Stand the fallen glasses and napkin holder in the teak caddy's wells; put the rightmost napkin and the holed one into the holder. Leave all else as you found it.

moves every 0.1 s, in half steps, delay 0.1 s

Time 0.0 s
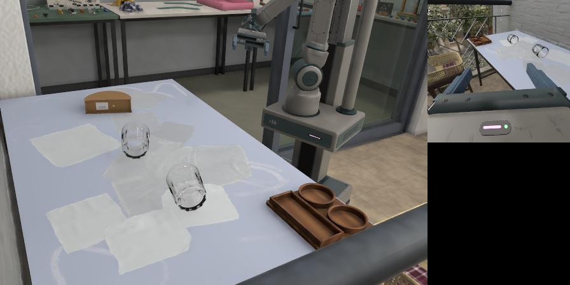C528 R536584606491522403401487506110e608518642

hold
B505500500
B517500500
B533500499
B547500499
B556500499
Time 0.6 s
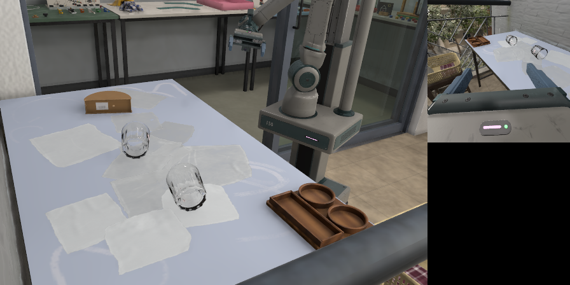C528 R530584600491522403401487506110e604518637

B558500499
B554500499
B543500499
B528500499
hold
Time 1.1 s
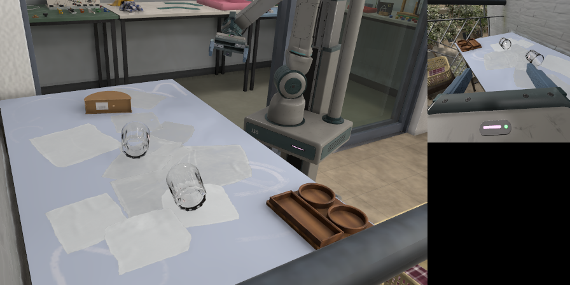C528 R513585579491522403401487506110e586518616

hold
hold
hold
hold
hold
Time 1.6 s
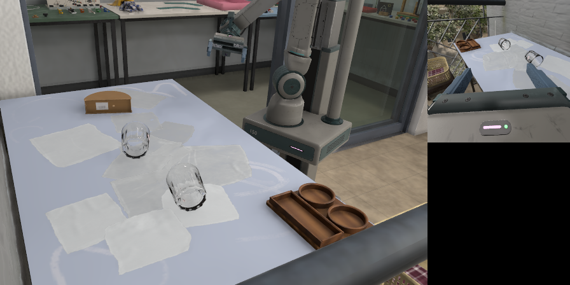C528 R512584579491522403401487507110e584518614

R487500485504498498500
R470498468508498497500
R446500444516496495500
R430502426520494496500
R415506411524494496500
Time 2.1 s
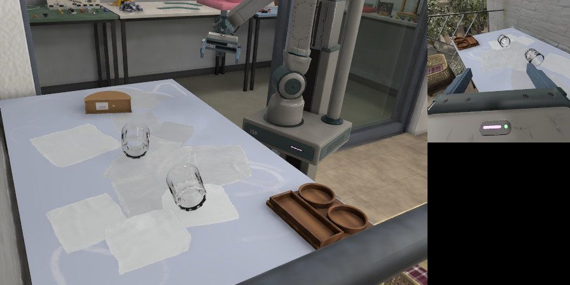C528 R505584571494530405401489503110e581518614

R411510407527494494500
R409516404527494494500
R407520406526494496500
R407526406526494496500
R409532406526494498500
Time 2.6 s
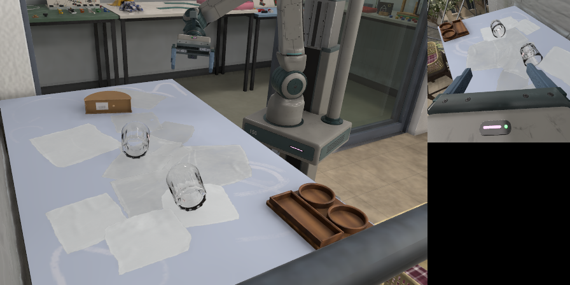C528 R482588547502552414400494494110e562519608

R411538409526496498500
R411542411526496498500
R411546411528496500500
R411550413526496500500
R418552419524496500500
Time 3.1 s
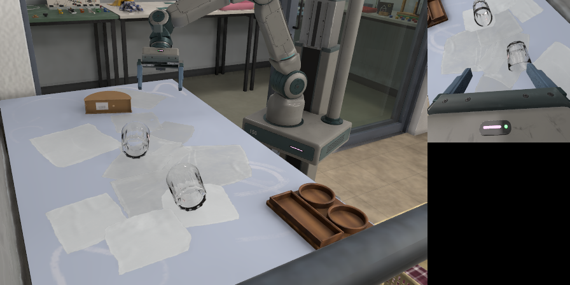C528 R459599523507570429401498488110e537528594

R426552428522496500500
R440542443518498501500
R459530461512500503500
R479514482506500502500
hold
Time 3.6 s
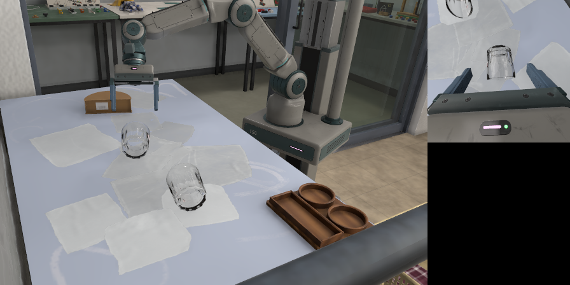C528 R445609508509581441401500485110e519544578

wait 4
R500500502
hold
hold
hold
R500512496
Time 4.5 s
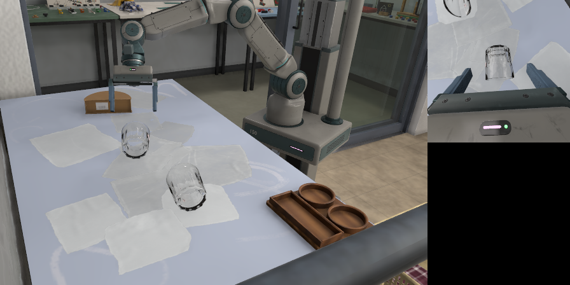C528 R444609508509581442401500485110e518545577

R501528490
R504548480
R506560474500498500500
R506562472
R506558472500498500500
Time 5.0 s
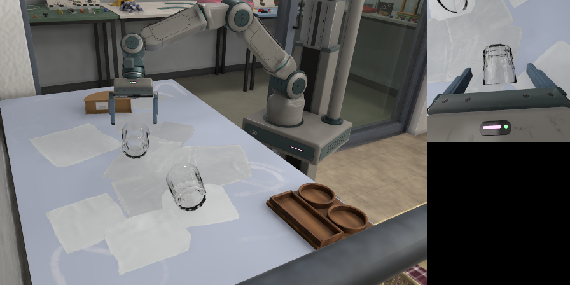C528 R445619504509581442401500484110e516547575

R506546474
R504538476
R502530480
R501524482
R503514490
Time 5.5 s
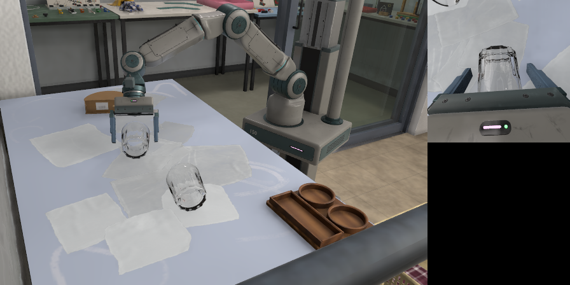C528 R446630498510581442401500483110e514552571

R502504496
hold
R500498500500500500460
R500500500500500500460
R500500500500500500460
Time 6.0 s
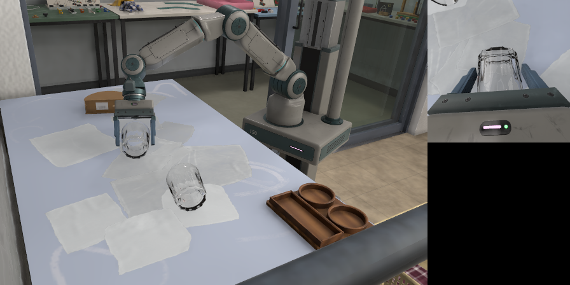C528 R447631497510581442401500483077e514553570

R500500500500500500490
R500500500500500500490
R500500500500500500490
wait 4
R500480500500494504500
R506456496497486510500
R523426488494472520500
R544414477492460529500
R569424461489450537500
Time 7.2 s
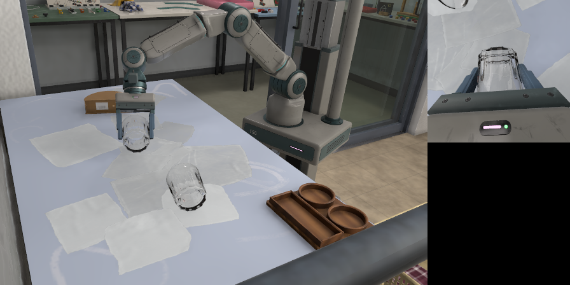C528 R448624496510580441404493474077e516550572

R590448449487446541500
R605472440487444541500
R613482437487444543500
R613488437486444545500
R615490437486444545500
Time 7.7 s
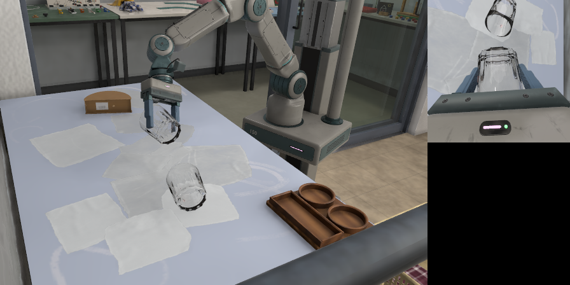C528 R471612483510577437435457437077e529538574

R613492437488446545500
R616494435486446545500
R616494435486446547500
R613496437486448547500
R613494437486448547500
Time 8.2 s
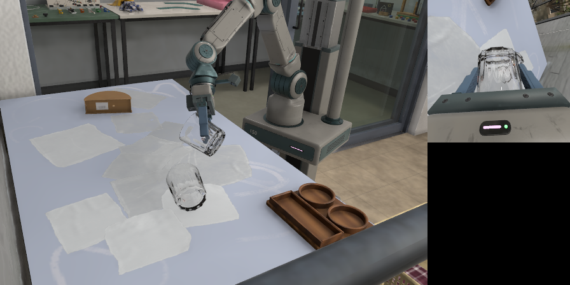C528 R501611467511574433494433426077e539533574

R615496437486448547500
R615498437486450549500
R615498437486450551500
R613500437486450551500
R613502437486452549500
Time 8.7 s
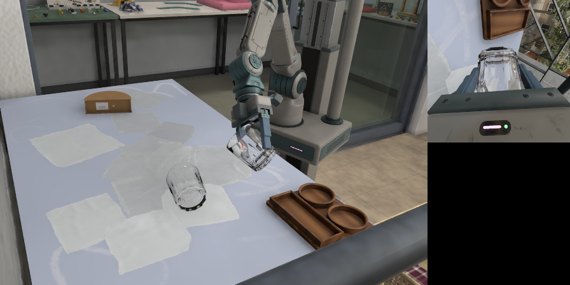C528 R531610451511570429555436446077e546532570

R615502437486452551500
R615502437486452551500
R613502437486454553500
R611506439486456551500
R607516442488458549500
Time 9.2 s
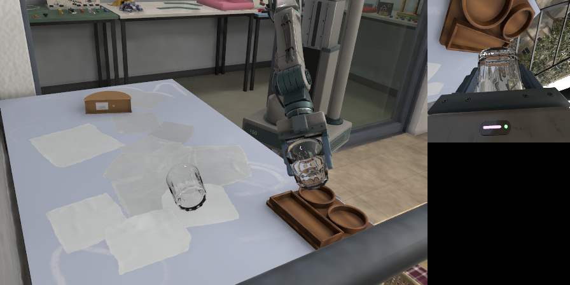C528 R561611435512566426593467486077e555536558

R592528449489462543500
R565536465491474531500
R533536483495486518500
R512522495
hold
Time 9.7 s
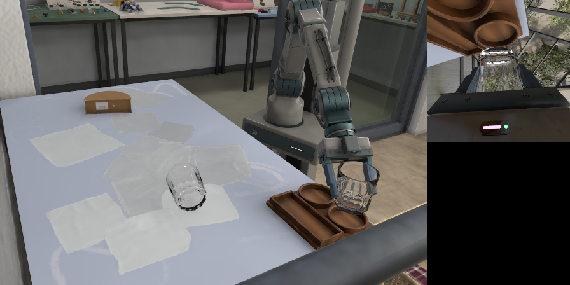C528 R581619424512563423599500515077e567542547

hold
hold
R498510504
R497522508
R497528508
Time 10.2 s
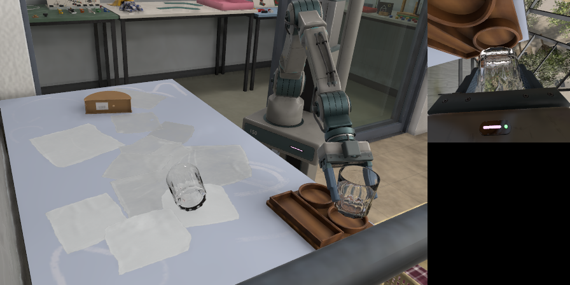C528 R581621424512563423599500515077e567543547

R500524506
R500520502
R500520500
R500518500
R500516502
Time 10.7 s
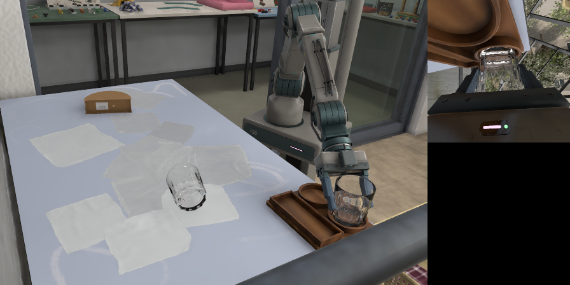C528 R581628425512563423599500515077e565545545

R500510502
hold
hold
hold
R500498500500500500532
hold
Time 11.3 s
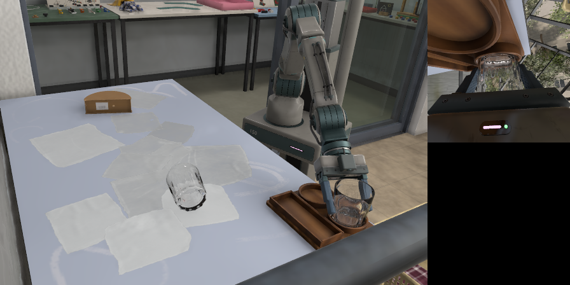C528 R581630425512563423599500515077e565546544

hold
hold
R499496508
R496484522
R493468540
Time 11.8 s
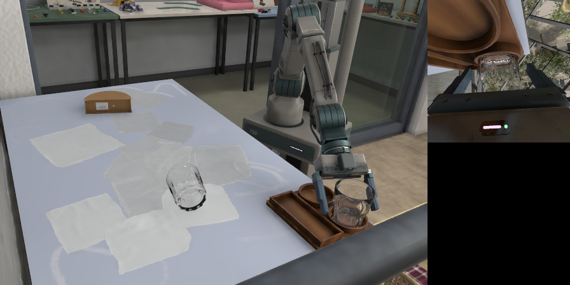C528 R581629426512563424599500515109e565545544

R492452556
R479444565
R459440563502498500500
R430446551506496500500
R407452535508496503500
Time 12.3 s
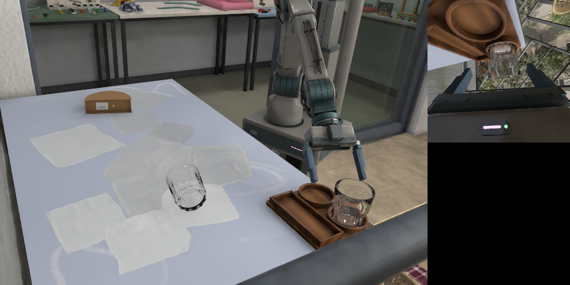C528 R573615441513564424599500516109e557533561

R390460525510496503500
R382466521510494501500
R378474520510494501500
R376482518510496501500
R378490518510496503500
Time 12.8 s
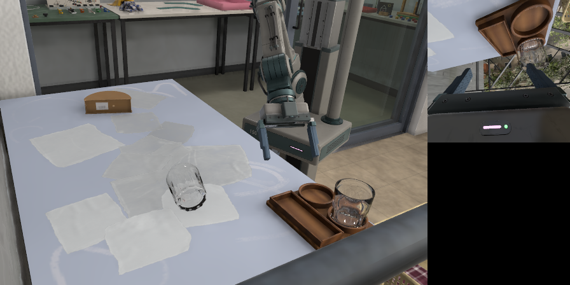C528 R546607446514570430598500520109e542534569

R376496520510494501500
R376502520510494501500
R376508520510494503500
R378514520510496503500
R378518520508496503500
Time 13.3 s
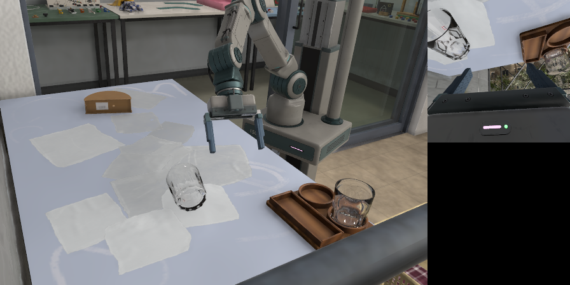C528 R514607451517576437597500526109e527542571

R382522519508496503500
R392524517508496503500
R411522515508496503500
R435516513506498502500
R461510507
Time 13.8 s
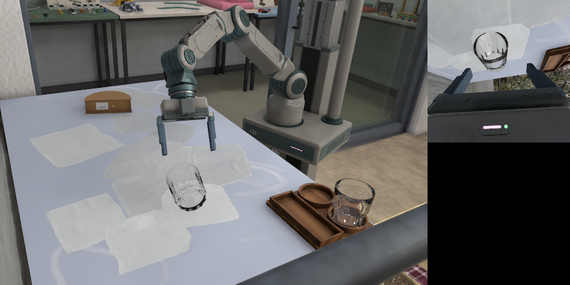C528 R487612455518581443596500529109e515554568

R484504503
R496500500500500500500
hold
hold
R503510490
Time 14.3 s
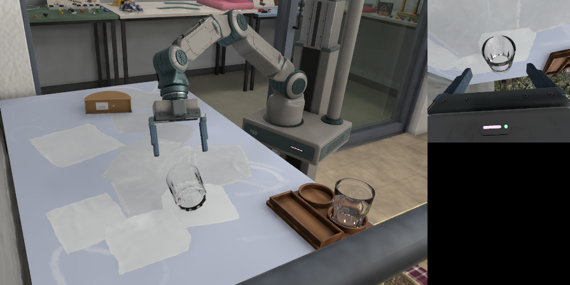C528 R484613455518581444596500529109e513557566

R508522479
R513536463
R516544453
R516548451500498500500
R515546457
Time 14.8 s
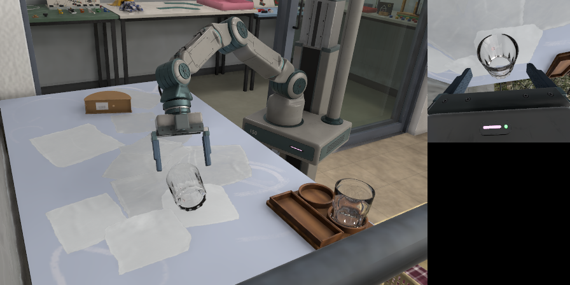C528 R487621447518581444596500530109e513562560

R513540465
R510536473
R506530478
R503524482
R503514488
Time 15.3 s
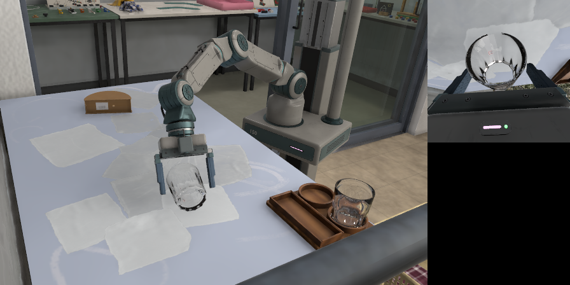C528 R489631439518581444595499530109e513570552

hold
hold
R500498502500500500460
R500500500500500500460
R500498500500500500460
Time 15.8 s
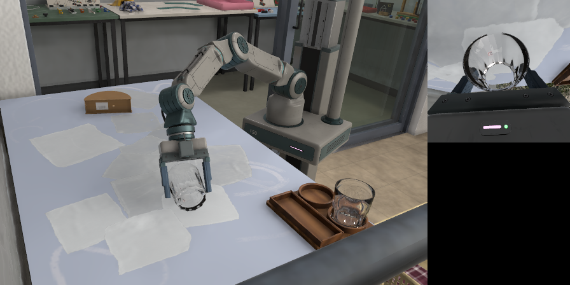C528 R490632438518581444595500530077e514571551

R500500500500500500490
R500500500500500500490
R500500500500500500490
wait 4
R502480500498496504500
R504460500495488510500
R516432501490476519500
R528422504488464527500
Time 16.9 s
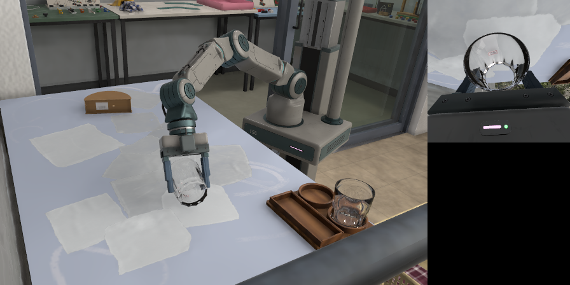C528 R490627438518581444593505536077e514570552

R542428505485454535500
R550446504483450539500
R560466505483448541500
R564476507483450543500
R566484505485450543500
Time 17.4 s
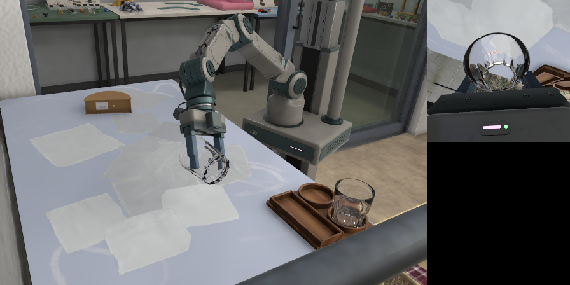C528 R502613440516578439564539567077e517559559

R566488505485452543500
R566492505485452543500
R568492507485452543500
R568494505484452545500
R568494505484452545500
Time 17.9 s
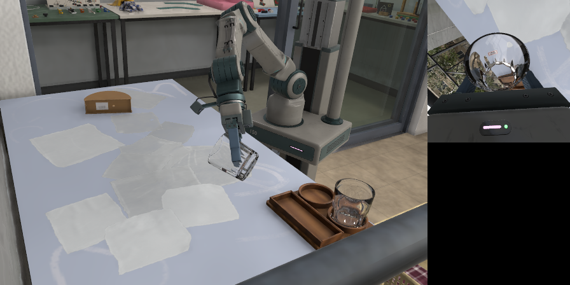C528 R520611441514574435511564576077e520551565

R566494507486454545500
R566496507486454547500
R568498505486454549500
R568500505486456549500
R566500505486456547500
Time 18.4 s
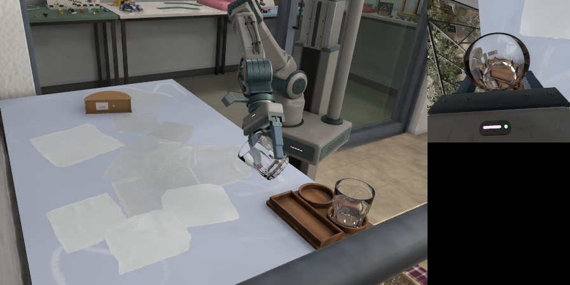C528 R537611443512571430453566559077e524545568

R566502507488456549500
R566502507488458549500
R568502505488458551500
R568506505488458551500
R566510505490460551500
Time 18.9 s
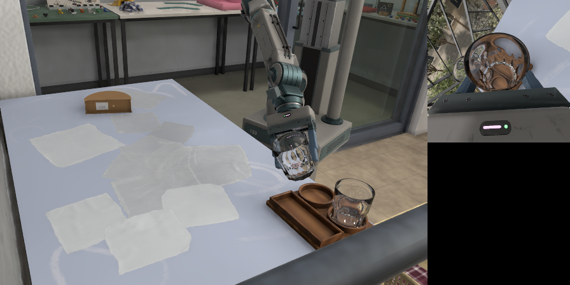C528 R554612445509567426411539525077e534538568

R556512506493466544500
R544514504493474534500
R534520503494478530500
R534522503496482526500
R526526504497486518500
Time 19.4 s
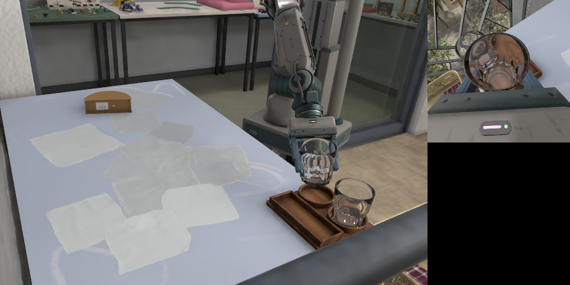C528 R566616446507564423400507497077e552532565

R514526503497492512500
R506516502
hold
R496500502500500500500
hold
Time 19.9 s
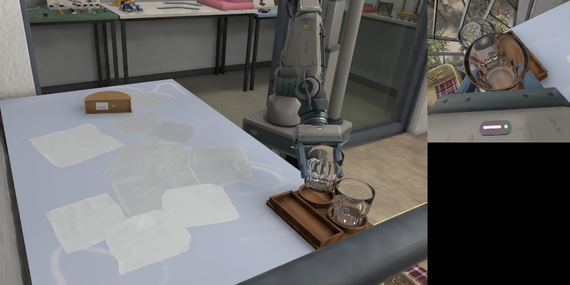C528 R569621447506563423400500492077e569531562

hold
R498510502
R498520502
R500526502500500502500
R500522502
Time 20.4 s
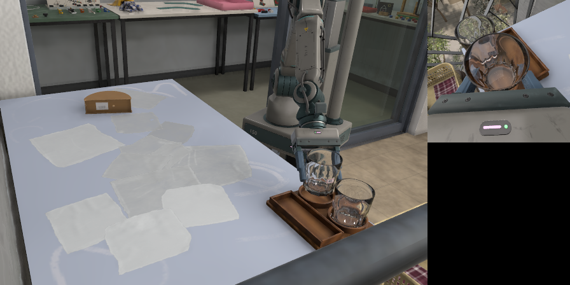C528 R569624447506563423400500492077e571532561

R500520502
R498518500
R500518502
R500516502
R500510500
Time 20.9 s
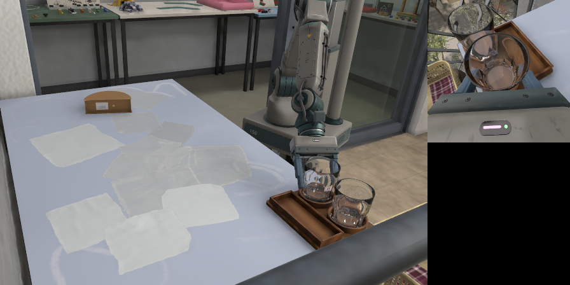C528 R568629447506563423400499492077e575534558

hold
hold
hold
R500500500500498500532
hold
R500500502500500500500
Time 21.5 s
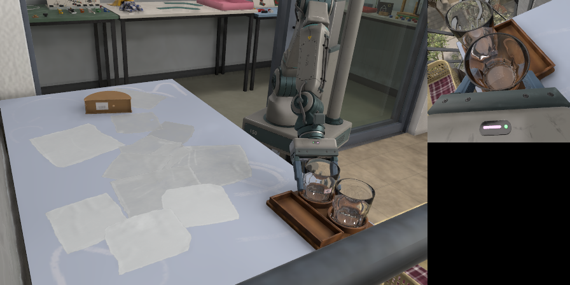C528 R568630447506563423400499491108e575534557

hold
R501494508
R498482522
R496464544
R495448564
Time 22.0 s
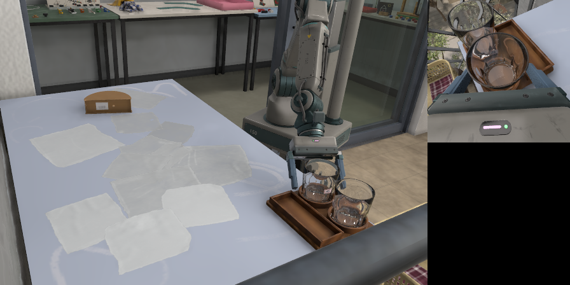C528 R568629449506563423400499492109e576533559

R480444575500504498500
R456448579498508494500
R430458577497514490500
R408466573497520486500
R396474570497522484500
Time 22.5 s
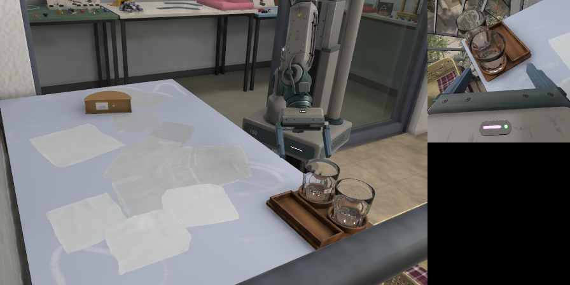C528 R560616467504562422400503497109e571523579

R388478571495524484500
R388480573493524483500
R390478573493524481500
R390480575493524481497
R389482577493526483500
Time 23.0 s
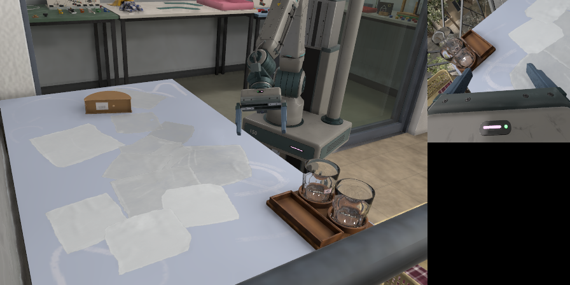C528 R529609487496558419404521519107e567520594

R391484578493524483497
R393486580493524483500
R393488582493524481496
R395488582491524481500
R397490584491524483496
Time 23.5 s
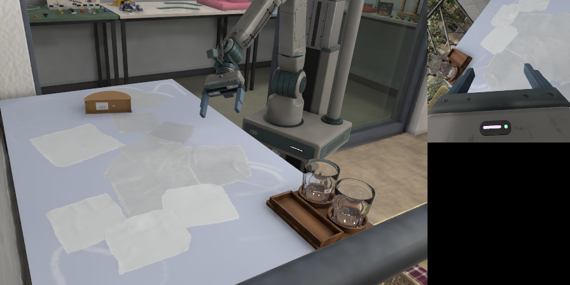C528 R504605505488554417414535536099e565519598

R399492586491524483500
R399492588489524483495
R398494590489524483500
R402496591489524483494
R404496593489522483500e453514482
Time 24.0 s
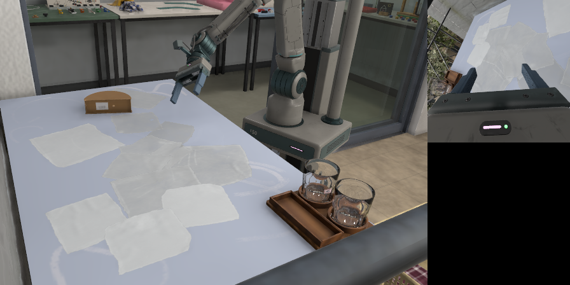C528 R478603527478550416430552549090e557521597

R404498595489522483493
R406500595487522483500
R408502597487524483493
R410504599487524483500
R412506599487522483492
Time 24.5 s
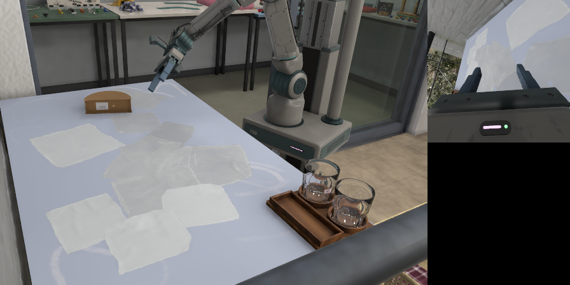C528 R453603551469545416450567555070e543525594

R414506601485522485500
R416508602485522485490
R417510604485522485500
R419512604485522485491
R421516604485522485500
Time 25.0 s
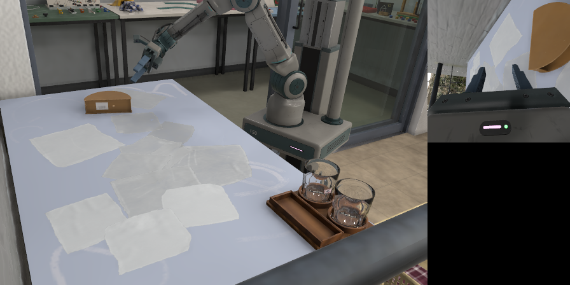C528 R430604577459540418472580553052e524535597

R428526597487520487493
R437542585487516489500
R455550561491512491500
R473550536494508496500
R489534513
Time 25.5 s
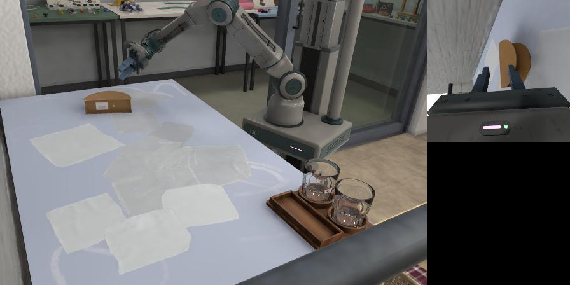C528 R413613600451537421490588547036e507548606

R498518504
hold
hold
hold
hold
R493508487
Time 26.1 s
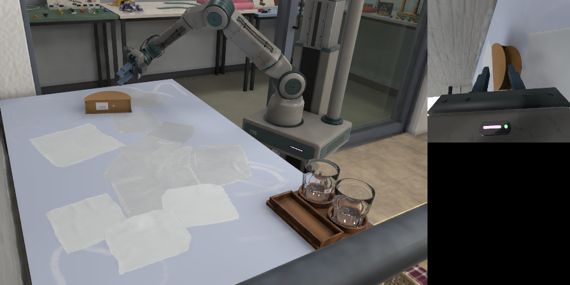C528 R411617602450536421491588546036e504551607

R486520475e487516483
R477530460
R473532456
R471528456
R475524460
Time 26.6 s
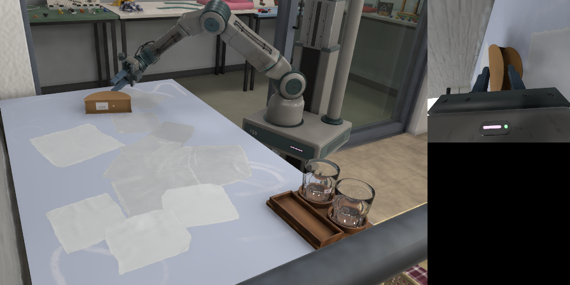C528 R407623594450536421491588546036e501555603

R479518466
R484512475
R491502483
R497494490500500500489
R501484488
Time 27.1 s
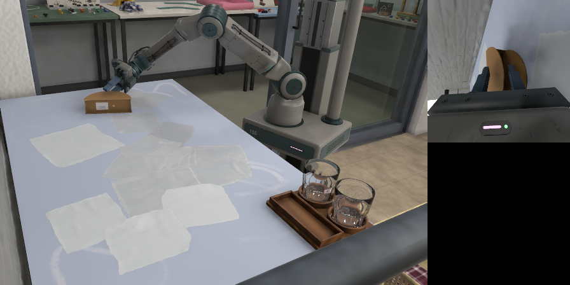C528 R402626587450536421491588546036e499559600

R503482484500500500484
R506480480
R506480480500500500494
R504482478
R504486478500500500487
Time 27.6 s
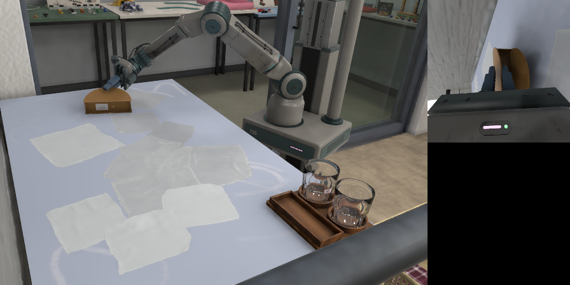C528 R403622583450536421491588546013e501555598

R503488482
R503498490
R501498492
hold
hold
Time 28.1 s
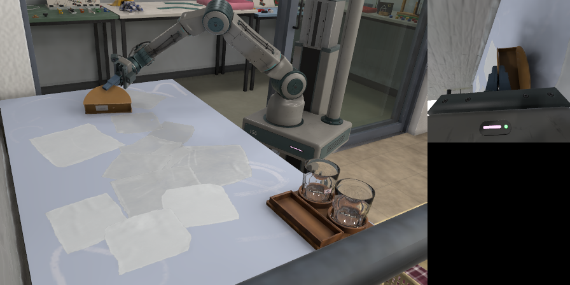C528 R404620579450536421491588546001e503553596

hold
R502482498502496502500
R506460494506490504500
R519432483513480509500
R533416468517474511500
R554422446519470516500
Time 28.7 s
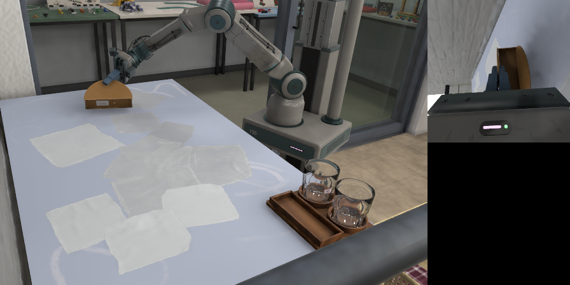C528 R406612578454538420484586549001e506550596

R572440426519468516500
R585464411517470515500
R590478407515472513500
R592488405513474513500
R592492405513474513500
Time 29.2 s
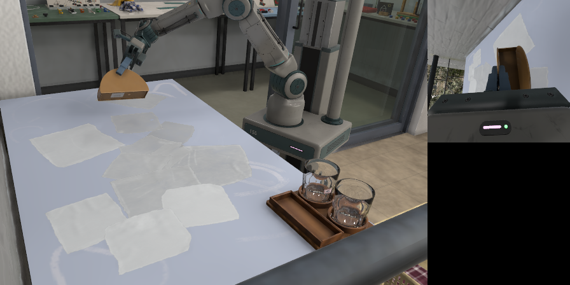C528 R424599559470546416460573555001e521538590

R594492405511472513500
R592492405511472513500
R592494405511472513500
R592496403511472515500
R592496405511472515500e553480486
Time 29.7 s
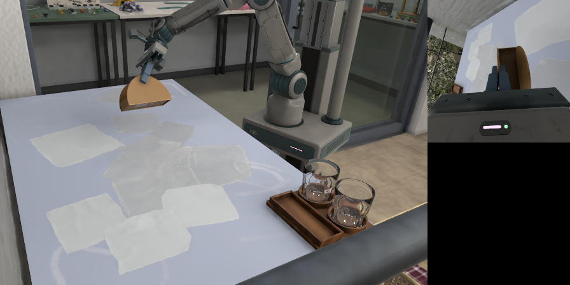C528 R448597534485552416439562549001e537530586

R592496405509474515500
R592496405509472515500
R592498407509472515500
R592500405509472515500
R594500405507472515500
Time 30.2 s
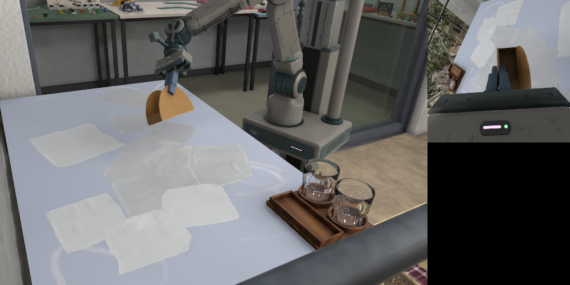C528 R472596510498558419420548537001e549525584

R592500405507472515500
R592500405507470515500
R592502405507470517500
R592504407505470516500
R592504407505472514500
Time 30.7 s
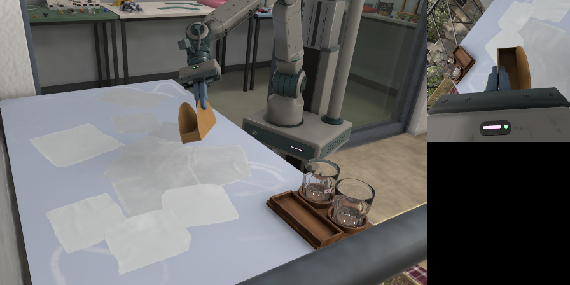C528 R497597486510564424407534516001e556525579

R592504405505470514500
R592506407503470516500
R592508407503470516500
R592508407503470514500
R592508407503470514500
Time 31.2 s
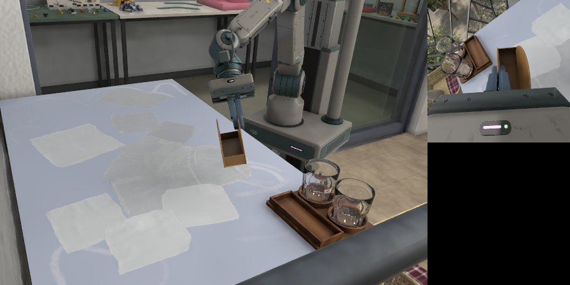C528 R521599462520569431402520492001e559529569

R592510407503470514500
R592510409501470516500
R589514411501470516500
R589518417501470514500
R590528431501474512500
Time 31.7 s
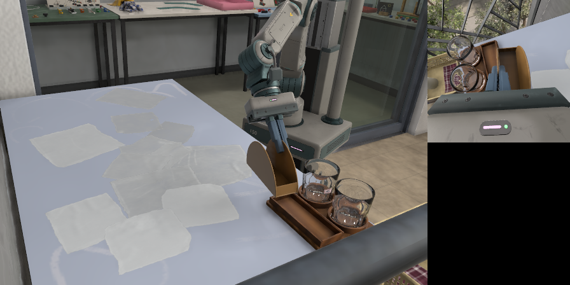C528 R544602439528574439406507466001e563538552

R582536448499480510500
R562536473500488506500
R541532493500494502500
R520518504
hold
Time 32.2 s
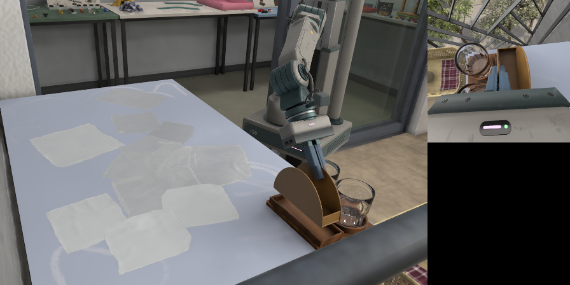C528 R563610427532577444413501451001e569546542

hold
hold
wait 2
R498498498
hold
hold
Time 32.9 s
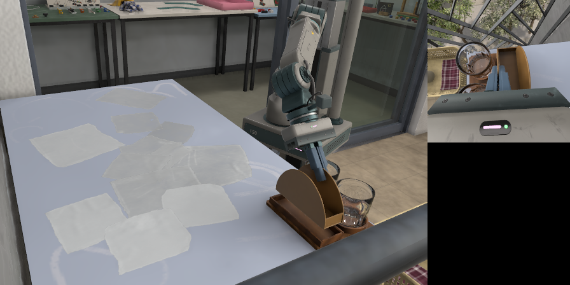C528 R563611428532577444413501451001e569546543

hold
R502512502504498504500
R502522502507498507500
R502528500509498507500
R502524498507500507500
R502522498506500504500
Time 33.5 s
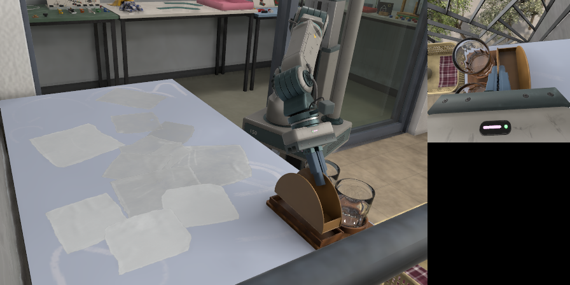C528 R563614428530580448413500450001e570548541

R502516498
R498514498498500498500
R500512498494500498500
R500512502492500495500
R498510504492500495500
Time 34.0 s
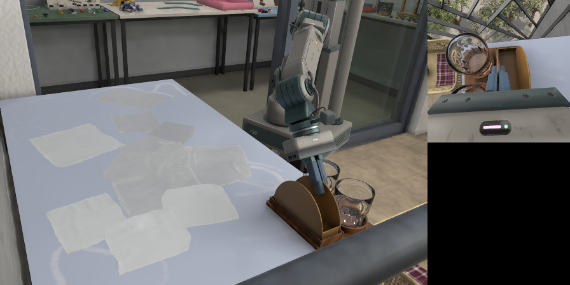C528 R564619427529581449413500450001e570550539

R496508506494500496500
R498508506494500498500
hold
hold
hold
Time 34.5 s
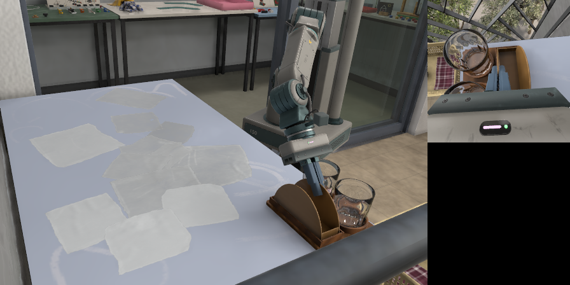C528 R563621428532577444413500450001e568548541

hold
R500504500502500500511
hold
hold
hold
R500488504
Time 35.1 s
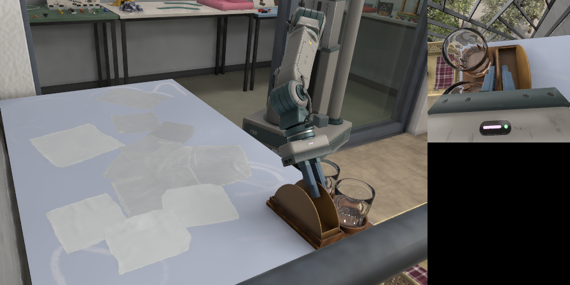C528 R563622428532577445413500450012e568548541

R497472508
R493446515
R486422523
R473420540500506500500
R453436564498516500500
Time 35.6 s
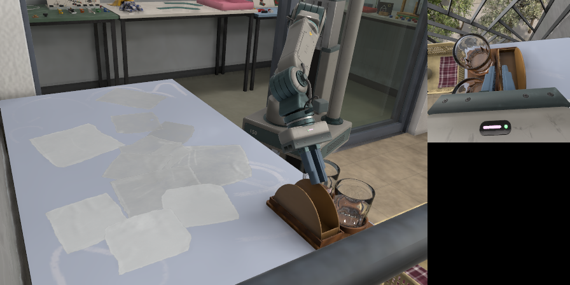C528 R562612431532577445413500450012e569544545

R433460585500526500500
R420474598500534500500
R418486602500536498500
R417490606500536498500
R413492605500538500503
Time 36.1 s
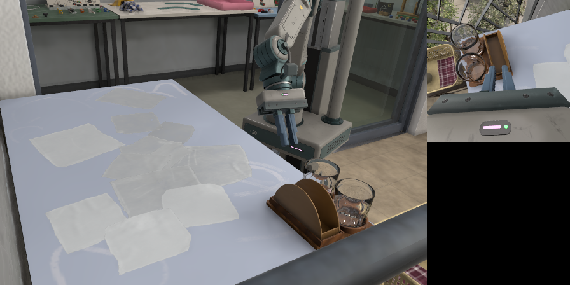C528 R545601452518576438404500472012e569530565

R415494606500538500500
R415496606500536500500
R415498608502536500500
R415500608502538500506
R415502608500538500500
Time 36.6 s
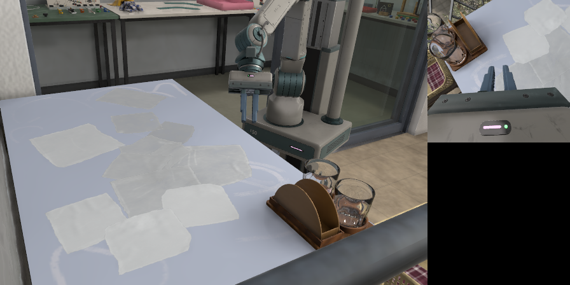C528 R523600479497576435400500504015e569521585

R413506607500538500505
R415508610500538500500
R415508610502538500505
R415510610502536502500
R415512610500536502506
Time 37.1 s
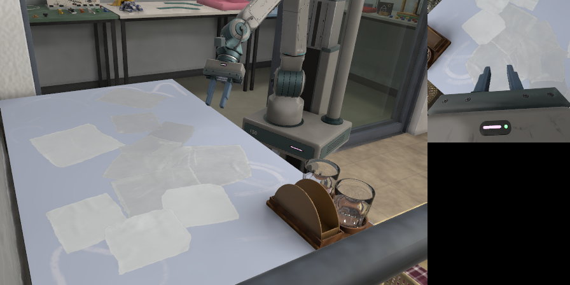C528 R501601507476576440407501538031e569519601

R417516610500538500500
R415516612500538500507
R415520610502538500500
R417520610502536500507
R419522610500536500500
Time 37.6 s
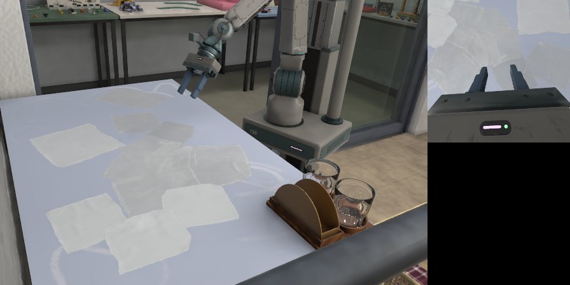C528 R479605535457576451425500566044e569518607

R419524612500536500508
R419526612500538500500
R419526610502538502509
R419528612502538502500e460512451
R421530612500536500509
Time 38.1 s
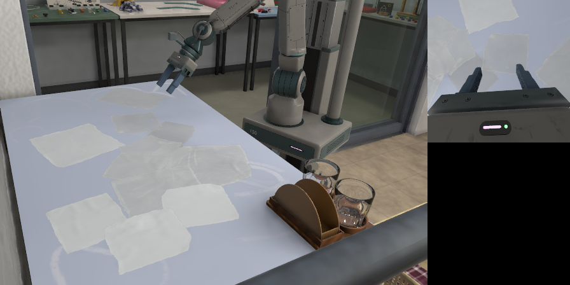C528 R458611563444576467450500587068e563519601

R421532608500536500500
R421532610500536502510
R423534608500536502500
R427534607500534500508
R432532599500532500500
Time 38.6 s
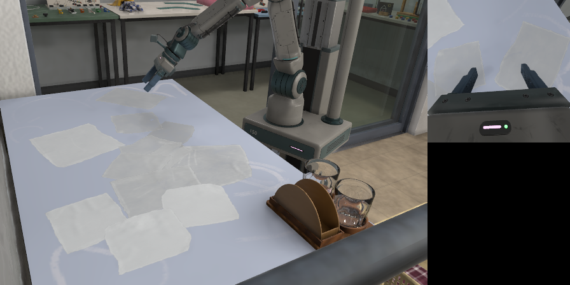C528 R437619592436576487480500598087e547525590

R443528582502528500504
R459520561502522502500
R475512536500512502500
hold
R498500504500502500500
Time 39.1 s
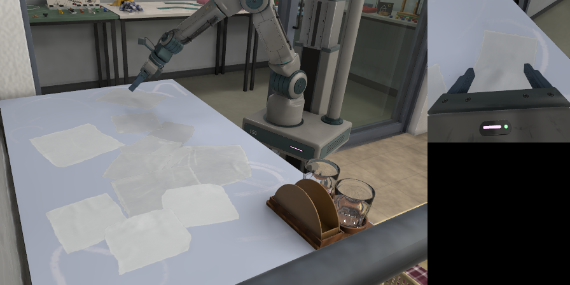C528 R424625611434575501502500600099e532532586

hold
hold
hold
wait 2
R502502498
hold
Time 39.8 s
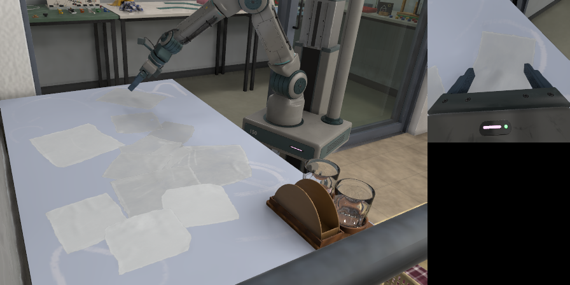C528 R424625611434575502503500600099e532533585

hold
hold
R496512500
R490524501
R484538501
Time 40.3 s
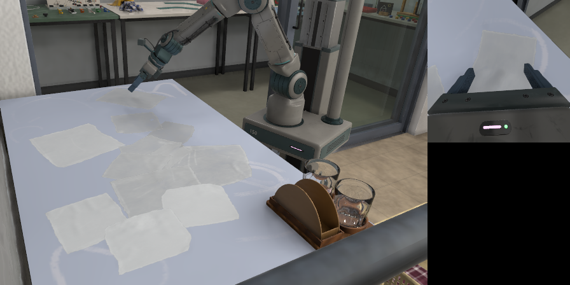C528 R424627611434575502502500600099e531533586

R482542501
R486540501
R492532501
R498524500
R500520500500500500486
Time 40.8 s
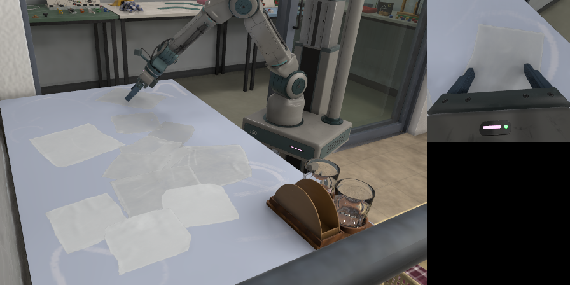C528 R420637611434575502503500600099e524537587

hold
R500508500500498498490
R500508498500498496490
R500508500500500496490
R500508500500500498490
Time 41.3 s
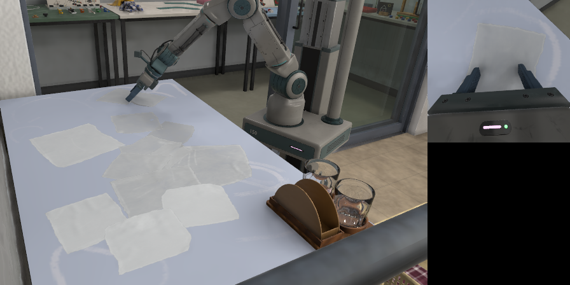C528 R420638611435576501502500600075e523538587

R500508500500500498490
R500508498500500496490
R500508498500500496490
R500508498500500496490
R500506500500500498490
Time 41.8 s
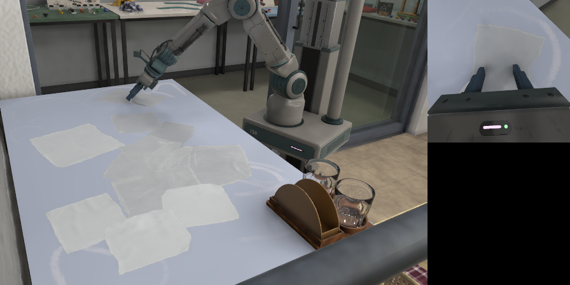C528 R420638611436576501502500600046e522538587

R500506500500500498490
R502506500500500496490
R502506500500500496490
R500506500500500498490
R500506500500500498490
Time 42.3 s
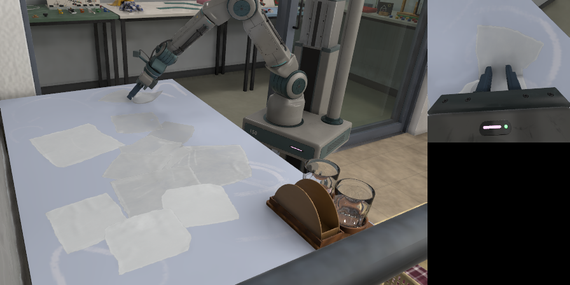C528 R420638611437577502502500600025e522538586

R500506500500500498490
R500506500500500498492
R500506500500500498492
hold
R500506500500500500495
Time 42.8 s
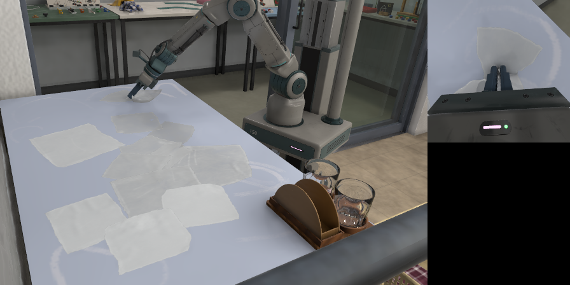C528 R420638611437578502502500600006e522538586

hold
hold
hold
hold
R500486500
R500462498
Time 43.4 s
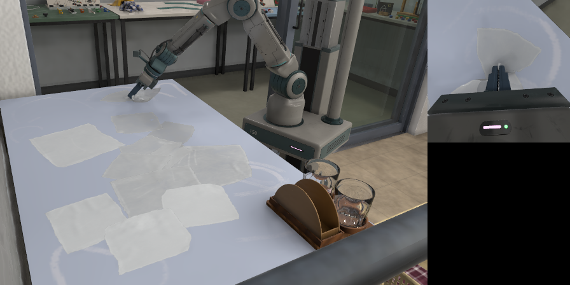C528 R420638611437577502502500600001e522538586

R500428498
R502404498
R504390498500498500500
R507386493500496498500
R516388477500492498500
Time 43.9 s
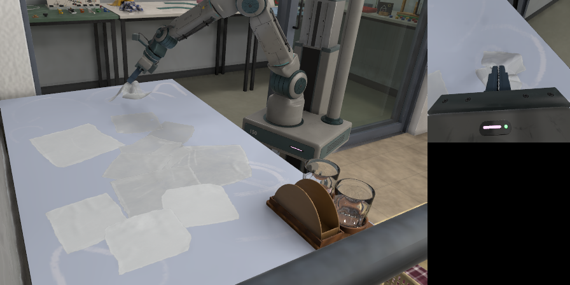C528 R421616611437578501501500600001e533533581

R530396456500484500500
R550420430500474500500
R565444409500464500500
R575470394500458498500
R579484390500456498500
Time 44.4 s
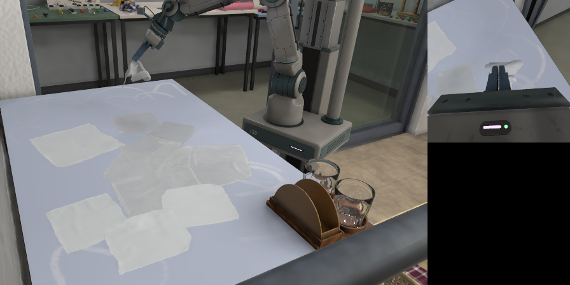C528 R430596597438578490484500599001e549525585

R579492386500456498500
R581492384500456498500
R583494386500454498500
R583494388500454498500
R583496388500456498500
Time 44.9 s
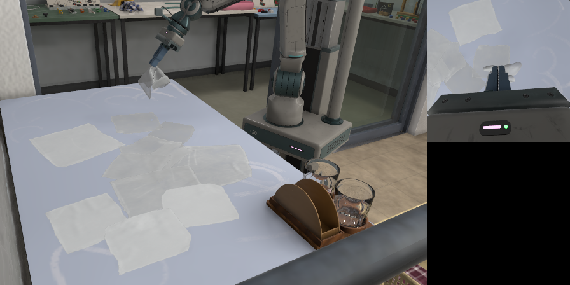C528 R451593568448579468447500585001e565519600

R583496386500456498500
R585498386500456498500
R585500388502454498500
R585502388502454498500
R585502388500454498500
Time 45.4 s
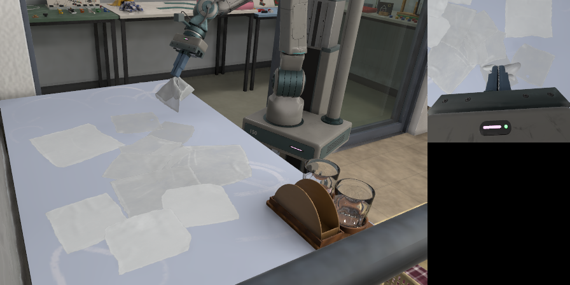C528 R473593540465580451418500558001e568518608

R587502389500456498500
R587504391500456498500
R587506391502456500500
R587506393502454500500e509510433
R587506393500454500500
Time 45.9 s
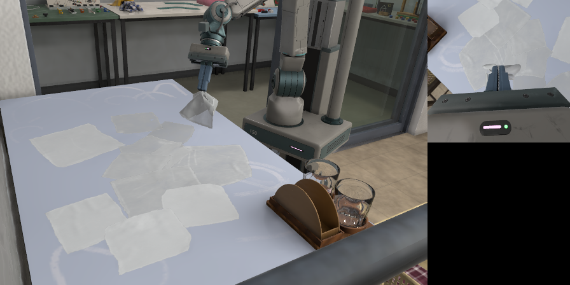C528 R498594509490581442402500517001e569520594

R587508391500456498500
R585510394502456498500
R585512394502456500500
R585514396500456500500
R584516398500456500500
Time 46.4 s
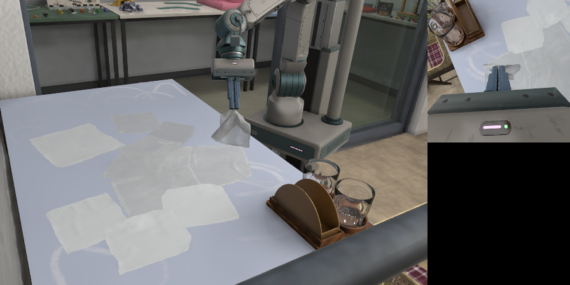C528 R520596482513582444402500478001e571525574

R578530404500460500500
R569546411500468500500
R554568428500478500500
R541580441500488500500
R530584448e507540442
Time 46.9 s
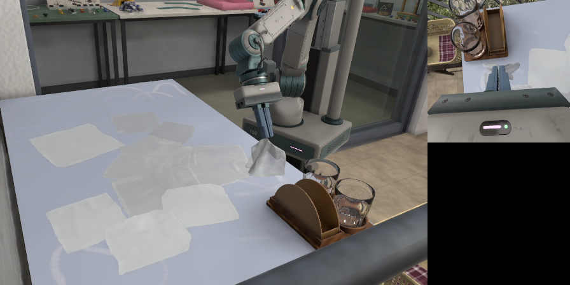C528 R537605461528582451412501452001e571533558

R528578448
R533560442
R535540437
R537522435
R537514433
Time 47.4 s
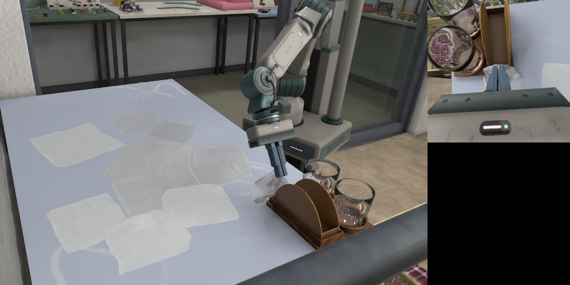C528 R546623446529582451413501451001e573544545

R535506435
R535506439
R535502443
R533502442
R531500444
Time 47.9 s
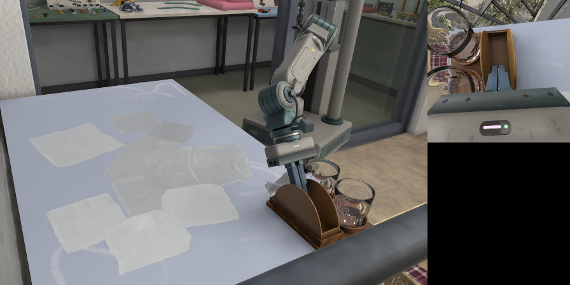C528 R556625428528583451413501451001e576556533

R528500446
R526498452
R521500462
R512500477
hold
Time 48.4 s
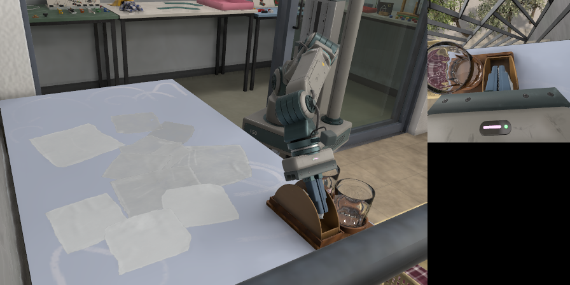C528 R562625417528583451413501451001e576565528

hold
hold
R500500500500498500500
hold
R500500500500500500511
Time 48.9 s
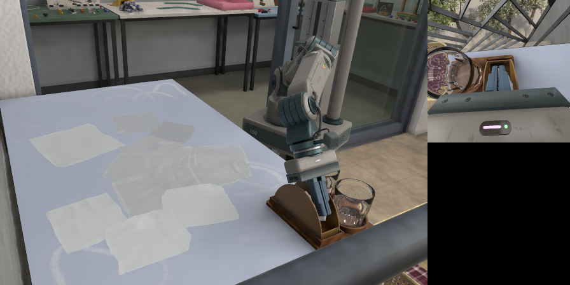C528 R563625416529582451413500450001e575567527

hold
hold
hold
R500490502
R500470502
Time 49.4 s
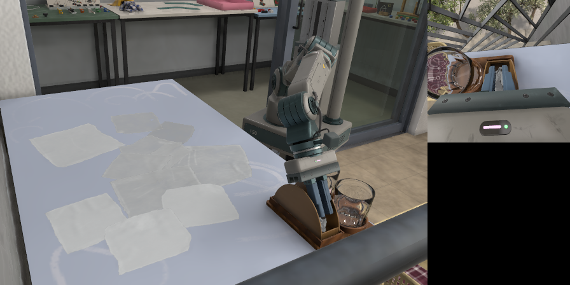C528 R563625416528582451413500450012e575567527

R500444500
R498420500
R489412511500504500500
R473418532498510500500
R451438556498516498500
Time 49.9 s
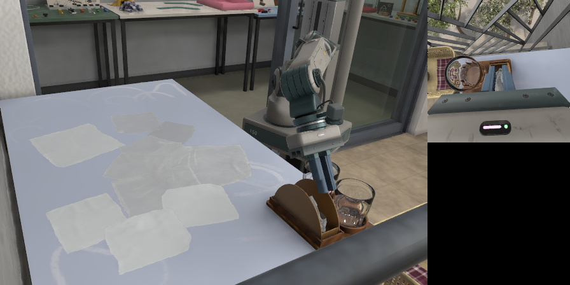C528 R561608417527582450412500452012e574564529

R430462577498524498500
R415482589498528500500
R412490597498530500500
R410496599498530500504
R410500599500530500500
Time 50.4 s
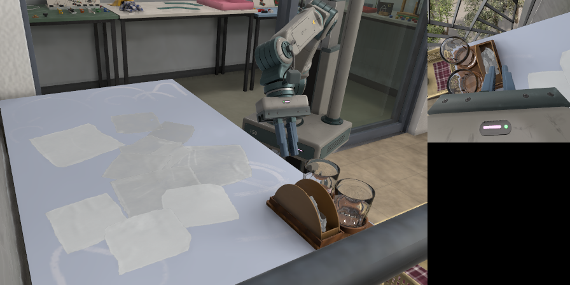C528 R542601438516581443404500473014e576544545

R410502599500532500503
R410504599498532500500
R410506599498530500505
R410508599500530500500
R410510599500530500506e493476544
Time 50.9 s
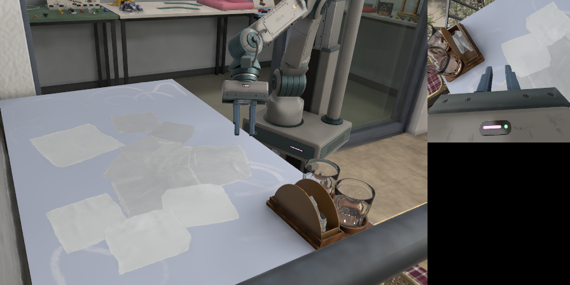C528 R516602466499580439400501503024e574530564

R410512601498530500500
R412514599498530502507
R410516599498532502500
R412518599500532500508
R410520601500530500500
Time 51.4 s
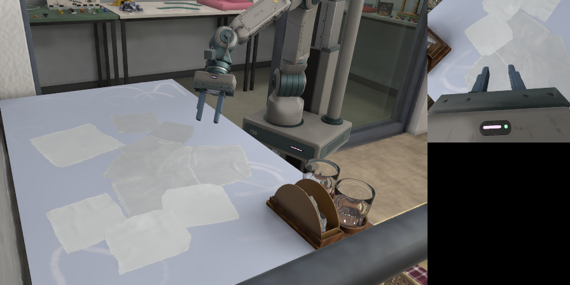C528 R496605489483578440404501527045e571526572

R412522601498530502509
R412524601498530502500
R412526599498530502509e476502500
R412528599500530502500e473508490
R414530599500530502511
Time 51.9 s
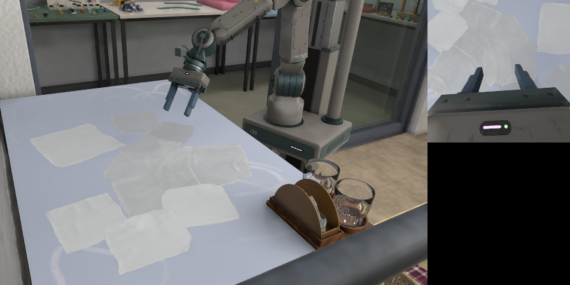C528 R473612515467577445415501552063e564525577

R414530601500530502500
R414532601498530502511
R414534599498530502500
R418534598500530502510
R423534590500528502500e448526476
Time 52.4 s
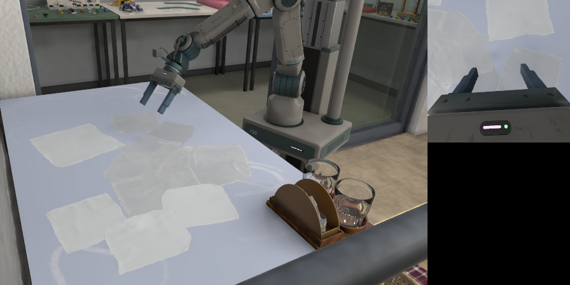C528 R448621543452576457433500574095e551529573

R436528575500522502504e453526480
R453522556500516500500e463520487
R473512534500510500500e478512494
Re492504497
R498500502
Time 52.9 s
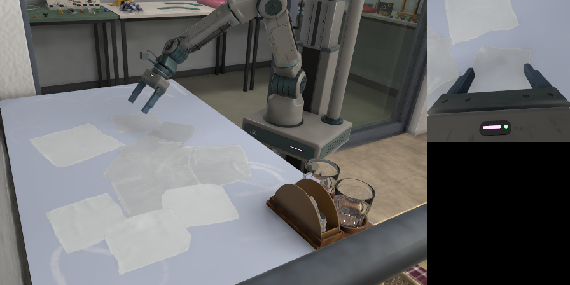C528 R437625555446576463444500583099e543533570

hold
hold
R496512498
R492526495
R487540491
R487544489
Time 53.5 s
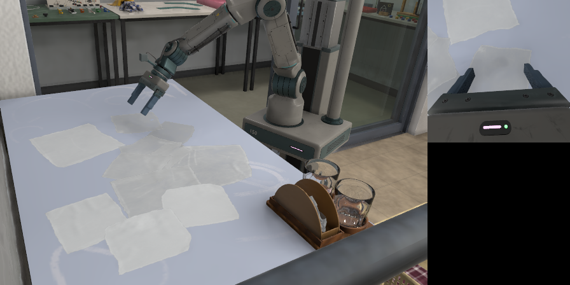C528 R437628555446576463444500583099e541535568

R491542493
R494534498
R498524498
R500518500500500500486
R500510500
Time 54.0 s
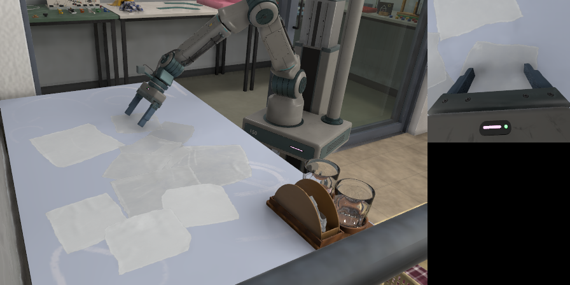C528 R434637553446576463444500583099e536540565

R500508500500498500490
R500508498502498498490
R500508498502500498490
R500508498502500498490
R500508500502500498490
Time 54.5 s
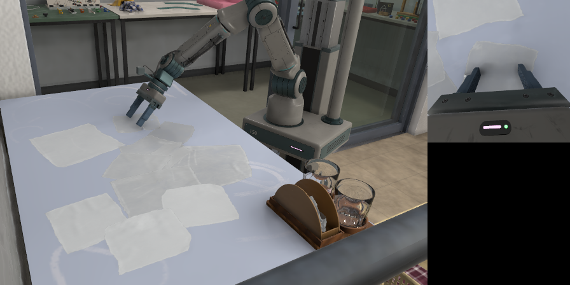C528 R434638554446575463443500582075e535540565

R500508500502500496490
R500508500502500496490
R500508498502500498490
R500508498502500498490
R500508498502500498490
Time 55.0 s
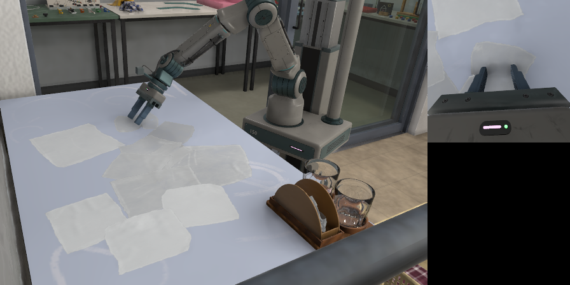C528 R434638554447576463443500582046e535540564

R500508498502500496490
R500508500502500496490
R500508500500500498490
R500508500500500498490
R500508498502500498490
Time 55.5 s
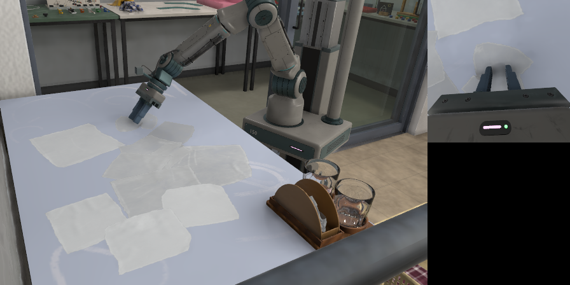C528 R434638554448577464443500582026e535540564

R500508498502500498491
R502508498500498498492
R502508498500498498495
hold
hold
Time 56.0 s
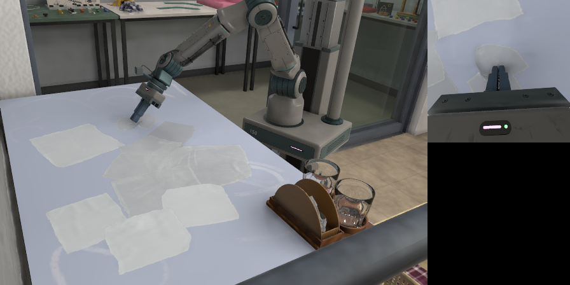C528 R434638554448577464443500582001e535540564

hold
R500488498
R500466498
R500430500e531476511
R502406502e543470513
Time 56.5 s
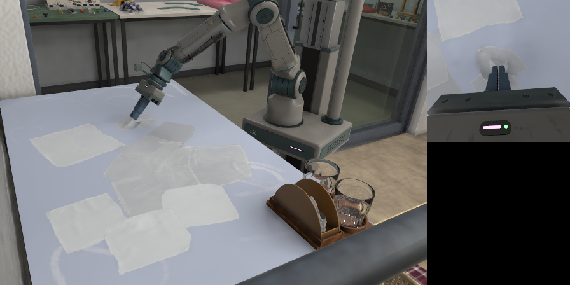C528 R434633553449578464443500582001e536539565

R502392498
R506390494500498500500
R517390483500494500500
R530394470500488500500
R554414448500478500500
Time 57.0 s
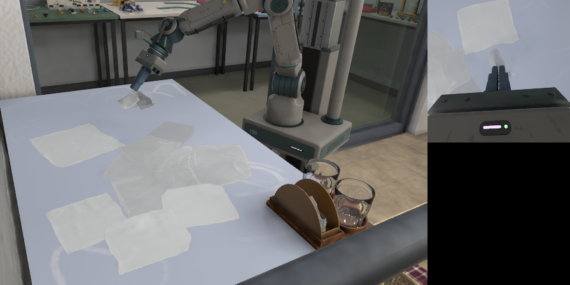C528 R437606551450578462440500580001e548531570

R574438430502468498500
R587462415502462498500
R594480409502460498500
R598490405500458498500
R600492406500458498500e530488520
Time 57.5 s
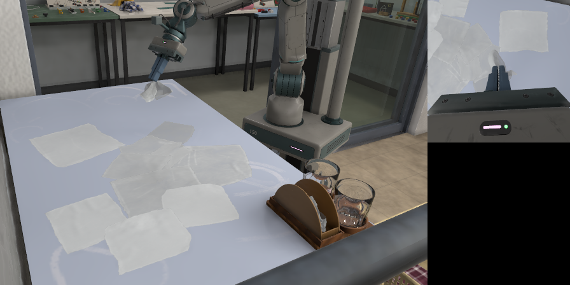C528 R457593532464579451419500559001e561525579

R600494408502458498500e525492512
R600496408502456498500e521496508
R600498408502458498500e516498501
R600500410500458498500e513502493
R600502410502458500500
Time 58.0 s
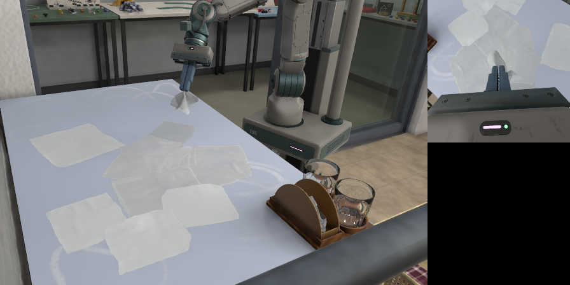C528 R483592508485580442403500525001e567523582

R600506410502458500500
R600508410502458498500
R599510412502458498500
R599510412502458500500
R601514412500458500500
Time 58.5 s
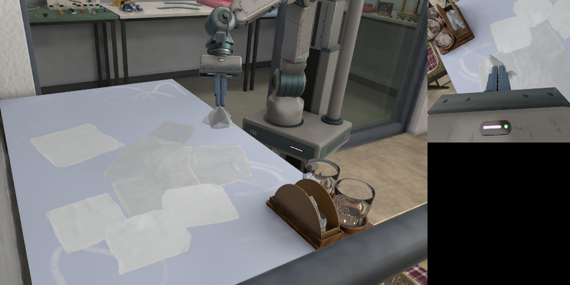C528 R509594485507581442401500488001e570525576

R599518414500458500500
R595522415502460500500e511530439
R585536420502466500500e511534435
R574552426500474500500
R553570438500484500500
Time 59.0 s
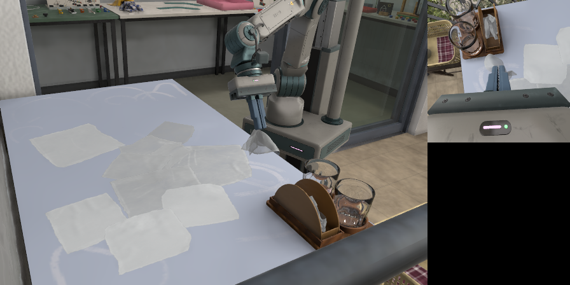C528 R533601464526582449410500456001e572531562

R538578447500492500500
R532574446
R533560442
R535540437
R535524435
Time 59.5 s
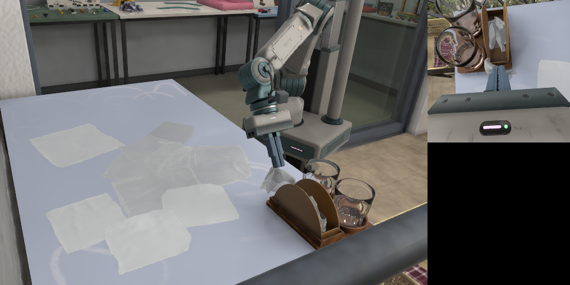C528 R544618449528582451413501451001e574541548

R537514435
R537510437
R535506439
R533504440
R531504444
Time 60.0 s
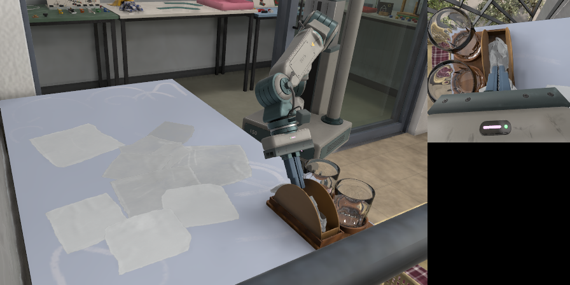C528 R553621433528582451413500451001e576551538

R528504446
R526502454
R521502462
R512500477
hold
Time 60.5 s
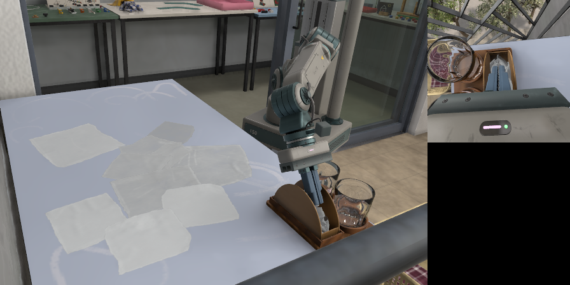C528 R560622420528583451413500451001e577561530

R500498500498498500500
hold
hold
hold
hold
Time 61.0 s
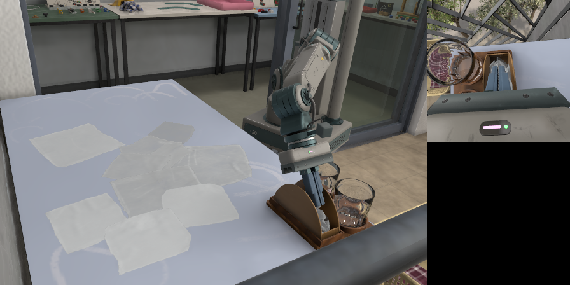C528 R560622420528582450413500450001e577562530

hold
R498498502
hold
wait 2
R500500500500500500511
hold
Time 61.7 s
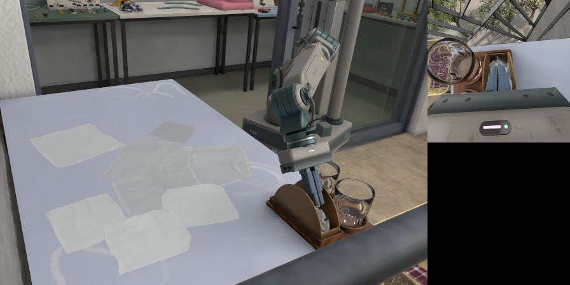C528 R560622420528582450413500450007e576562530

R500498500
R500482500
R500462500
R500434500
R500416504500500500517
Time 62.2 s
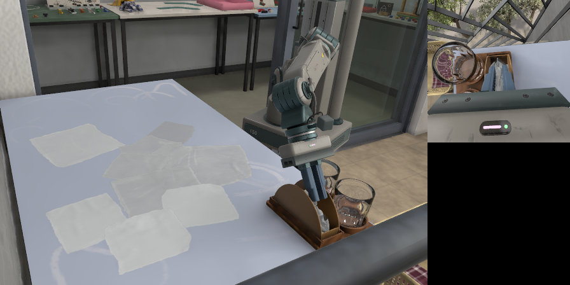C528 R560617420528582450413500450012e576561530

R491410517
R479418534502500500535
R468432554
R460448571500500498535
R456458579
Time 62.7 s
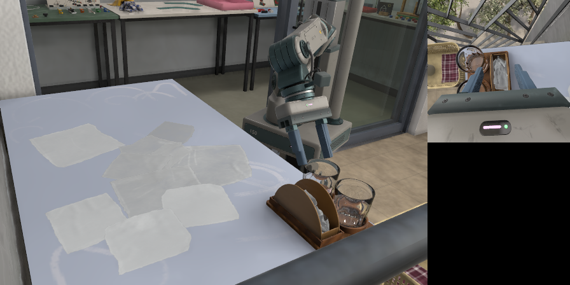C528 R555597428528582451413500450076e574554536

R456466575500500500518
R465476559
R474482544
R486490523
hold
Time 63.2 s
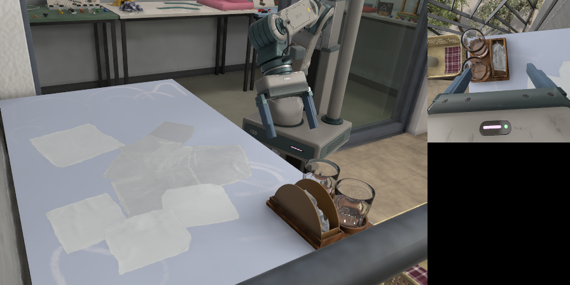C528 R546590444529582450413500450110e574541548

hold
hold
R500500502
hold
hold
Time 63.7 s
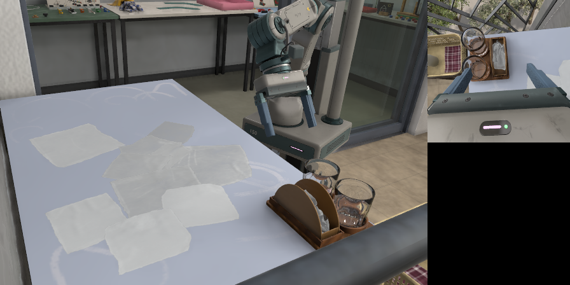C528 R546590444529582451413501450110e574540549

hold
hold
hold
hold
hold
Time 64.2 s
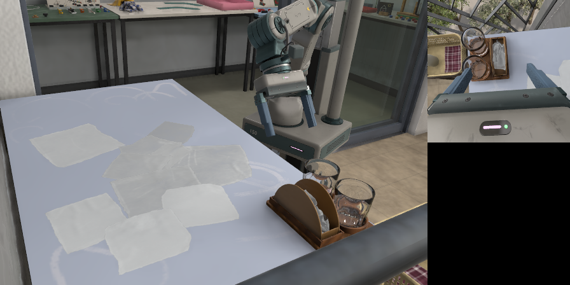C528 R546590444529582451413501450110e574540549

done
